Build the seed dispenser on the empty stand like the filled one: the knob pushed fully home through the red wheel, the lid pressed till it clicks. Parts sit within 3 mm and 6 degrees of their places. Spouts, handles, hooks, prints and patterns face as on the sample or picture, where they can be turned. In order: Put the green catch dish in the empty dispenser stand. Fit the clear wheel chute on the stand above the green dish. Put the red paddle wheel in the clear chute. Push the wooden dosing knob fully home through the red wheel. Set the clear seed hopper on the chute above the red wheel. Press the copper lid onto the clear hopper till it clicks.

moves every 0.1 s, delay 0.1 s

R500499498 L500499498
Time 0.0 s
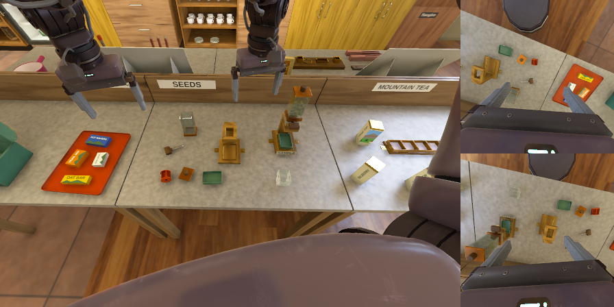C556 R519586361500600500403500475110e571505307 L430581339500600500403500475110e409502266

B503498498
B510491494
B520483488
B529475482
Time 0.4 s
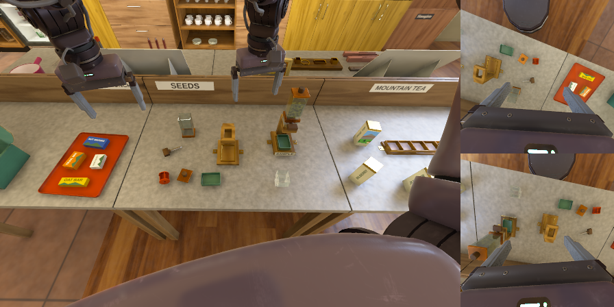C555 R519585362500600500403501475110e571505308 L430580339501600500403501475110e409502266

B536470478
L504501503 B539467476
B538467476
B534470478
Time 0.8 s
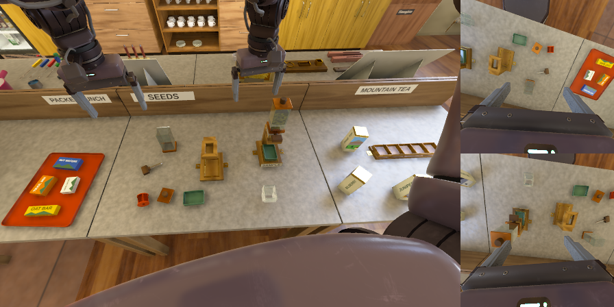C556 R519587362500600499403500475110e569505305 L430581339500600499403500475110e407502262

B528476482
B520483487
B511491493
R497499497
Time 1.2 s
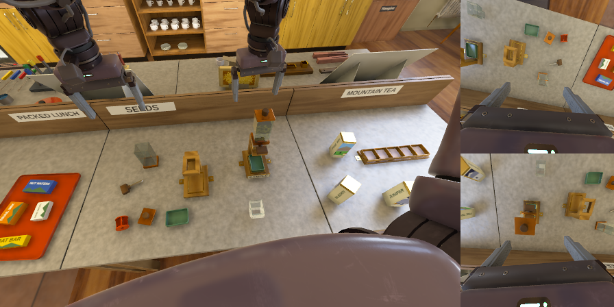C556 R519586360500600500403500475110e570505305 L429581338500600500403500475110e407501263

hold
hold
hold
hold
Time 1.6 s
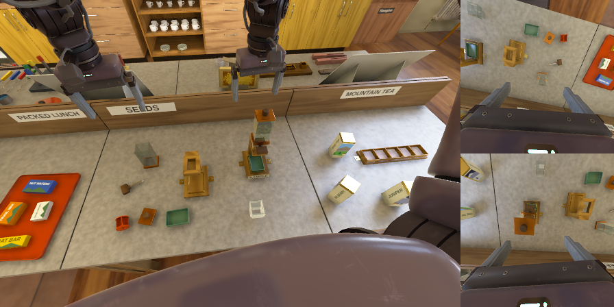C555 R519586361500600500403500475110e572505308 L430581338500600500403500475110e409501266

hold
hold
hold
hold
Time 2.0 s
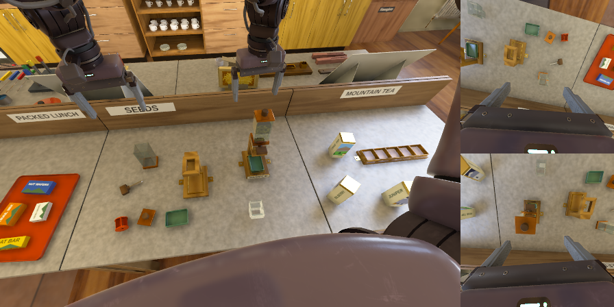C556 R519586361500600500403500475110e571505307 L430581338500600500403500475110e408502265

hold
L501499494500503499470
L502500489500507498500
L503510483501512496500
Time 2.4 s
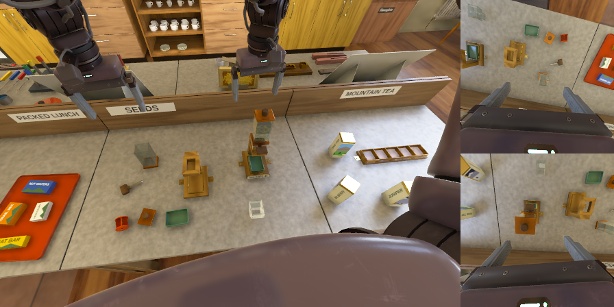C556 R519586361500600500403500475110e571505307 L430581337501600500402501478110e408501265

L504522478502516495500
L503532475502520494500
L504538475503522493500
L504541476504523493500e470529490
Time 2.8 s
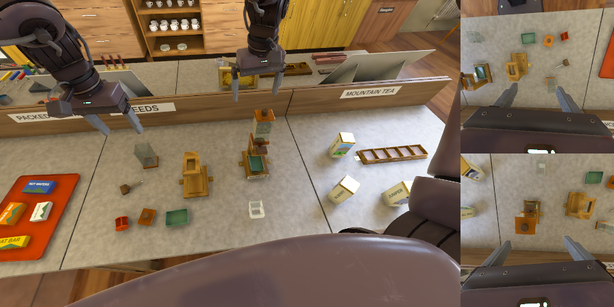C555 R519586361500600500403500475110e571505307 L431592328509600501401509505080e398505259

L504541477505523493500e471536492
L505540479505523493500e476532491
L505541479506523493500e480531491
L505541479507522494500e482532490
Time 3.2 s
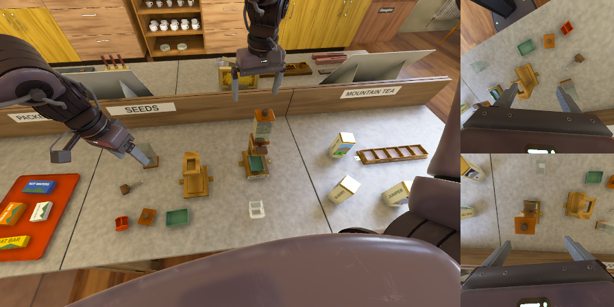C556 R519586361500600500403500475110e571505307 L433610319520598503410518540080e385519254

L505541479507522494500e484533490
L505541480507522494500e486532490
L505541480508522494500e488531489
L505541480509522494500e490531488
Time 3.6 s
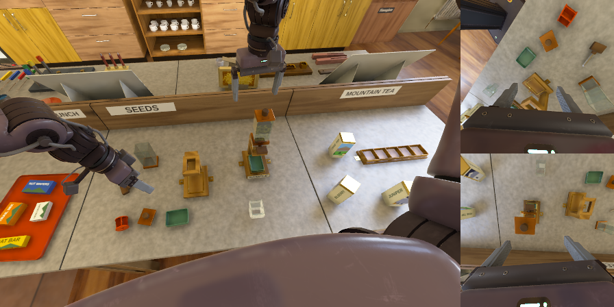C555 R519586362500600500403500475110e571505308 L436629310531595505431519570080e377533248

L506541480510522494500e492528489
L506541480511522494500e494525490
L507540481511521495500e496523494
L507536482510519496500e499523495
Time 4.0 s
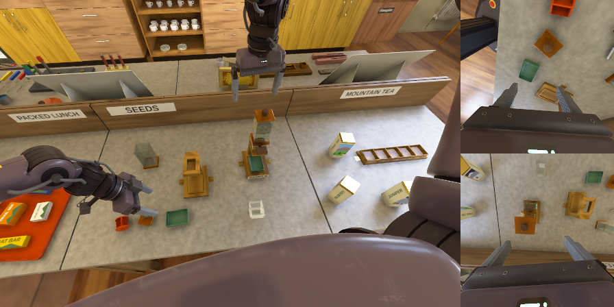C555 R519586362500600500403500475110e571505308 L438648302542590507460512591080e374546243

L506529485509516496500e499520495
L506522488507511497500e500513498
L506514492505507498500e501506502
L504507495503505499500
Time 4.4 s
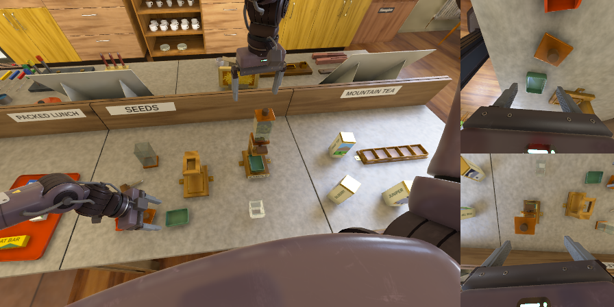C555 R519586362500600500403500475110e571505308 L441660296548587508480502598080e373554240

L502503497502503499500
L502501499
L501500499
hold
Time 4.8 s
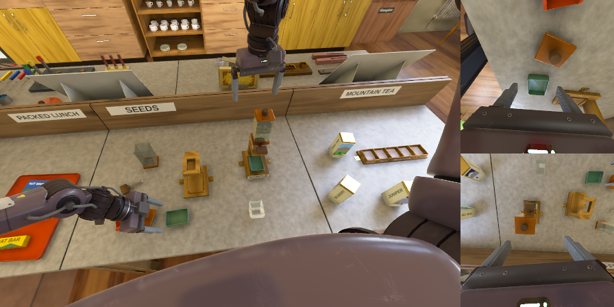C555 R519586362500600500403500475110e571505308 L441662295550586508484500599080e373555240

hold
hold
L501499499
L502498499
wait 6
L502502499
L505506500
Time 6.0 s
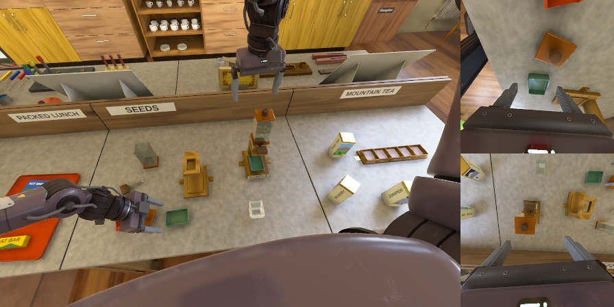C555 R519586362500600500403500475110e571505308 L442661295550586508484500599080e373555240

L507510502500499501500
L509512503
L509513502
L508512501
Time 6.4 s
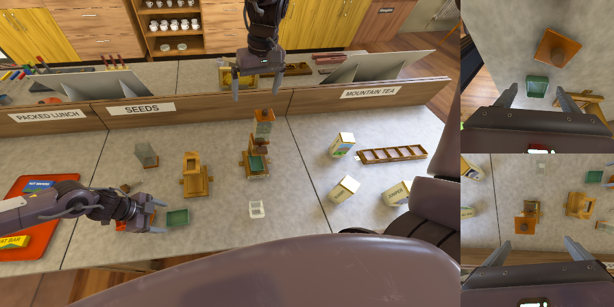C555 R519586362500600500403500475110e571505308 L444666296549587508483500599080e374557244

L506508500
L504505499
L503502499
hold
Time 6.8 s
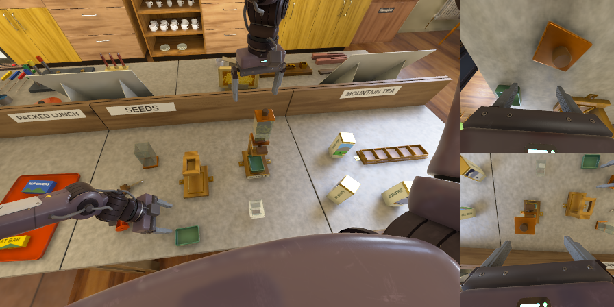C555 R519586362500600500403500475110e571505308 L447670296549587508483500599080e376559247

hold
L498496499
L495491498
L492484497
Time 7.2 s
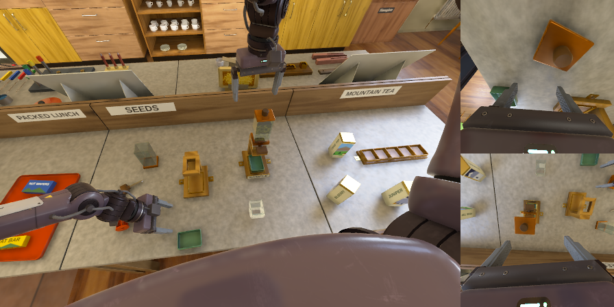C555 R519586362500600500403500475110e571505308 L446670296549587508483500599080e376559247

L492479493
L502479480
L513483468500501500500
L520491465
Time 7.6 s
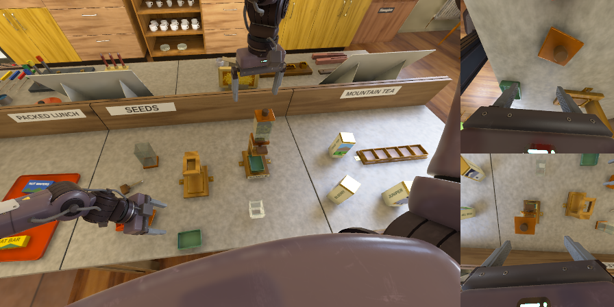C555 R519586362500600500403500475110e571505307 L445662292549587509483500599080e373556239

L522498469
L519502477
L514504485
L509503492
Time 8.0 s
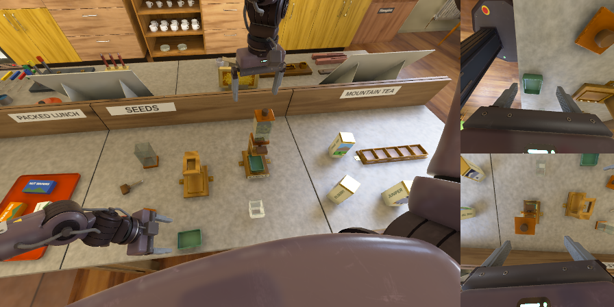C555 R519586362500600500403500475110e571505308 L453660280549587508484500599080e372557234

L504502496
hold
L501500499
hold
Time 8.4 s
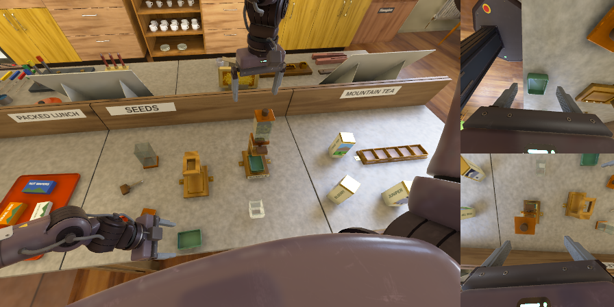C555 R519586362500600500403500475110e571505308 L455661277549587508484500599080e372558234

hold
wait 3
L502502500
L505506500
L507510500
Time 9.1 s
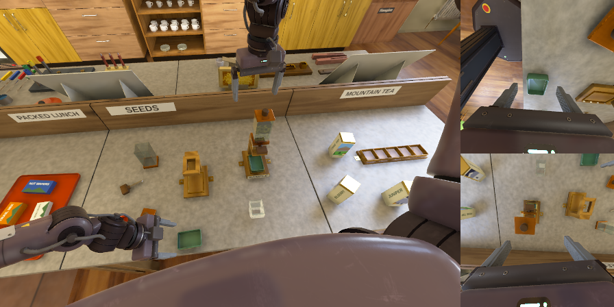C555 R519586362500600500403500475110e571505308 L456662278549587508484500599080e372558235

L509513501
L509513501
L507512500
L506509500
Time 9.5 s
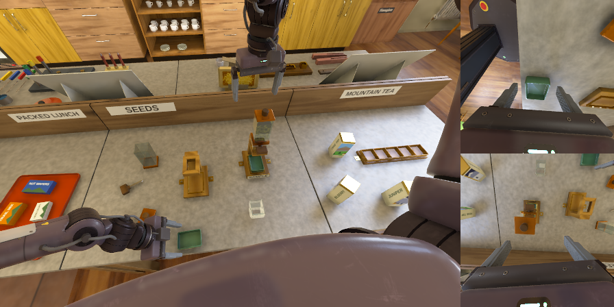C555 R519586362500600500403500475110e571505308 L459668278549587508484500599080e374561240

L504506500
hold
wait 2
L501500499500500500470
hold
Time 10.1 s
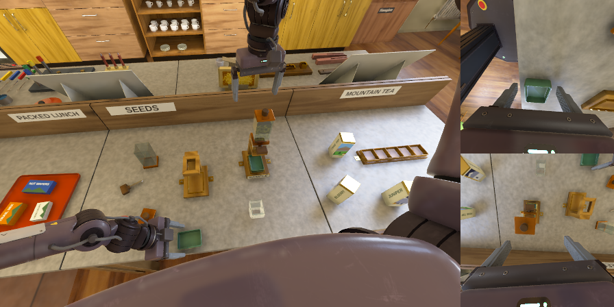C555 R519586362500600500403500475110e571505308 L460670278549587508484500599080e375563242

hold
L500499500
hold
hold
hold
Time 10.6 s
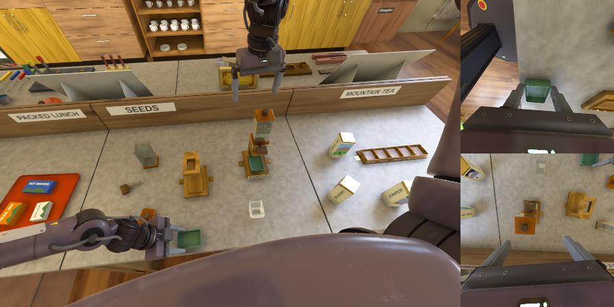C555 R519586362500600500403500475110e571505308 L460670278549587508484500599055e375564242

hold
R501498496500499500470 L501497499
R501494491500496500500 L501493499
R503493482500492500500 L501487502500497501500
R504496471500489500500 L501482506498491503500
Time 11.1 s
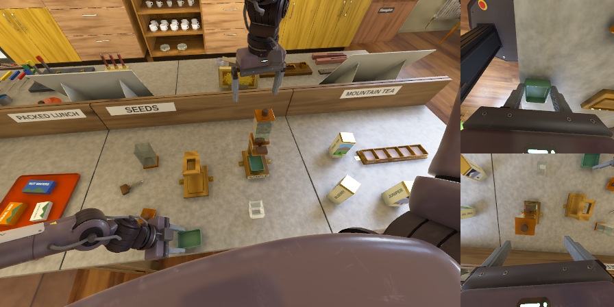C555 R519585360500600500404500472110e572504307 L460669278549587508484500599054e375563242

R505502462500485500500 L503479513497483504500
R506511457500482500500e523500490 L506480521496476505500
R505519455500481500500e522503492 L508484527496473506500
R505524457500480500500e519507495 L509488531497471506500
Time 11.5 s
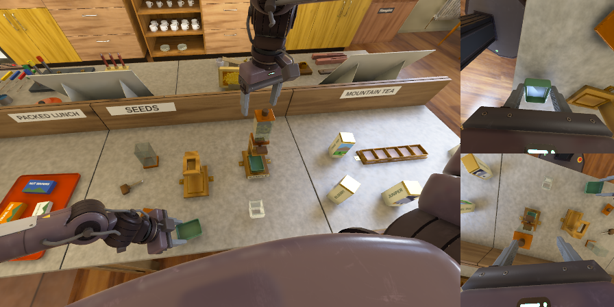C555 R521586345500600500412500452080e582504303 L461661285541590515460502592054e375561244

R504527460499480500500e516509498 L508492534499470504500
R504530461499480500500e512510501 L508495535500469503500
R504533462499480500500e508511504 L507497534501469502500
R504535465500481500500e504511506 L506500534503469501500
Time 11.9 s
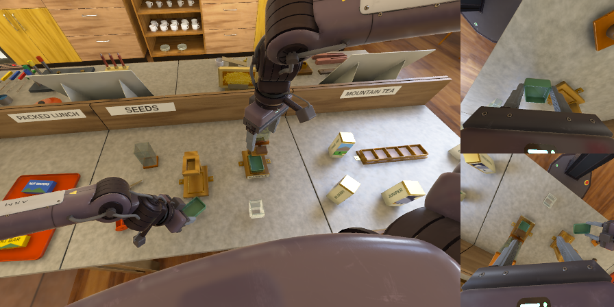C555 R522598327500600500431501427080e589507301 L465657299525593528424501565054e381563258

R503537468500481500500e502518512 L505503534504469500500
R502539471500480500500e501526517 L503505534505470500500
R502542474500480501500e499530518 L501506532506472499500
R502543477500481500500e495530519 L500507527506475498500
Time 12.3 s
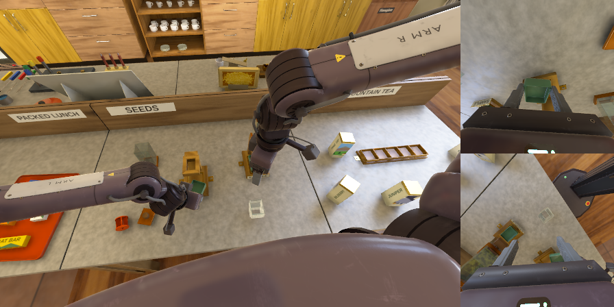C555 R523615313500600500456501410080e590515306 L467658315507591541403497524054e392569270

R502544481500481500500e494536519 L499507520506481498500
R501546484500480500500e496544518 L498505514505487498500
R501544488500481500500e496543514 L498503508503491499500
R501538492500484500500e496537509 L499501504502495499500
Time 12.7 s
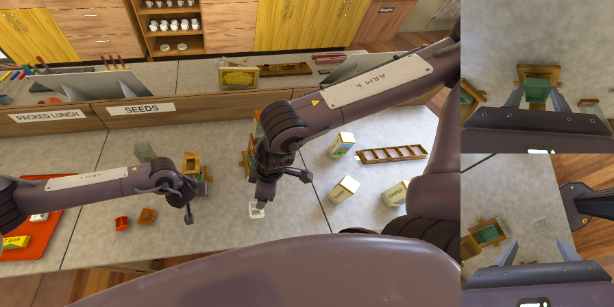C555 R524636305500600500485500401080e588531314 L466662325496587548400499493054e398575274

R500530495500488500500e496526506 L500500501
R500522497501491500500
R500514498501494500500
R499507498500497500500
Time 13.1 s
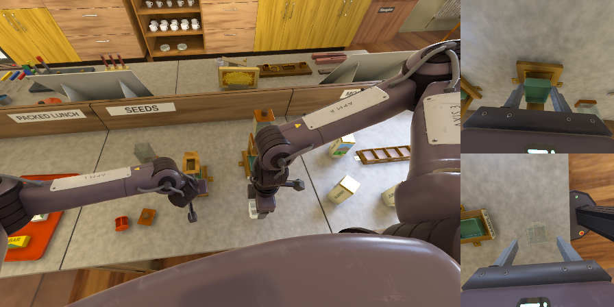C555 R525650303500600500506500400080e586543317 L466662326495587550401500489054e399576274

R500502499500499500500
R500500499
hold
hold
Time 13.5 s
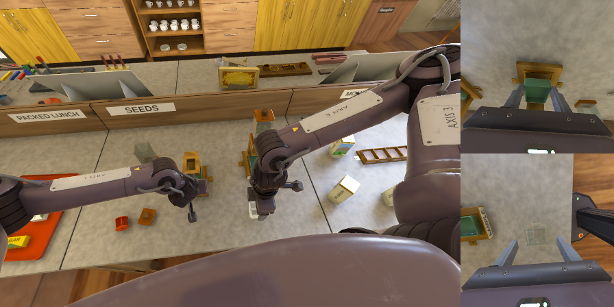C555 R524652302500600500508500400080e586545317 L466662326495587550401500489054e399576274

hold
hold
R500499498 L499499499
hold
hold
R500499499
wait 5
L500501499
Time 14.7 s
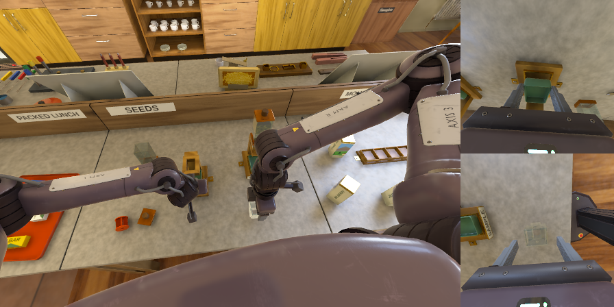C555 R524652302500600500508500400080e586545317 L466662326495587550401500489054e399576274

L499503498500499500500
L499504498
L500505499
L500506499
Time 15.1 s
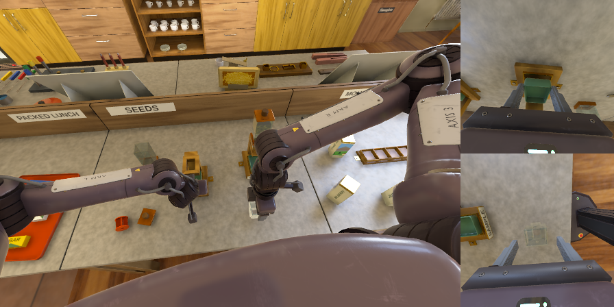C555 R524652302500600500508500400080e586545317 L466664326494587549401500488054e399576274

L500506498
L500505498
L500504499
L500502499
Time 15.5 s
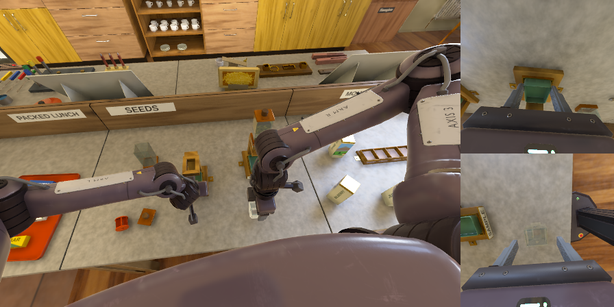C555 R524652302500600500508500400080e586545317 L466667326494587550401500488054e399577273

hold
hold
R499503500
R499508500500499500500
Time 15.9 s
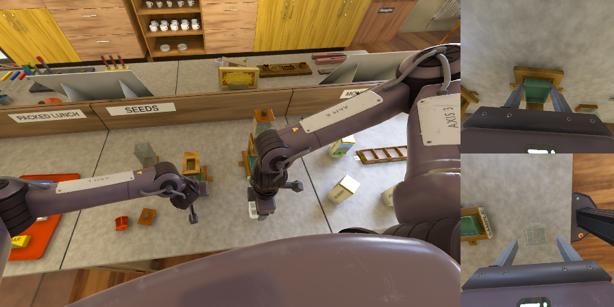C555 R524652302500600500508500400080e586545317 L466667327494587550401500488054e399577274

R500514500e500514501
R500519500500499500500e502520500
R500519500
R499517500
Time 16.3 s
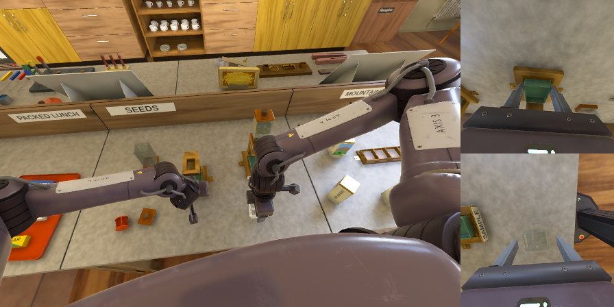C555 R524659303500600500510500400080e585551317 L466667327494587550401500488054e399578274

R499513499
R499508499
hold
R500500499
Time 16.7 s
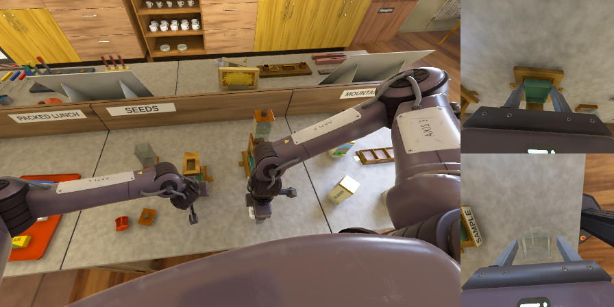C555 R524665303500600500510500400080e584555318 L466667327494587550401500488054e400577274

hold
hold
R500499499500500500471 L499502498500500500515
hold
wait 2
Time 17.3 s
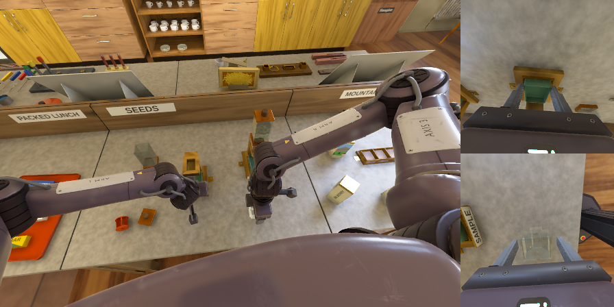C555 R524665303500600500510500400080e584555318 L466668326494587550401500488061e399577274

L500499499
hold
hold
hold
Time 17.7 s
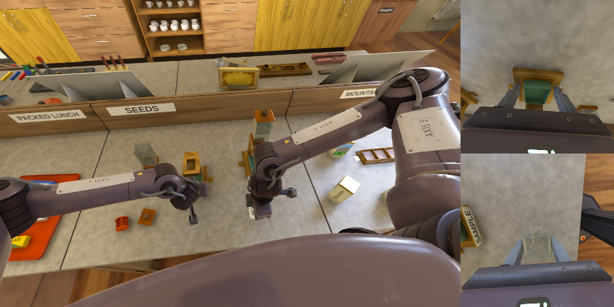C555 R524665303500600500510500400054e584555318 L466668326494587550401500488069e399578273

R500497499500500500497 L500497498
R500493499 L500494496
R499486500500497500500 L500488493500501500500
R499478500500493500500 L498483488499502501500
R495470501500488500500 L491481484497507502487
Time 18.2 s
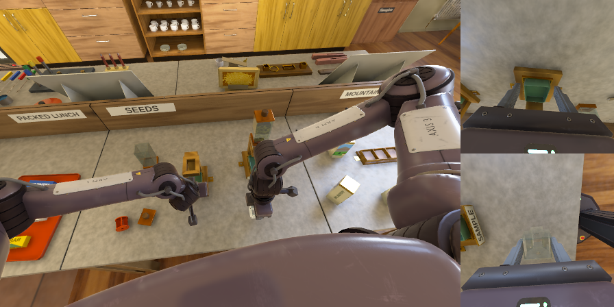C555 R524662303500600500512500401054e585553317 L466665325494587549401500489069e398577273

R491465504500482500500 L479482479495513504500e480479489
R484463507500478500500e491476503 L469485477493518506500
R478464510500477500500e482473505 L463488477492521506500
R473467514500476499500e477477507 L460490478491522505500
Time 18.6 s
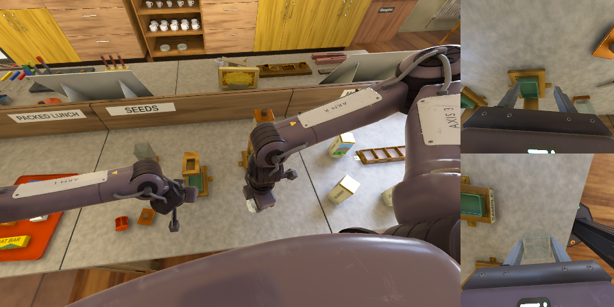C555 R520647305499600500537500407054e584543318 L458657317498590544400494507067e389569267

R469471516500476500500e474482506 L459493478491522505500
R467476518500476500500e473485506 L458494479492523504500
R466479519501476500500e469486505 L459495479493523503500
R464482519501476500500e466485504 L458497480494524503500
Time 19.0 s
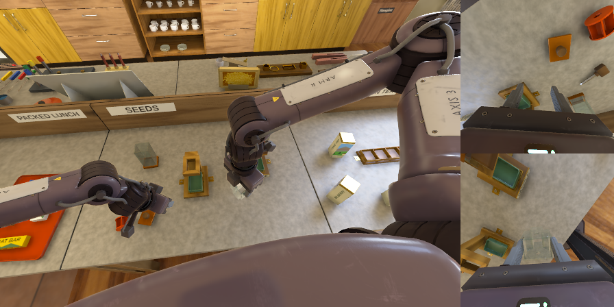C555 R507634312500600500568500427054e574535320 L440654307504595532410490541056e377558250

R463485520500476501500 L458498480494524503500
R463488521500476501500 L458499480494524502500
R463491522501476500500 L459502481494524501500
R462493522501476500500 L461504483495522500500
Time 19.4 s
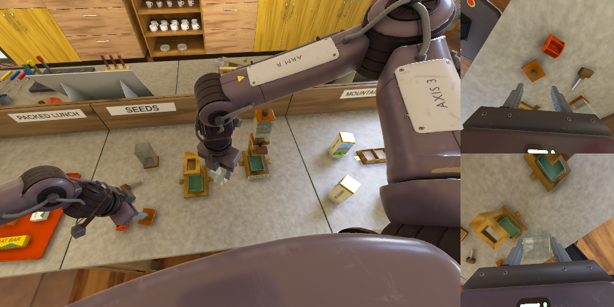C555 R491627322500600500590500456054e559529322 L421653299510597520431493572056e371554232

R462496521500476501500 L466505485496519500500
R465499520500477501500 L474505488497516500500
R470502517501480500500 L483506491498512500500
R477503513501484500500 L491505494498507500500
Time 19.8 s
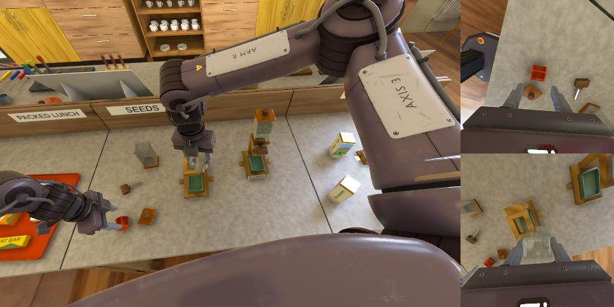C555 R474626331500600500600500491054e543528320 L406655292516598510455498589056e371553224

R485505509500489501500 L496503496499504500500
R491504505500493501500 L499501498
R497502502
R500501500501498500500
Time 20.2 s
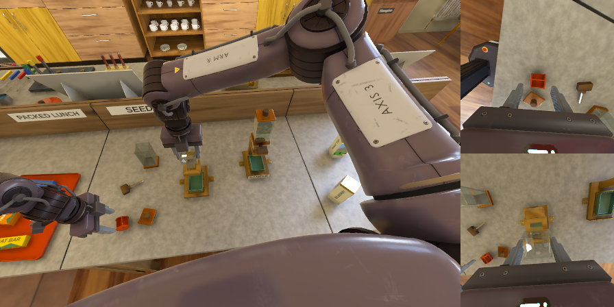C555 R466628336500600500599500510054e533529318 L403657290517598507462500592056e371553223

R501500500500499500500
hold
hold
hold
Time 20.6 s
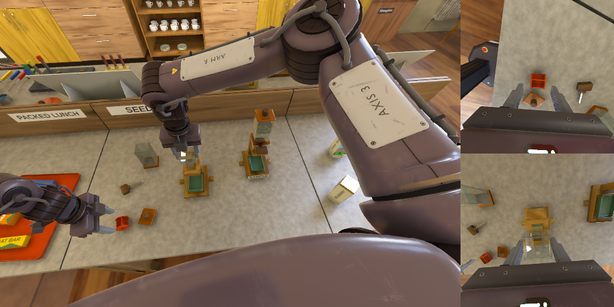C555 R465628337500600500599500512054e532529318 L403657291517598507462500592056e371553224

hold
hold
R503499499 L502499500
L503499500
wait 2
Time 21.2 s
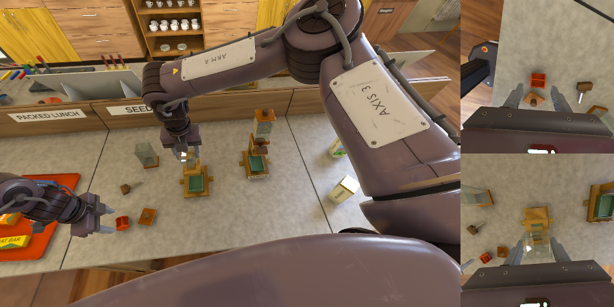C555 R466628336500600500599500512054e533529318 L403657291517598507462500592056e371553224

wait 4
R502501499
R502503499
R501504499
R501505500
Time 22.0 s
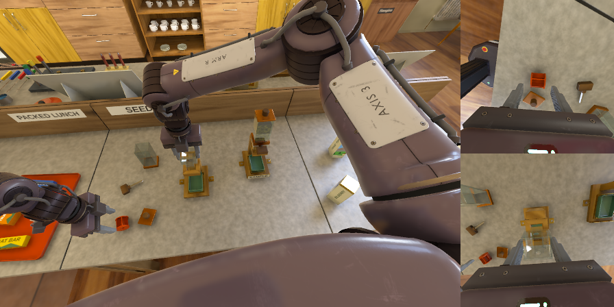C555 R466629336500600500599500512054e533530319 L403657291517598507462500592056e371553224

R501506499
R501506499
R501508499500500500500
R502511499e493505499
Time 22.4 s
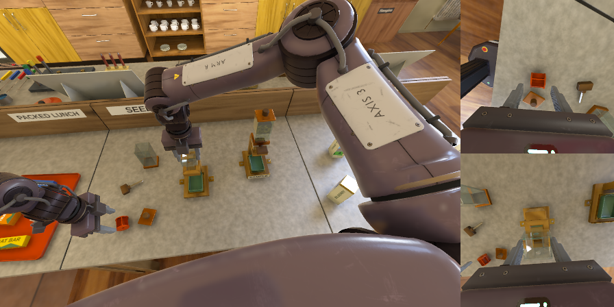C555 R466632336500600500599500511054e532532319 L403657291517598507462500592056e371553224

R502512500
R501510500
R501507500 L501499499
R502504500
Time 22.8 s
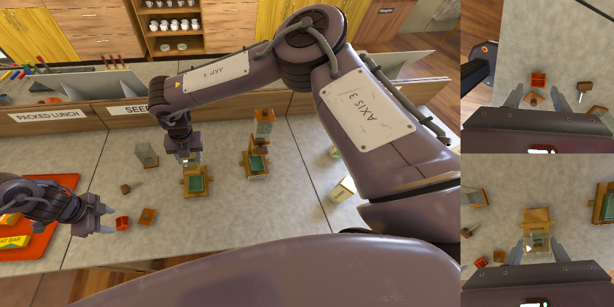C555 R466637337500600500599500512054e531534319 L403657291517598507462500592056e371553224

hold
hold
hold
L501502500
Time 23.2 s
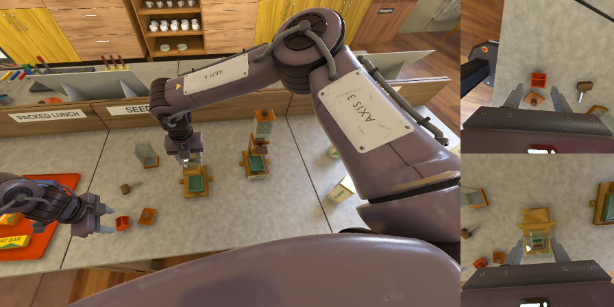C555 R466638337500600500599500511054e531534319 L403657291517598507462500592056e371553224

L502505500
L503508500
L503510500500499500500
L503510501
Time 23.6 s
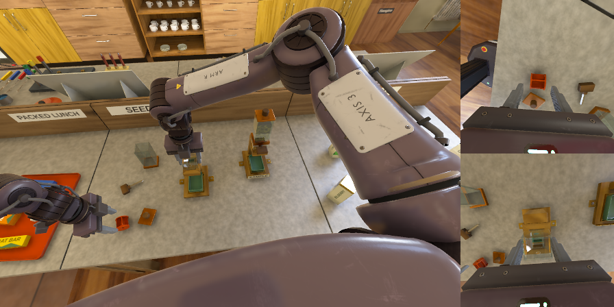C555 R466638337500600500599500511054e531534319 L404660291517598507462500592056e371554226

L502509500
L502506500
L502504500
hold
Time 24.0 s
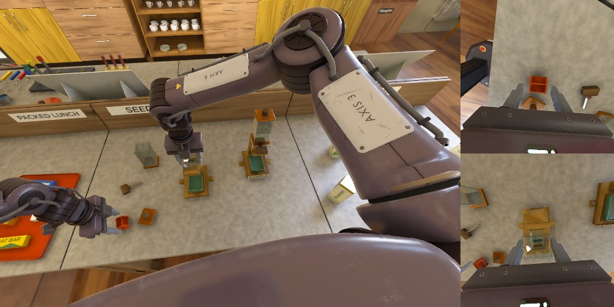C555 R466638337500600500599500511054e531534319 L404664291517598507461500592056e371555228

hold
L501499500
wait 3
R501502500500500500514 L501499499500500500476
hold
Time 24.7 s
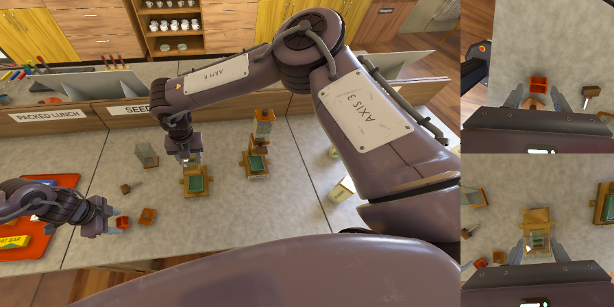C555 R466638337500600500599500511054e531534319 L404665292517598507461500592056e371555228

hold
R502501499
hold
R502498498500500500500
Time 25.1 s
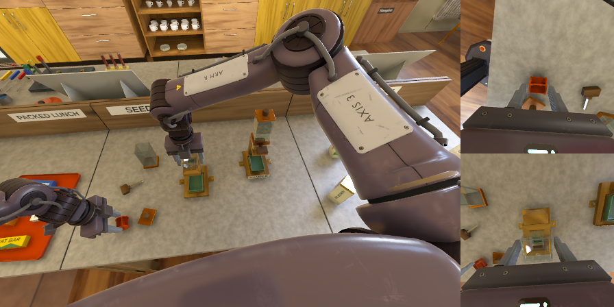C555 R466639337500600500599500511068e531535319 L405665291517598507461500592038e371555227

hold
R501499499
R501497500 L501497500
R501493500 L501493500
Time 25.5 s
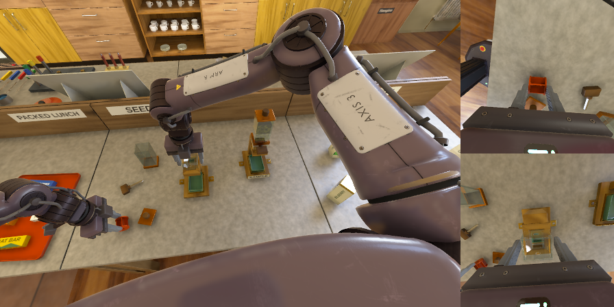C555 R466638337500600500599500511068e531535319 L405664291517598507461500592037e371555227

R501486499 L502485500
R502479499 L504476501500501501500
R509475496 L510469505500503501500e499489504
R520474490 L518464511500504502500e501490514
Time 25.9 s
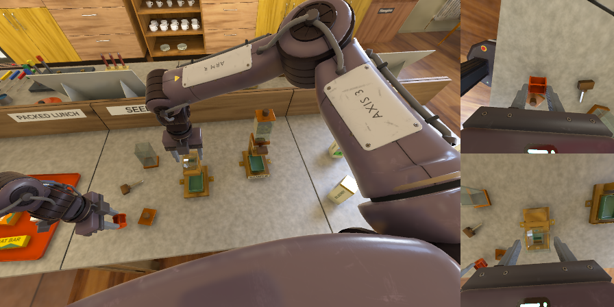C555 R466631337500600500599500511068e532531319 L406657292516598507462500592037e371554226

R532478485 L524462517499504503500e502492523
R541486482 L529464520499504503500e503492531
R546493479 L532466522499504503500e507489537
R546497477 L534468523499505503500
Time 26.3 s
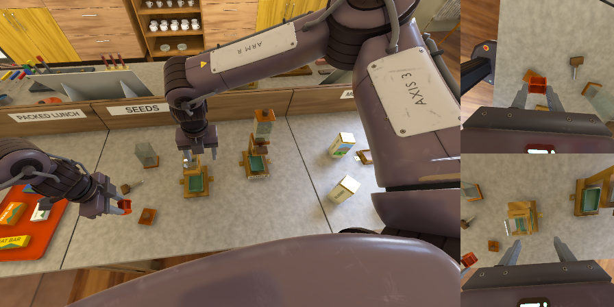C555 R481624330500600500599500511068e546524320 L416641300513599506468499595037e372549234

R546500477 L534470524500505503500
R547502477 L535472524500504503500e520478545
R547502477 L536473525499504503500e525468546
R547502477 L537474526499504503500e531465544
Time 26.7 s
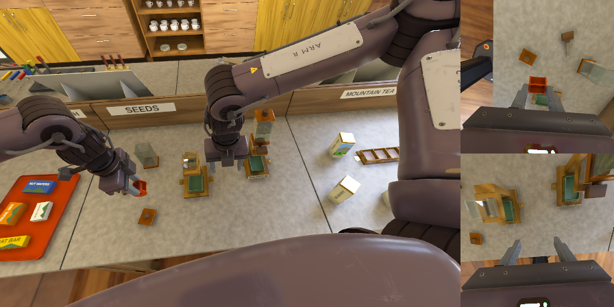C555 R501624320500600500599500511068e566523319 L431628311508600504474498597037e378542252

R543501479 L538477526499504502500e535471541
R538501482 L538478527500504502500e537477537
R528500486 L538480527500505502500e542477535
R518499490 L539484528499505503500e545481533
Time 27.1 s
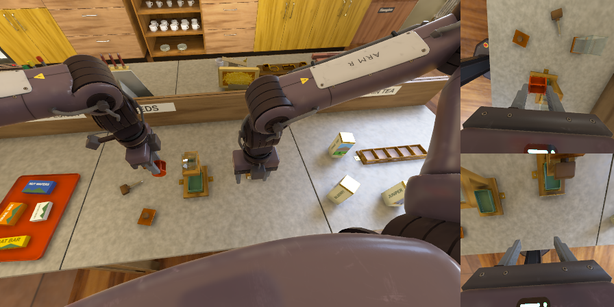C555 R518624312500600500599500511068e583524313 L447618323505600502481499598037e391529269

R510499494 L536490527500504503500e545490530
L532497523500503502500
L524503517500503501500
L514510509
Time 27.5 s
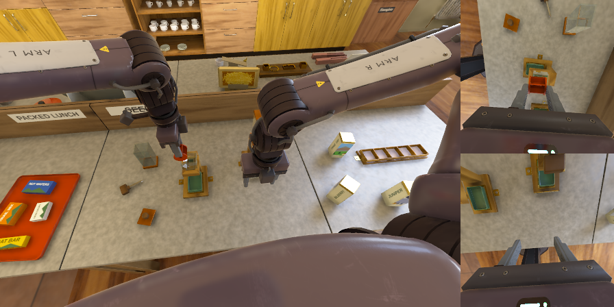C556 R521624310500600500599500512068e588524311 L462615335501600501486500599037e410523282

L505511503500501500500
L501506500
L499502499
hold
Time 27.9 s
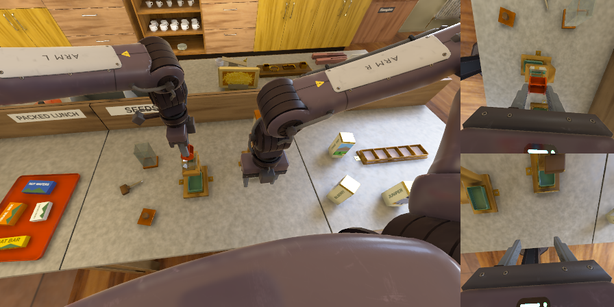C556 R522624310500600500599500511068e588524311 L465618337500600500488500599037e415526285

L500500498
hold
hold
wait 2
R498499499 L497500498500500501500
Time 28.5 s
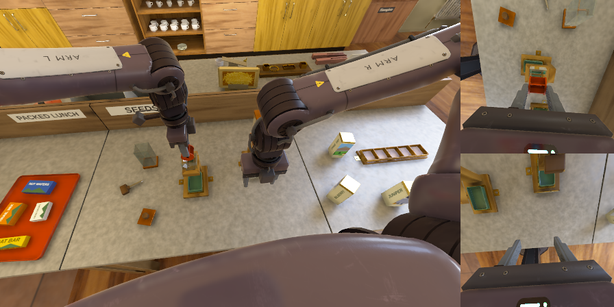C555 R522624310500600500599500511068e588524311 L465619337500600500488500599037e415526286

hold
hold
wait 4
L500501498
L500503498
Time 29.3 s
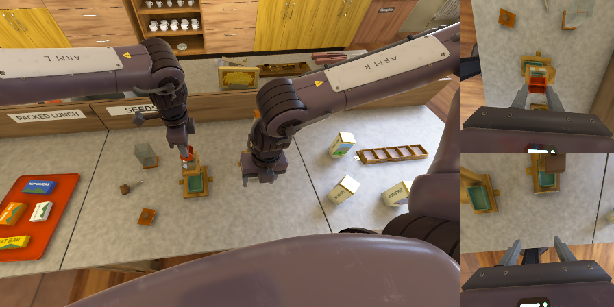C555 R521624310500600500599500511068e588524311 L465619336499600500488500599037e415526286

L500505499
L500506499
L500507499
L499509498
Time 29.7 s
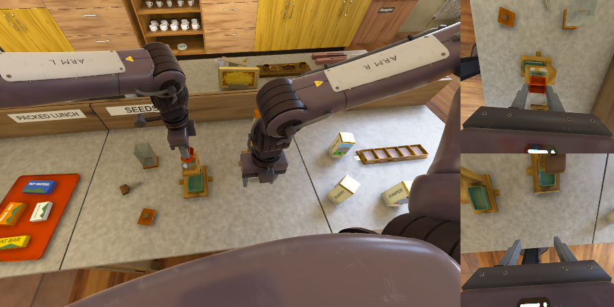C555 R521624310500600500599500511068e588524311 L465621336499600500488500599037e416527286

L499511498
L500513499
L500513499
L499512498
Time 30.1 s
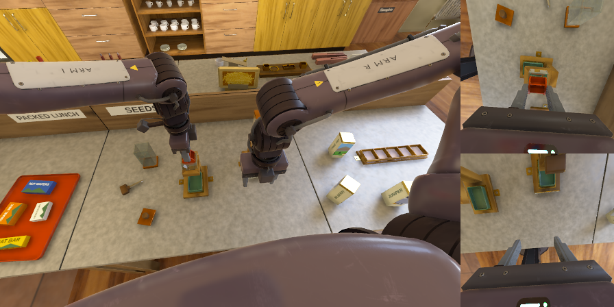C555 R521624310500600500599500511068e588524311 L465626336500600500488500599037e416530287

L499509499
L499505499
hold
hold
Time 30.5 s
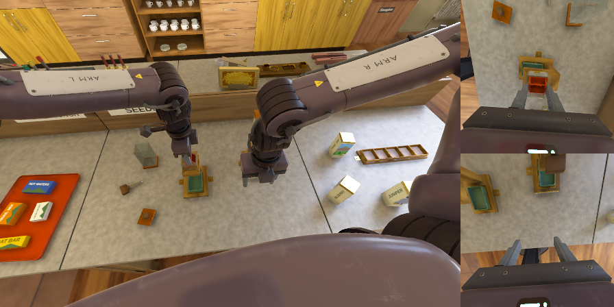C556 R521624310500600500599500511068e588524311 L465631336499600500488500599037e416532288

hold
hold
L500498499500501499510
L500498499500501499506
L499499499500500500500
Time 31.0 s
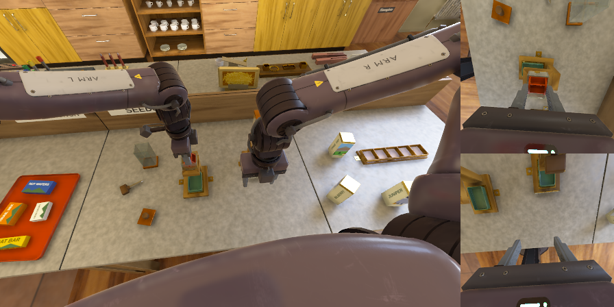C556 R521624310500600500599500511068e588524311 L465630336500600500489500599037e416532288

hold
L499499498
L500495498
L499490498500501500519
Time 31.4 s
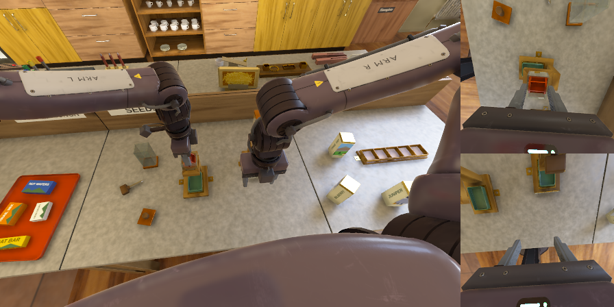C556 R521624310500600500599500511068e588524311 L465630336500600500489500599043e416532288

L492486498500508500500e497488495
L483484496500516500500
L474488494500523500500
L466494493500528500500
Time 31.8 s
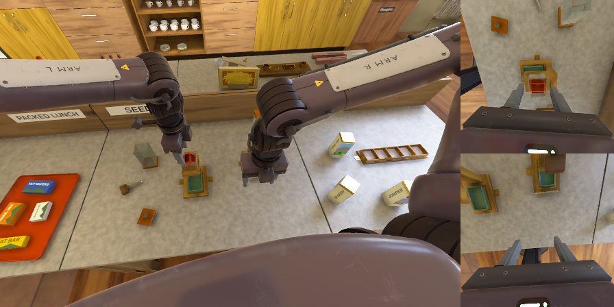C556 R521624310500600500599500511068e588524311 L460624336500600500506500600061e413527285

L463498493500531500500
L462501493500533500500
L462504492500533500500
L463506493500533500500
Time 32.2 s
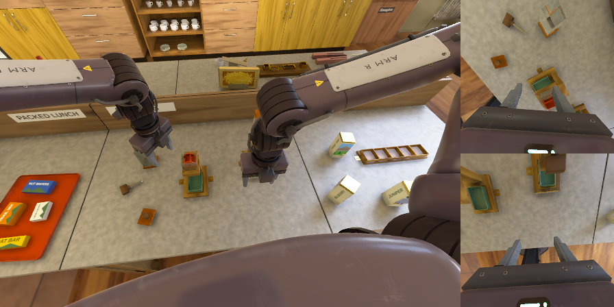C555 R521624310500600500599500511068e588524311 L444624333500600500551500586062e405523279

L464509493500533500500e480508488
L464511493500533500500e476519488
L463513493500532500500e478518487
L464514493500533501500e482517488
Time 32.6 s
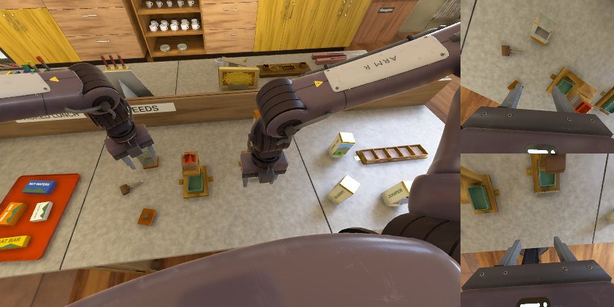C555 R521624310500600500599500511068e588524311 L428629330500600500586500551062e395526272

L466515493501533501500e484518489
L467516493500533500500e486518490
L468519494500533500500e488518491
L470521494500533500500e492514494
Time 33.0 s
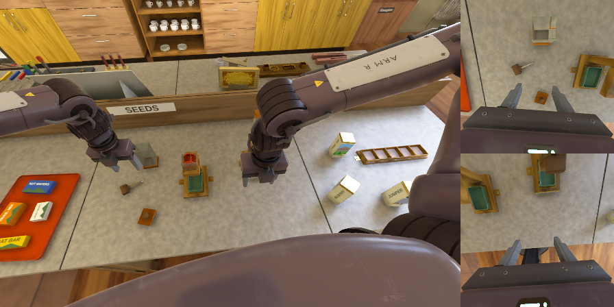C555 R521624310500600500599500511068e588524311 L412636328500600500600500503062e387534266

L472523494500533500500e494512495
L474525495501533500500e496517498
L476529495501533501500e495521497
L481530496501532500500e499520501
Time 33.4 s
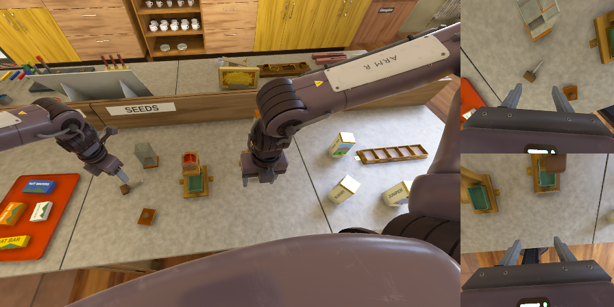C555 R521624310500600500599500511068e588524311 L400647326500600500589500454062e384540263

Re497499501 L486529496500529500500e501519504
L492525498500525501500e503516507
L496519499500518500500e505512507
L499514499500513500500e505508507
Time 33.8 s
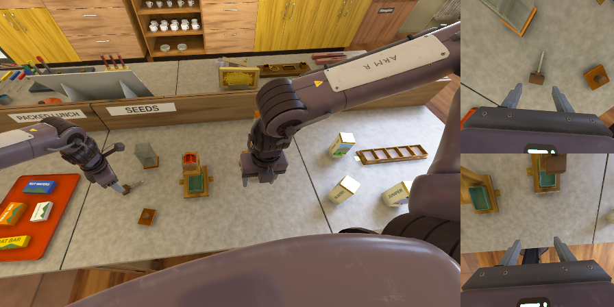C555 R521624310500600500599500511068e588524311 L395660325500600500563500422062e384548263

L500507500501508500500
L501503498
L501500498500501500500
hold
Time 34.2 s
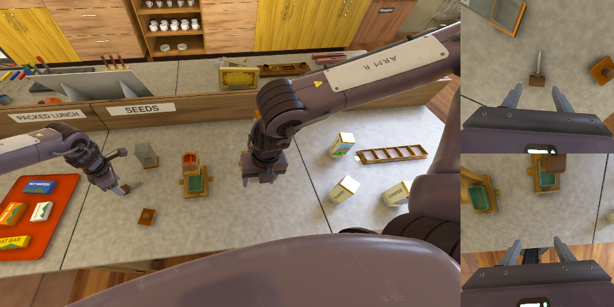C555 R521624310500600500599500511068e588524311 L394663325500600500555500416062e384550264

hold
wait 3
L502499500
hold
hold
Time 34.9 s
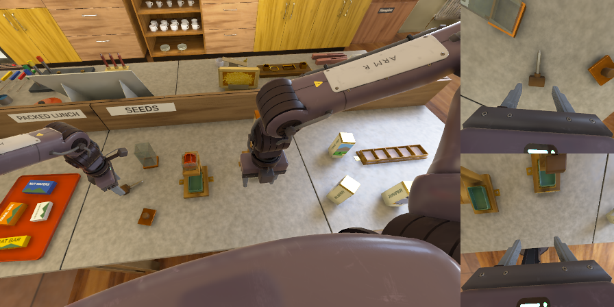C555 R521624310500600500599500511068e588524311 L394663325500600500555500416062e384550264

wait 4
L501502499
L501506500
L501511500
L500515500
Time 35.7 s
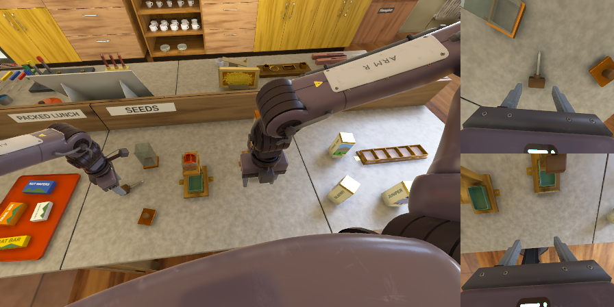C555 R521624310500600500599500511068e588524311 L395665325500600500555500416062e385551265

L500515499
L501513499
L501509499
L501505500
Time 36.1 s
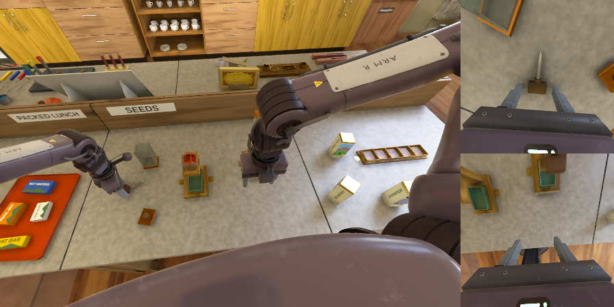C555 R521624310500600500599500511068e588524311 L395671325500600500555499416062e386555267

L501502499
hold
hold
L500499499
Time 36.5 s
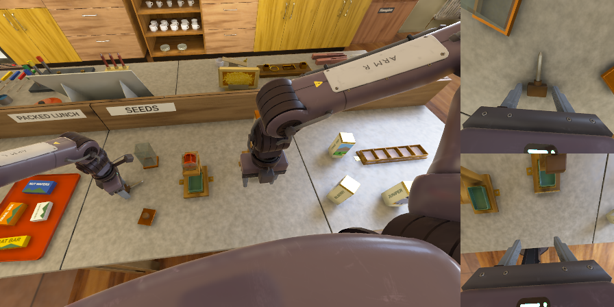C555 R521624310500600500599500511068e588524311 L395673325500600500555500416062e387556267

L500499499500500501469
hold
hold
hold
hold
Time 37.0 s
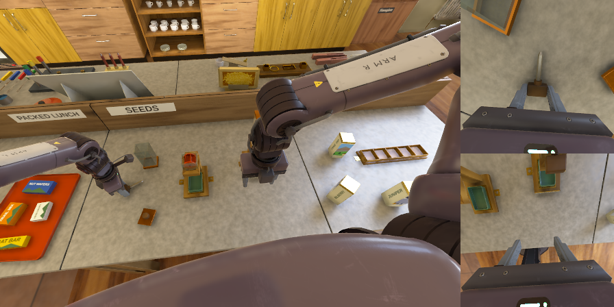C555 R521624310500600500599500511068e588524311 L394673325500600500555500416039e387556268

hold
hold
L501494499
L502489499
L508482496501496500500
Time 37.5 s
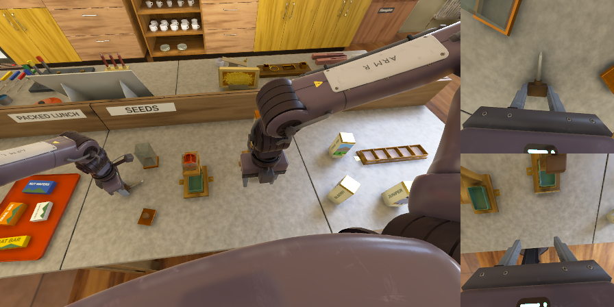C555 R521624310500600500599500511068e588524311 L395672325500600500555500416039e387555267

L517477492500491500500
L527474485500487500500
L536474479500484499500
L541475475500482499500
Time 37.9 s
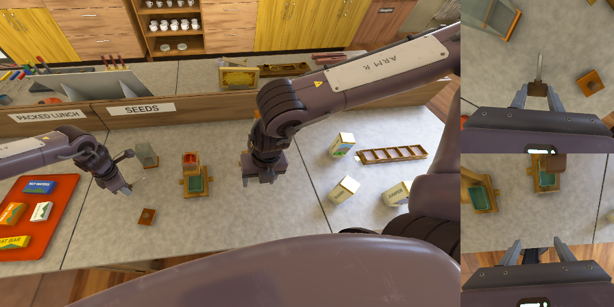C555 R521624310500600500599500511068e588524311 L404662321500600501567501426039e383551263

L543477475499481500500
L544478476499481500500
Re499500500 L544479477500481500500e503495504
L545479478500481500500e506495509
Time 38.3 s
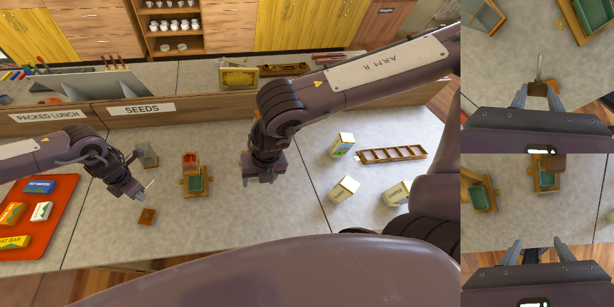C555 R521624310500600500599500511068e588524311 L423652310500600501585500448039e381549259

L546480478499481500500e509497514
L548480482499481499500e513497519
L549481486500480499500e518496524
L550483492500480500500e528490532
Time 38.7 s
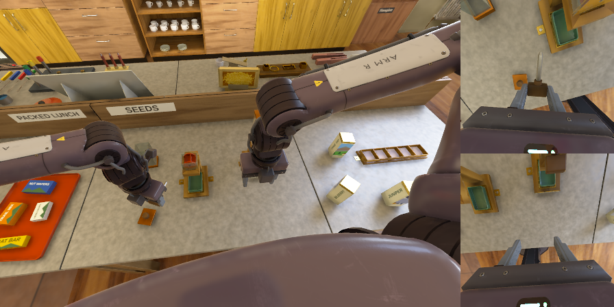C555 R521624310500600500599500511068e588523311 L443643302500600500597500474039e384546265

L551484500500481500500e536482536
L544487509500483500500e537482532
L534491516500485500500e530490524
L521496517500489499500e522492515
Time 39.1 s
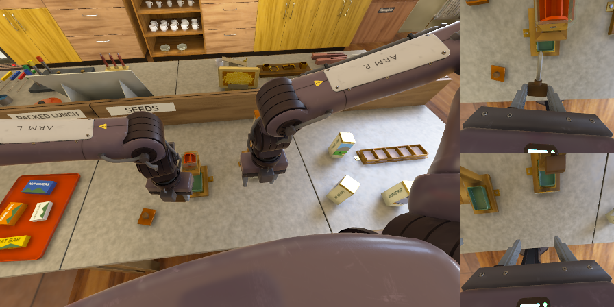C555 R521624310500600500599500511068e587523311 L463637304499600500600501501039e398540279

L512498514500493499500e518491510
L505498509500496500500e511493506
L502499504500498500500e505498503
hold
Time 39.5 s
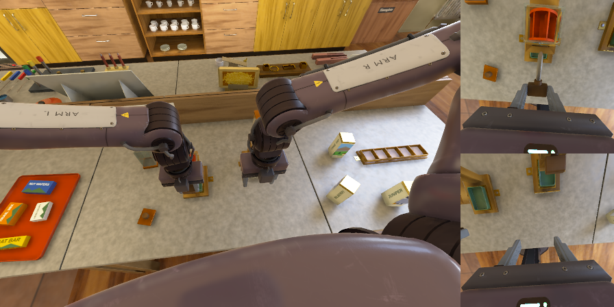C555 R521624310500600500599500511068e588523311 L468636310500600500599500511039e406537284

hold
L499499499
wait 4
L499500499
hold
hold
L499499498
hold
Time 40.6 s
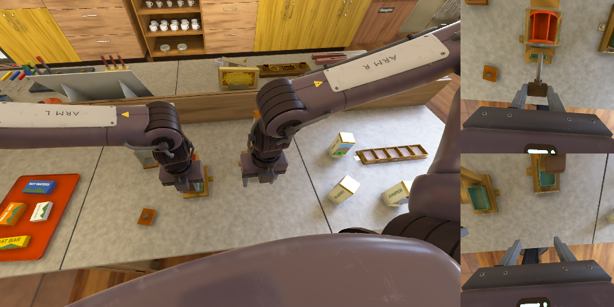C555 R521624310500600500599500511068e588523311 L468636310500600500599500511039e406537284

hold
hold
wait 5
L500500500501500497500
L500499501502500493500
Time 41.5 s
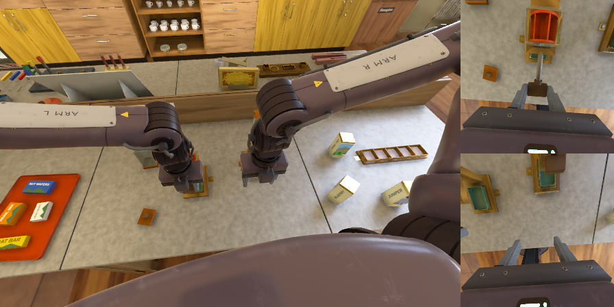C555 R521624310500600500599500511068e588523311 L468636310500600500599500511039e406537284

L499499502502499490500
L499499503501500490500
L499499505501500493500
L499499507500500496500
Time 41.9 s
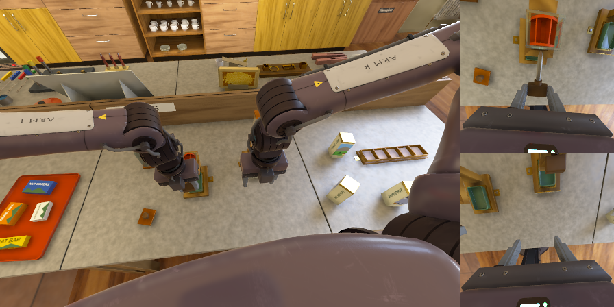C555 R521624310500600500599500511068e588523311 L468636312514599502598486511039e399539279

L499497508497500499500
L499495509495500500500
L499495510496500500500
L499497511498500499500
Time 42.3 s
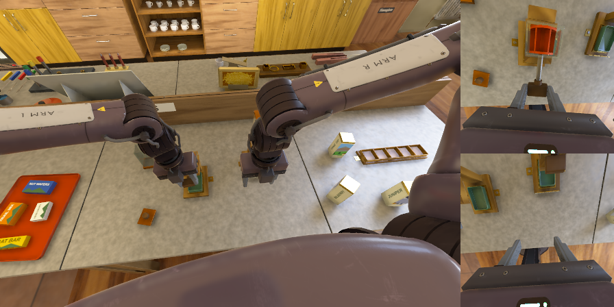C555 R521624310500600500599500511068e588523311 L467635315516599497598485512039e398539279

L498499512
L498500513501499500500
hold
hold
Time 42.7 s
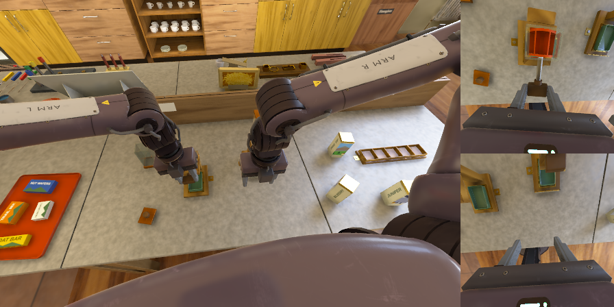C555 R521624311500600500599500511068e587524313 L467635318517598493598484512039e400539282

hold
hold
L498501512
L498501513
L498501514
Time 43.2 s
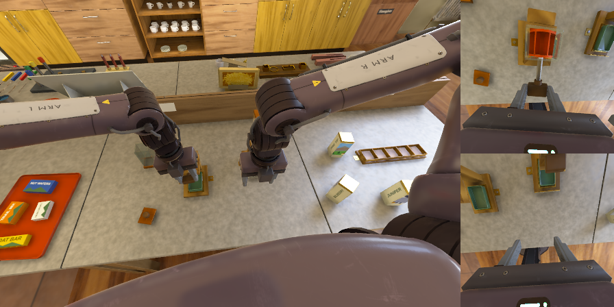C555 R521624312500600500599500511068e587524313 L467635318517598493598484512039e400539282

L498501515
L498501514
L498501513
hold
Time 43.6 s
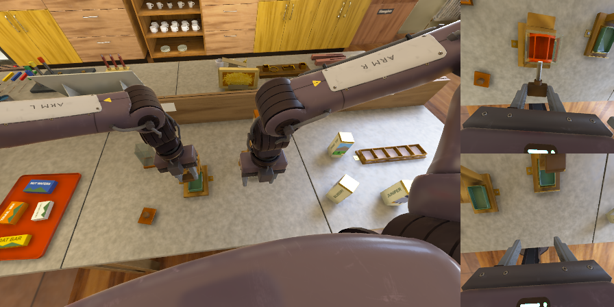C555 R521624311500600500599500511068e587524313 L467635320517598493598484512039e401539283

hold
hold
L498501513
L498501515
L498502518503499500500
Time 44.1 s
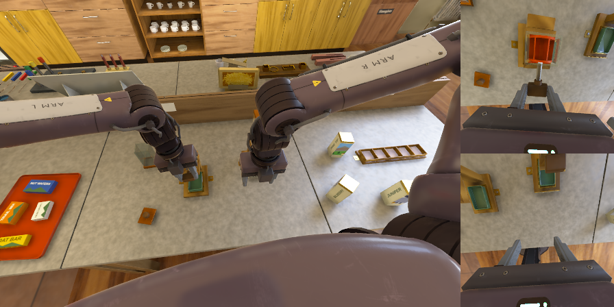C555 R521624311500600500599500511068e587524313 L467635320517598493598484512039e401539283

L497502520503499499500
L497502522
L497502524503499499500
L497502524504498499500
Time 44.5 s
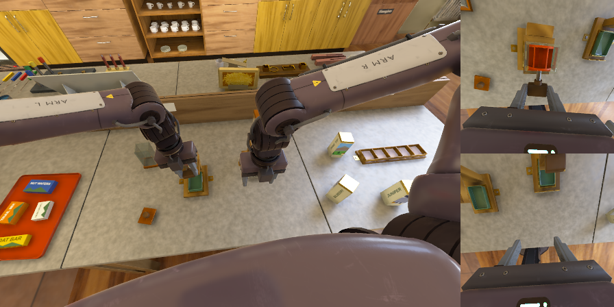C555 R521624312500600500599500511068e587524313 L466635324518598492598483512039e402540284

L497502524
L497502521
L497501517504499500500
L497501517
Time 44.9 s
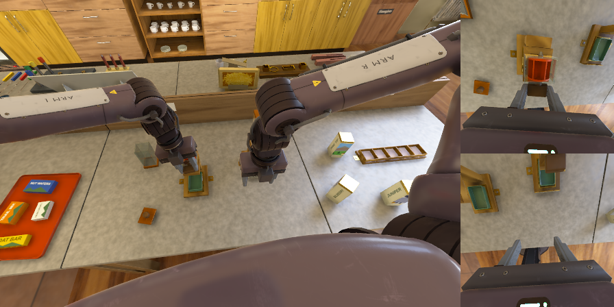C555 R521624312500600500599500511068e587524313 L466635328519598492597482513039e404541285

hold
hold
L498503511507499500500
L499503504510499501500
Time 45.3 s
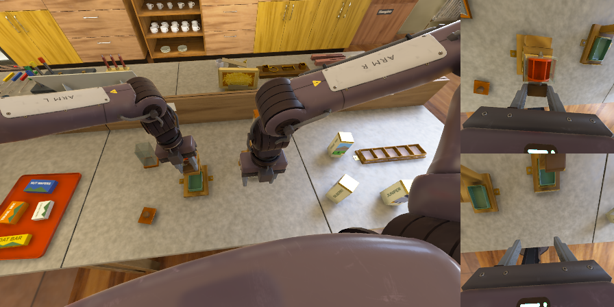C555 R521624312500600500599500511068e587524314 L466635329520598492597481512039e404541286

L500503501509499501500
L500501499506499501500
L500500499504499501500
L500499500503499502500e503494501
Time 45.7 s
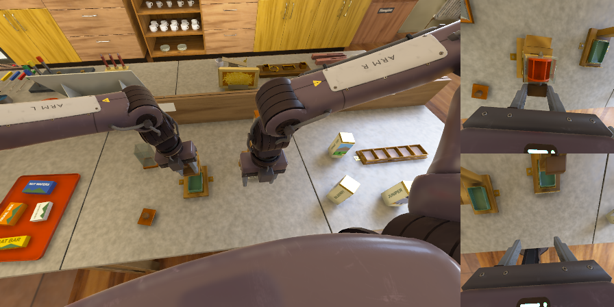C555 R521624311500600500599500511068e588524311 L466636326519598501598481511039e401541281

L499499500501499504500
L499499500501500506500
L499499500500500508500
L500499500500500508500
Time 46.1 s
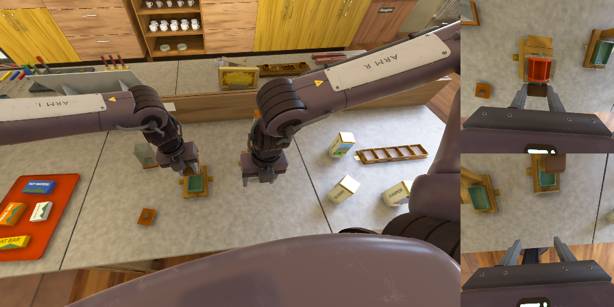C555 R521624310500600500599500512068e588523311 L466636326512599501599488511039e403538282

L500499499500500507500
L499499499500500506500
L499499499500500505500
L500499499500500503515
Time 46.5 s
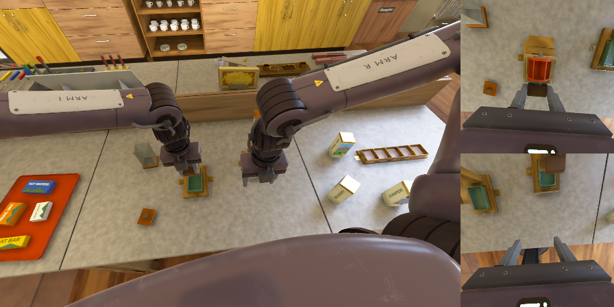C555 R521624310500600500599500511068e588523311 L466636326502600500599498511039e409536285

hold
hold
hold
hold
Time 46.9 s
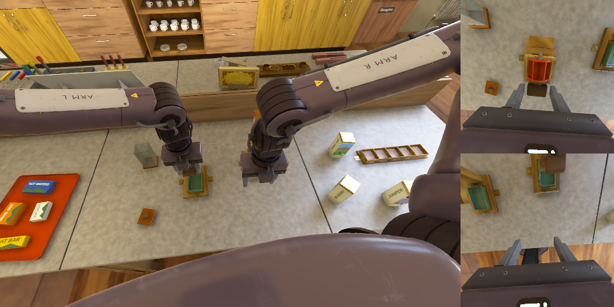C555 R521624310500600500599500511068e588523311 L466636326500600500599500511054e411536286

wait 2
L499496498
L499490498
L499482499500502500500
L498476500500505500526
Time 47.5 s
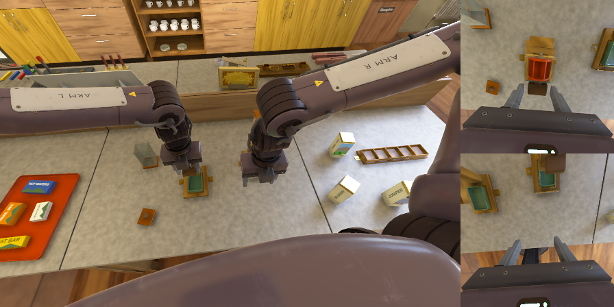C556 R521624310500600500599500511068e588523311 L466634325500600500599500511054e410535286

L490473504500512500500
L480474510500520500500
L470483516500525500500
L464493520500527500500
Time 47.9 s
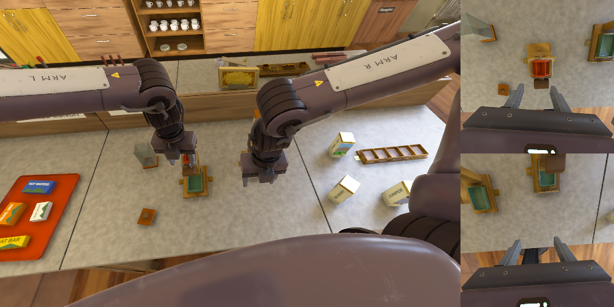C555 R521624310500600500599500511068e588523311 L461623328500600500600500493054e408528283

L462501522500528500500
L462505522500528500500
L462508521501527500500
L463510521501527500500
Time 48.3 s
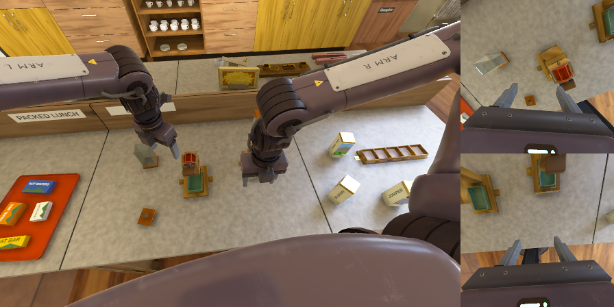C555 R521624310500600500599500511068e588523311 L446623338500600500588499453080e406526280

L464512520500528501500e504509506
L464513520500528501500e503515507
L464516520501527500500e504520509
L466517520501527500500e506523510
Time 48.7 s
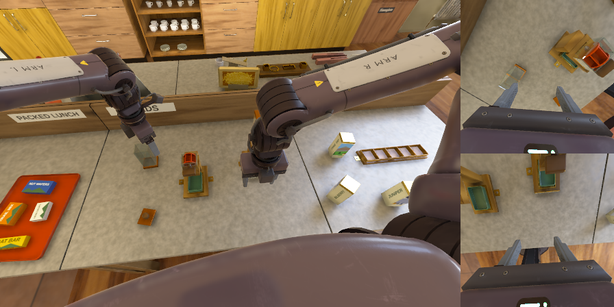C555 R521624310500600500599500511068e588523311 L429628348500600500561500421080e406529282

L470516517500524501500e509524511
L476514513500521501500e510521510
L483512508501516500500
L489509505501511500500
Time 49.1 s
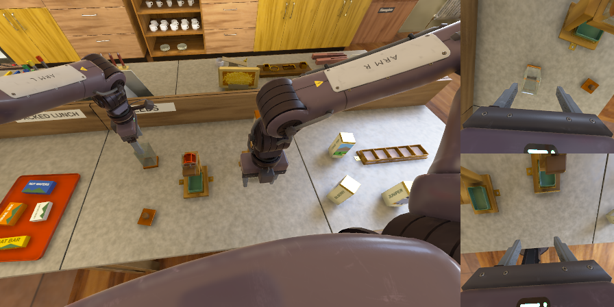C556 R521624310500600500599500511068e588523311 L416636356500600500529500404080e409538285

L494504503500506500500
L497502500
L499501499500501500500
hold
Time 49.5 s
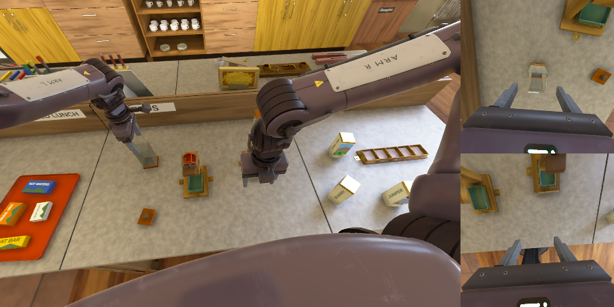C556 R521624310500600500599500511068e588523311 L412638358500600500518500402080e410541287

hold
hold
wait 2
L501499497
hold
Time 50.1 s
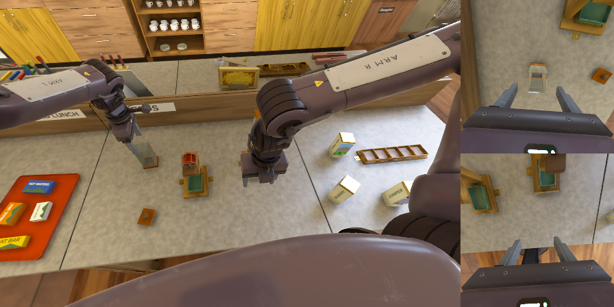C556 R521624310500600500599500511068e588523311 L412639358500600500518500402080e411541287

hold
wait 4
L501503499
L501508499
L500515498500499500500
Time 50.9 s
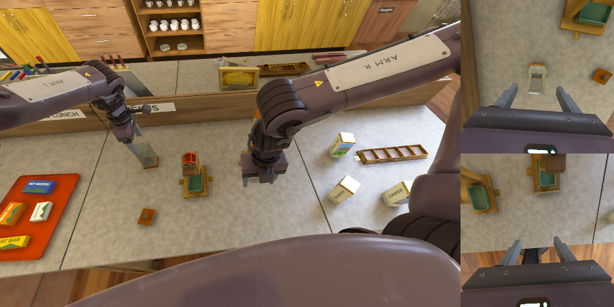C555 R521624310500600500599500511068e588523311 L413640358500600500518500402080e411541287

L500520498
L500522498
L500520499
L500514499
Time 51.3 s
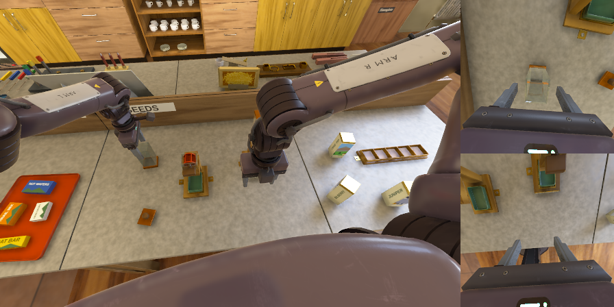C556 R521624310500600500599500511068e588523311 L413649358500600500519500402080e412546288

L500508498
L500503498
hold
hold
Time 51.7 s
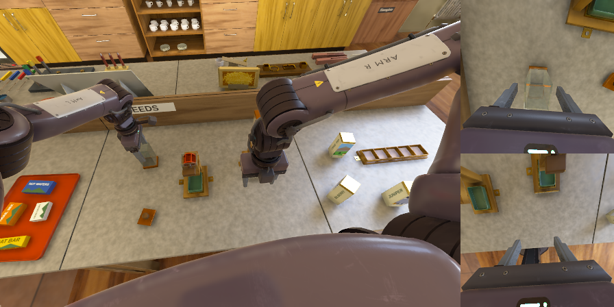C556 R521624310500600500599500511068e588523311 L413652358500600500519500402080e413550289

L500499498500500500463
hold
hold
hold
hold
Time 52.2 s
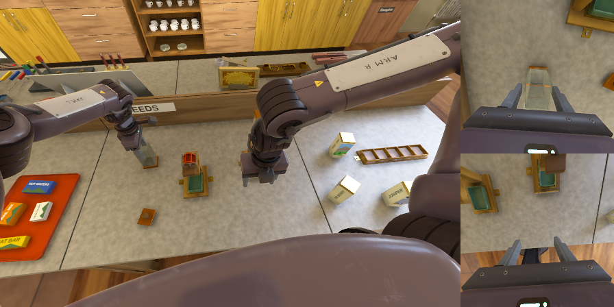C556 R521624310500600500599500511068e588523311 L412652358500600500519500402054e413550289

hold
hold
L500495498
L500489498500500500496
L501479498
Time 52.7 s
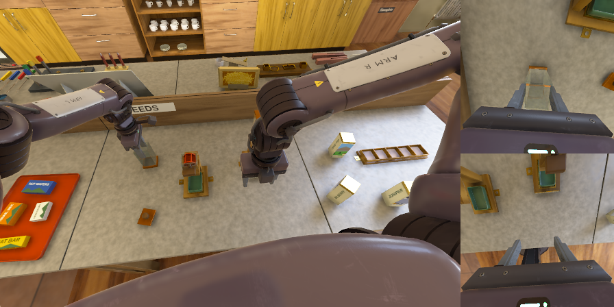C556 R521624310500600500599500511068e588523311 L413651358500600500518500402046e413549288

L503470497
L507462495
L512457493500501500500
L519455490500502500500
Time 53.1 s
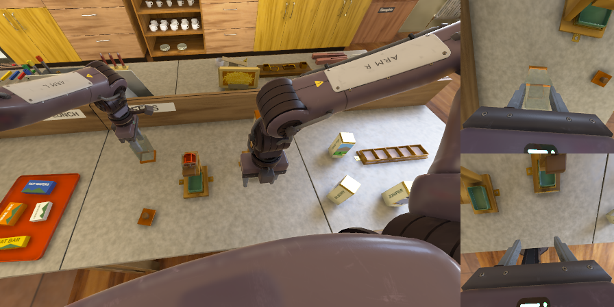C556 R521624310500600500599500511068e588523311 L415637357500600500518500402046e410541286

L524456488
L529459486500501500500
L533462485500501500500
L535465484500501500500
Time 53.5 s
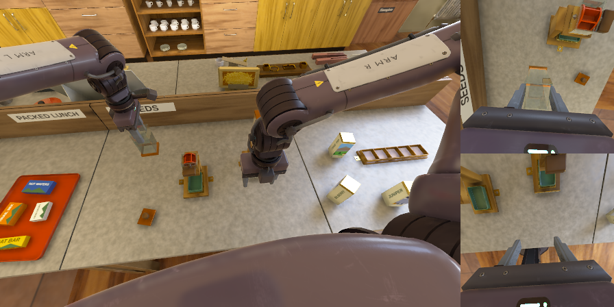C556 R521624310500600500599500511068e588523311 L426619352500600500516500401046e408529282

L537467484500502500500
L539471483e513479498
L541474482499501500500e515479498
L543478481e517481499
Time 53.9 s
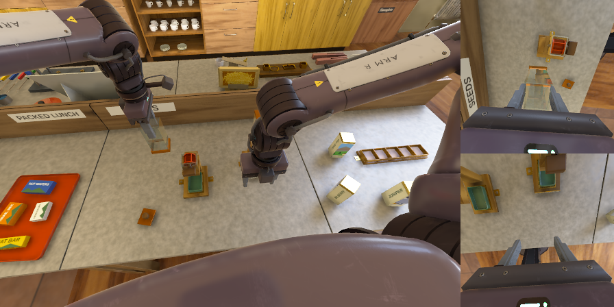C556 R521624310500600500599500511068e588523311 L443605345500600501514501401046e410519280

L544484481500501499500e518483500
L539494482500502500500
L532503485
L520510490
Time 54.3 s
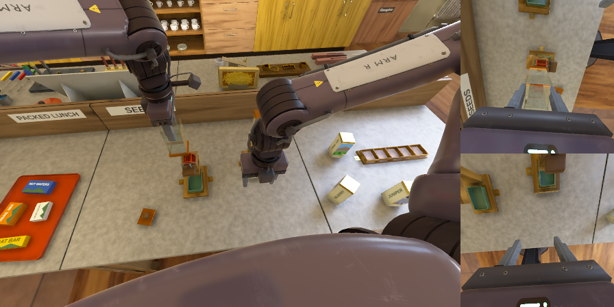C555 R521624310500600500599500511068e587523311 L460601338499600500512500401046e416512279

L510513495
L503510498
L500504498
hold
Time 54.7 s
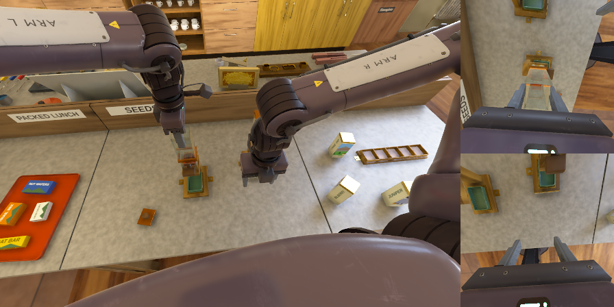C556 R521624310500600500599500511068e588523311 L465606336499600500512500401046e418514281

hold
hold
hold
L499500499
hold
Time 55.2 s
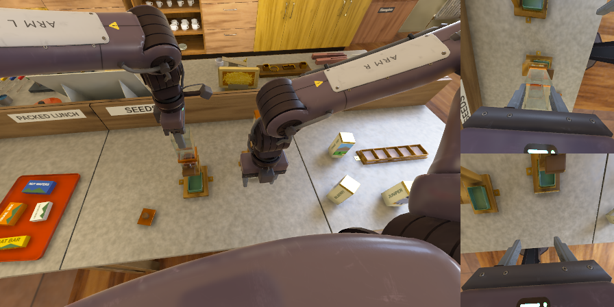C555 R521624310500600500599500511068e588523311 L465606336499600500512500401046e418515282

hold
L498500499
hold
hold
hold
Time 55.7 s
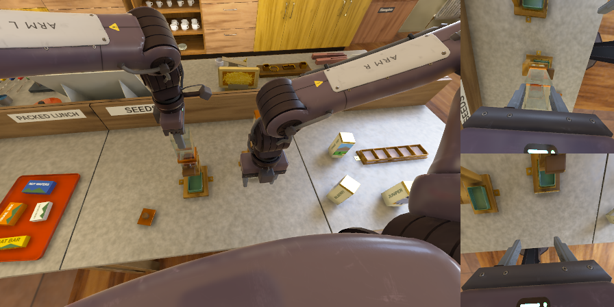C556 R521624310500600500599500511068e588523311 L465606337500600500512500401046e418515282

hold
hold
hold
hold
hold
L500498498
hold
L500498498
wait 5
L500500499
L500502499
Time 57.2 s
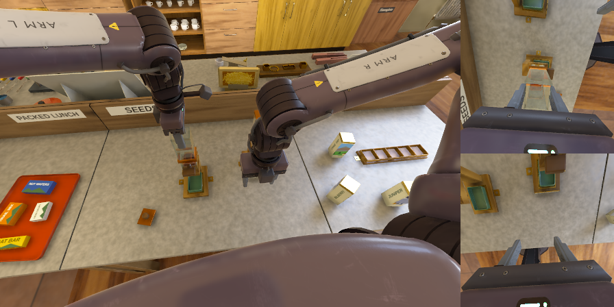C556 R521624310500600500599500511068e588523311 L465606336499600500512500401046e418515282

L500503498500501500500
L499504498
L499505498
L499505499
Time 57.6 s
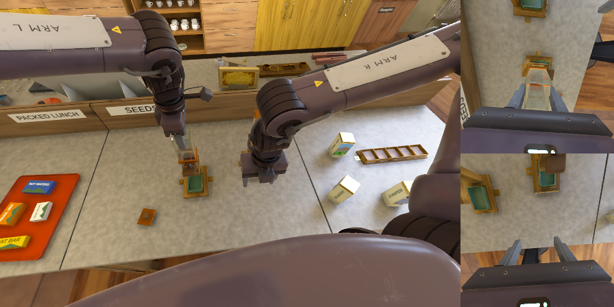C556 R521624310500600500599500511068e588523311 L465608336499600500511500401046e418516282

L499505499
L500506498
L500505498
L500503498
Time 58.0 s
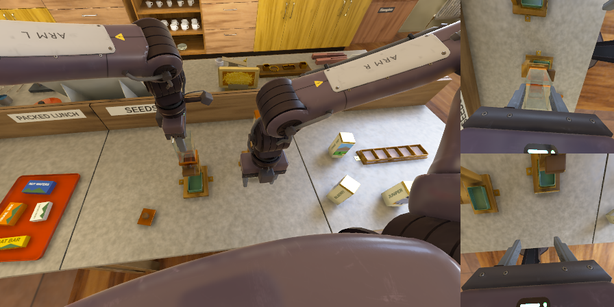C556 R521624310500600500599500511068e588523311 L465611336499600500511500401046e418517283

hold
hold
hold
L499501499500500500514
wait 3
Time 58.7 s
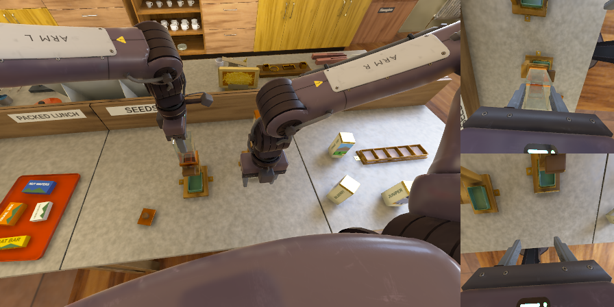C555 R521624310500600500599500511068e588523311 L465611337500600500511500401046e418518283

hold
hold
L500497498
L500492498
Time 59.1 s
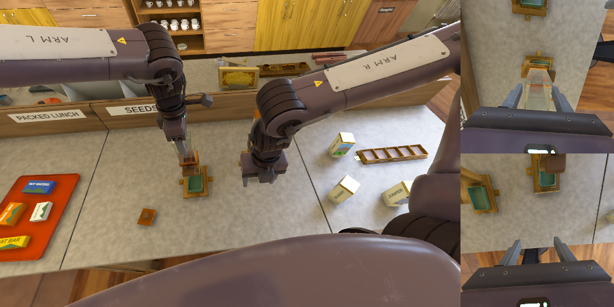C556 R521624310500600500599500511068e588523311 L465612336499600500511500401060e418518283

L500486498
L499480498
L495475494500497500478
L487474488500492500500e492482485
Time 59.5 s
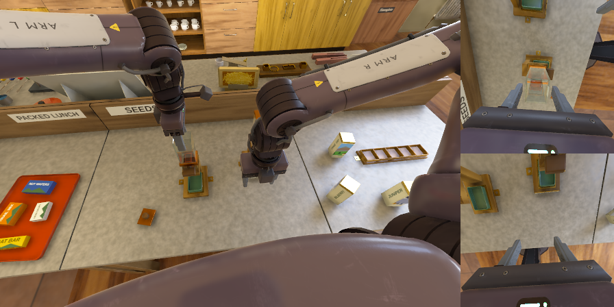C556 R521624310500600500599500511068e588523311 L465605336499600500512500401060e418515282

L478482478500487500500e483483480
L470495470500483500500e470494478
L465508467500481500500e464505479
L465516469500480500500
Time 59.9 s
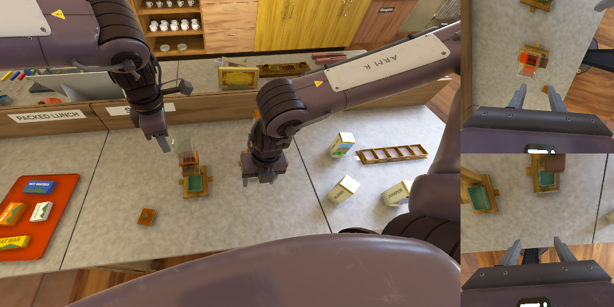C555 R521624310500600500599500511068e587523311 L454600326499600500533501406038e409509273

L468522470500481500500
L471525471500481500500
L473529473500481500500
L475532475500481500500
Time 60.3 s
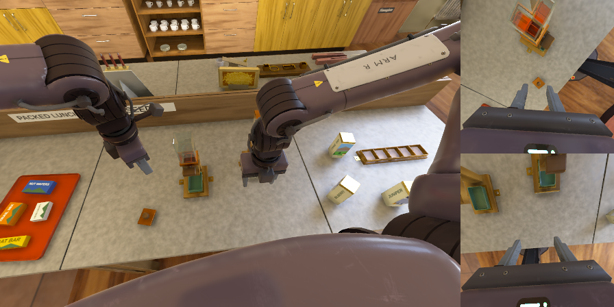C555 R521624310500600500599500511068e588523311 L441610314500600501559501420038e394515264

L477535477500480500500
L479537479500480500500
L481540481500481500500
L484542484500481500500
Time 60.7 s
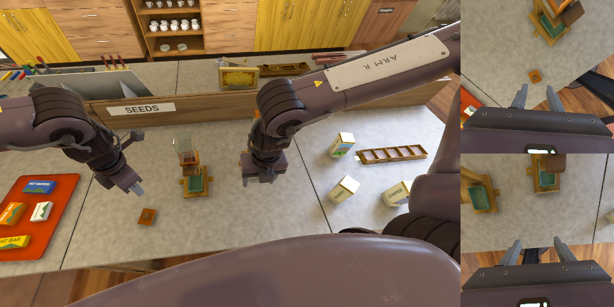C555 R521624310500600500599500511068e588523311 L431626304500600500581500441038e384525257

L487543486500481500500e490529496
L490544489500481500500e490537496
L492543492500482500500e494535500
L495538495500484500500e497530501
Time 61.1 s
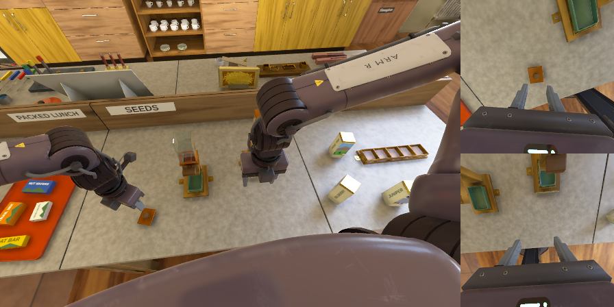C555 R521624310500600500599500511068e588523311 L425646299500600500594500467038e379538254

L498530497501488500500e499525502
L500522498501491500500
L500512499501494500500
L501506499500497500500
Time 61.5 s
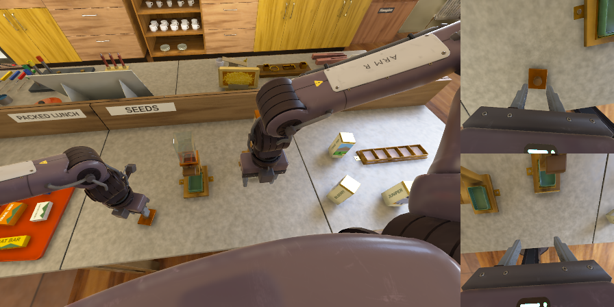C555 R521624310500600500599500511068e588523311 L424659298500600500599500484038e378549255

L501502499
hold
L500500499
hold
L500499499
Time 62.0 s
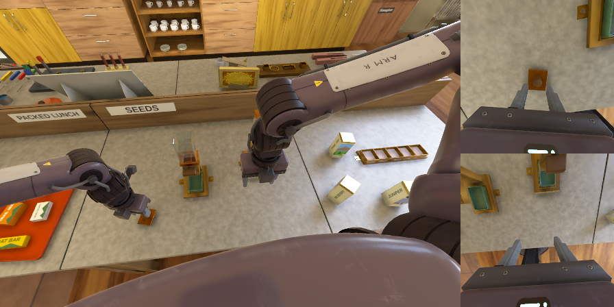C555 R521624310500600500599500511068e588523311 L424660298500600500599500486038e378550255

hold
hold
L502499500
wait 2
L500499499
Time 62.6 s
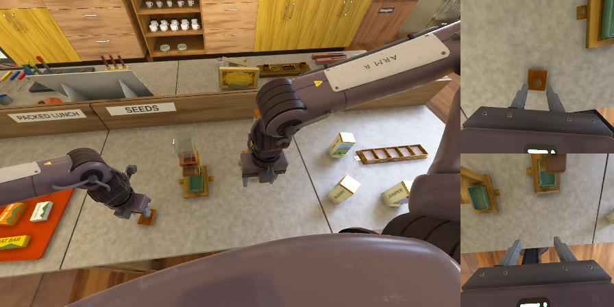C555 R521624310500600500599500511068e588523311 L424660298500600500599500486038e379550255

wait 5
L501503499
L501507499
L500512499
L500516499
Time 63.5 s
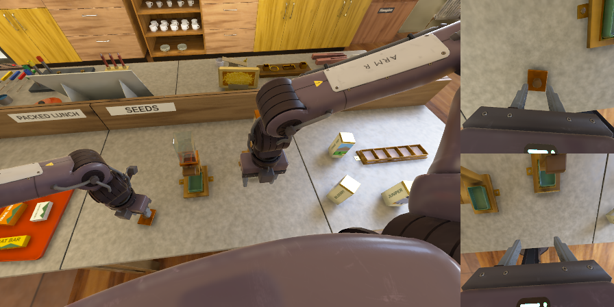C555 R521624310500600500599500511068e588523311 L424661298500600500599500486038e379551256

L501516499
L501513500
L500510500
L500507499
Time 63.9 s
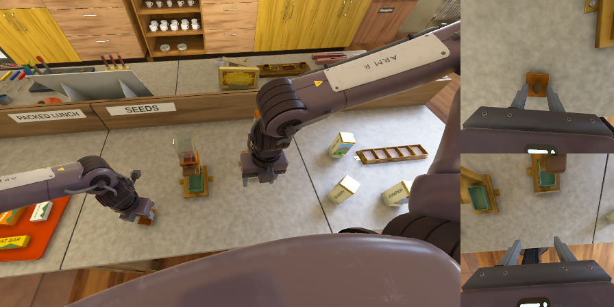C555 R521624310500600500599500511068e588523311 L424668298500600500599500486038e380555258

hold
L501500499
hold
hold
L501500499500500500474
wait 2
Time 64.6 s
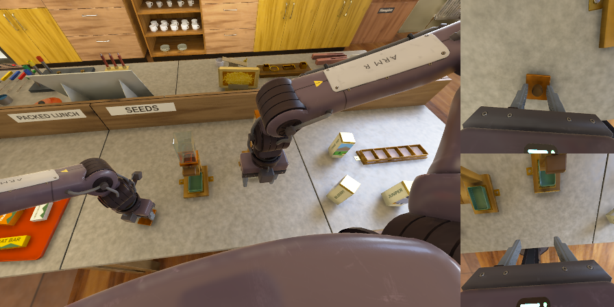C555 R521624310500600500599500511068e588523311 L424670298500600500599500486038e380556258

hold
hold
hold
hold
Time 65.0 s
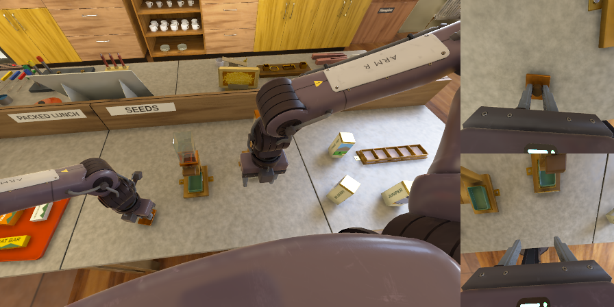C555 R521624310500600500599500511068e588523311 L424670298500600500599500486020e380556258

hold
L500498499
L500493499
L501484500500502500500
L501474500500505500500
L501463500500509500500
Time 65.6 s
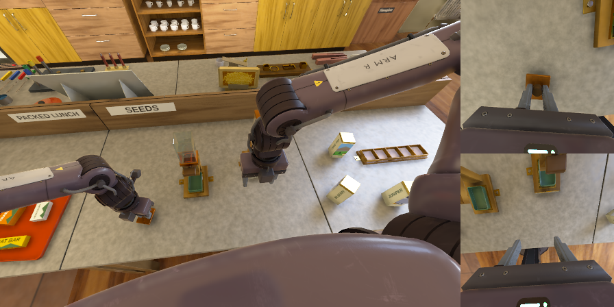C555 R521624310500600500599500511068e588523311 L424665298500600500599500483020e380554257

L502455500500514500500e497477494
L504451502500517500500e499474496
L507449505500517500500
L509449507500517501500
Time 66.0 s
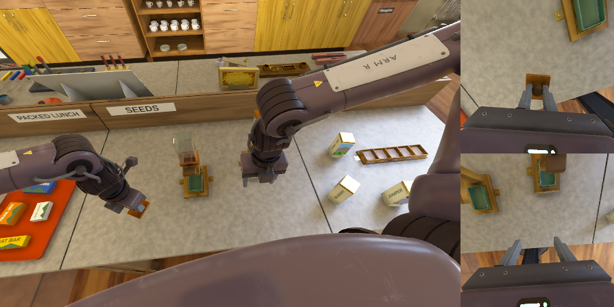C555 R521624310500600500599500511068e588523311 L426646300500600501593500462020e378544254

L510449508500518501500
L513450510499518500500e511467508
L515452513499518500500e517458511
L518453515500518500500e520460511
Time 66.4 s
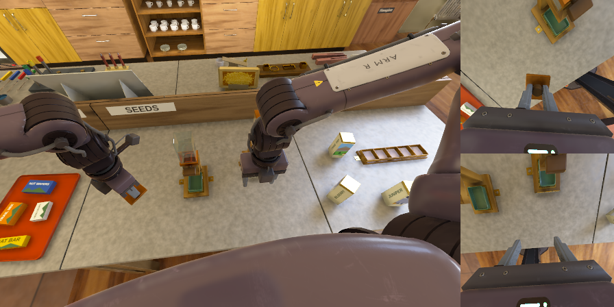C555 R521624310500600500599500511068e588523311 L430623304500600500579500439020e380533254

L521455517500518500500e523463512
L523457520500517500500e527465514
L525460523500517500500e529469515
L528464525500518500500e535469516
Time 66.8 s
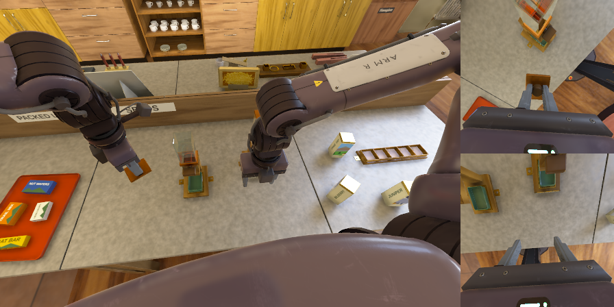C555 R521624310500600500599500511068e588523311 L439604313500600500560500420020e390516259

L530468527500518500500e538473517
L532473530501518500500e539482521
L535480532501518500500e541490524
L534491530500516500500e540496525
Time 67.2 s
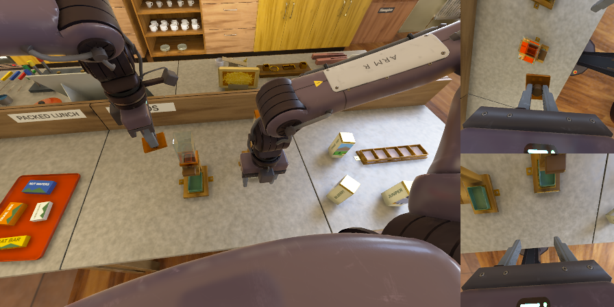C555 R521624310500600500599500511068e588523311 L453591326500600500535500406020e405504266

L529503526500514500500
L520511519501512500500
L510515509501508499500
L503512502501505499500e502511509
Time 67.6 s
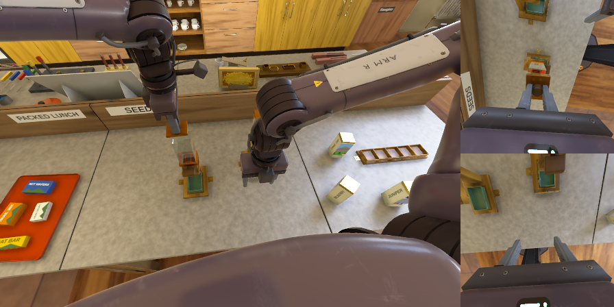C556 R521624310500600500599500511068e587523311 L464593336499600500515500401020e420504275

L500507499500503500500
L499503499500501500500
hold
hold
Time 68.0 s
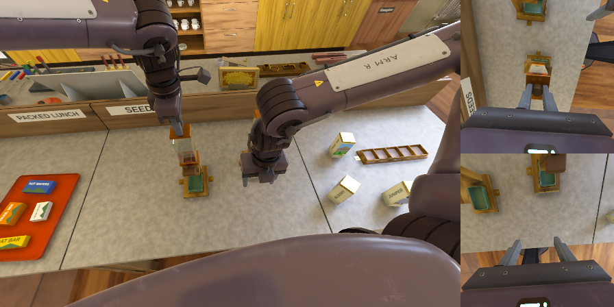C555 R521624310500600500599500512068e588523311 L465596337500600500511500401020e421506278

hold
hold
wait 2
L499500497
L498500497
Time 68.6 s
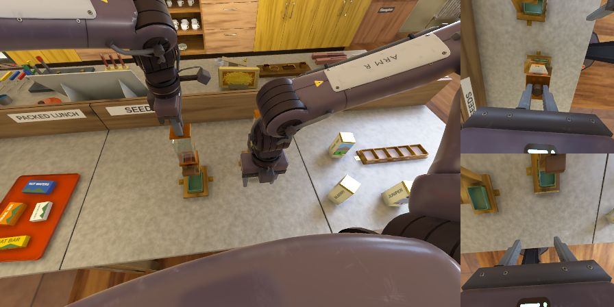C555 R521624310500600500599500511068e588523311 L465596337500600500512500401020e421506278

hold
hold
hold
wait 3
L500501499
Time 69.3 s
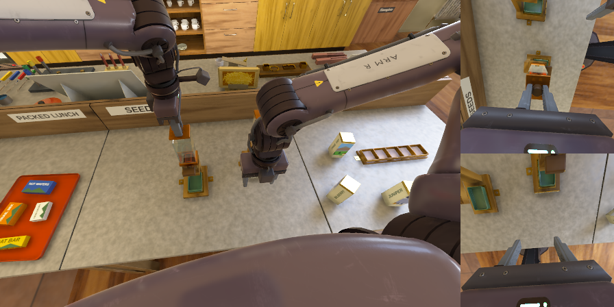C555 R521624310500600500599500511068e588523311 L465596336500600500512500401020e420507277

L500503499
L500505498
L500506498
L499507499
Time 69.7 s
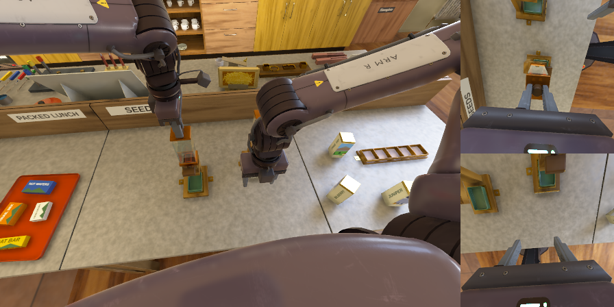C555 R521624310500600500599500511068e588523311 L465598336500600500512500401020e420507278

L499507499
L500506498
L500505498
hold
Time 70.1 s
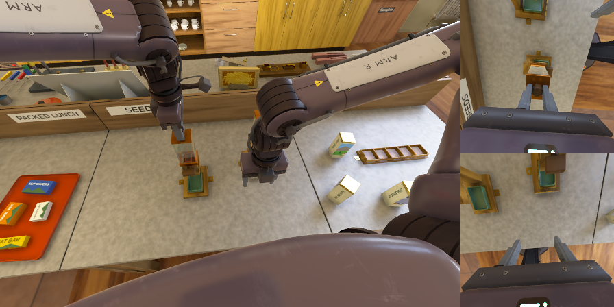C555 R521624310500600500599500511068e588523311 L465601336500600500512500401020e420509279

hold
hold
L499506499
L499510498
L499514498
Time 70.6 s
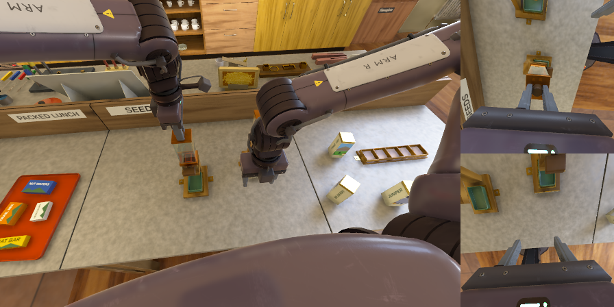C555 R521624310500600500599500511068e588523311 L465601337500600500512500401020e420509280

R499500500 L499517498
L500518499
L499519499
hold
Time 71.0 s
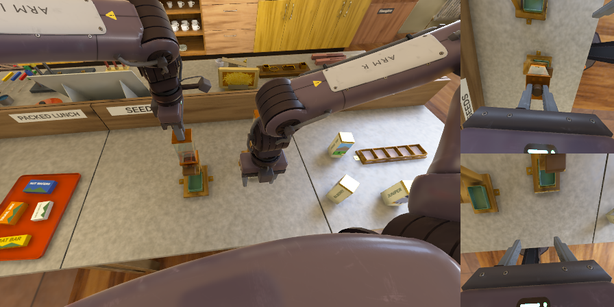C555 R521624311500600500599500511068e587524313 L465601338500600500512500401020e420510281

hold
hold
L499512498
L499506498
L500503498
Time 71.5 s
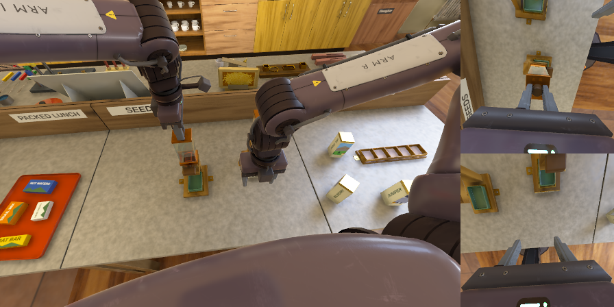C555 R521624311500600500599500511068e587524313 L465601338500600500512500401020e420510281

L500501498500501501515
hold
hold
hold
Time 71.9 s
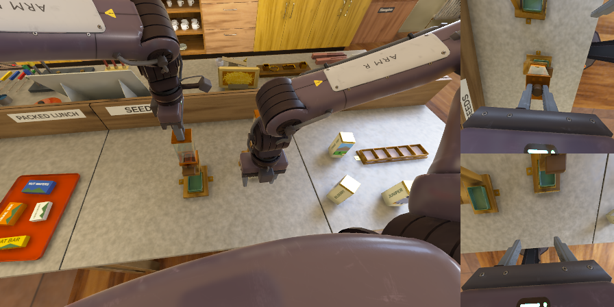C555 R521624310500600500599500512068e588523311 L465601337499600500511500401020e421509279

L499501498
hold
L499500498
L499496498
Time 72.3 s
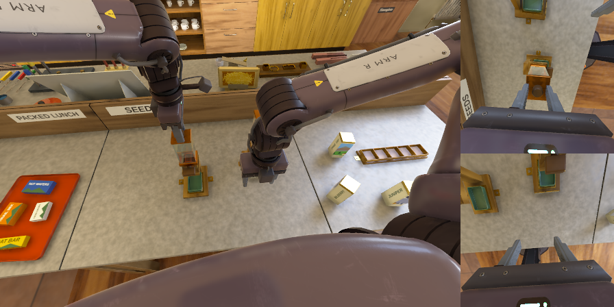C555 R521624310500600500599500511068e588523311 L465601337499600500511500401035e420509279

L499490498
L499481498
L498473496
L494471487
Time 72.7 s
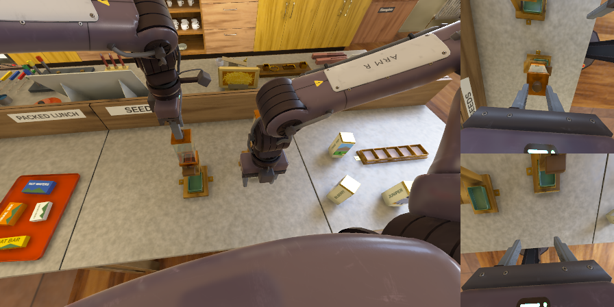C556 R521624310500600500599500511068e588523311 L465595336499600500511500401035e421507278

L488475475
L482494464
L478512458
L479519461
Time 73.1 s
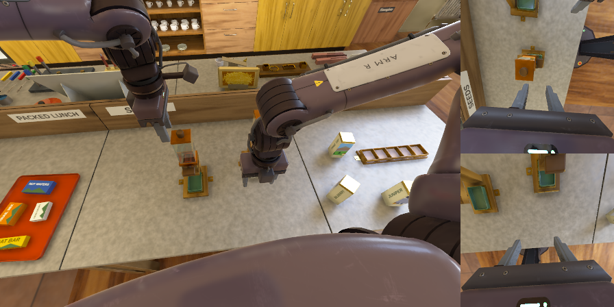C555 R521624310500600500599500511068e587523311 L459589325499600500511500401035e413502270

L483516467
L489509476
L494503485
L498500492
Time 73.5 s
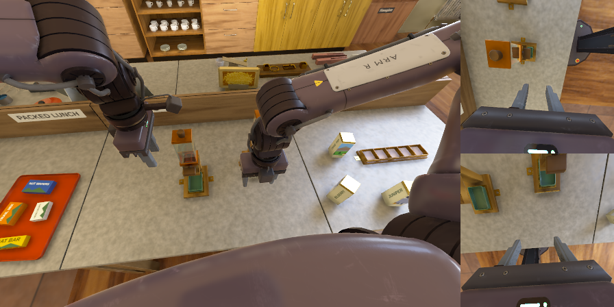C555 R521624310500600500599500511068e588523311 L453595312499600500511500401035e401505263

hold
hold
hold
hold
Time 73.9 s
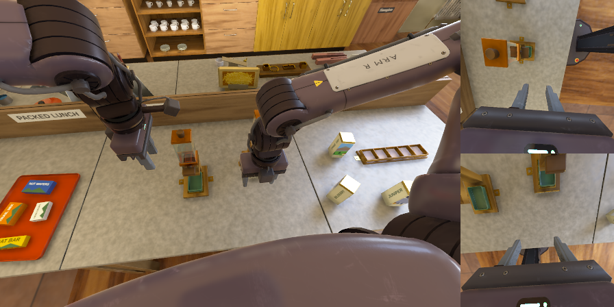C555 R521624310500600500599500511068e588523311 L452595311499600500511500401035e400505262

hold
hold
hold
hold
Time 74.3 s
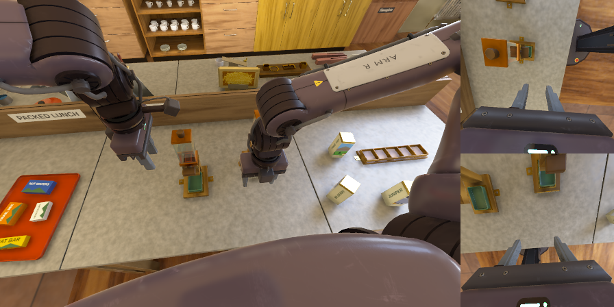C555 R521624310500600500599500511068e588523311 L452595311499600500511500401035e400505262

hold
hold
hold
hold
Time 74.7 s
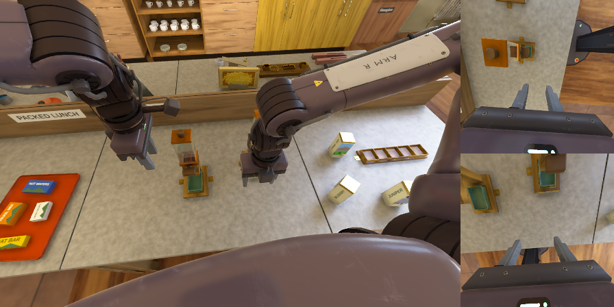C555 R521624310500600500599500511068e588523311 L452595311499600500511500401035e400505262

done
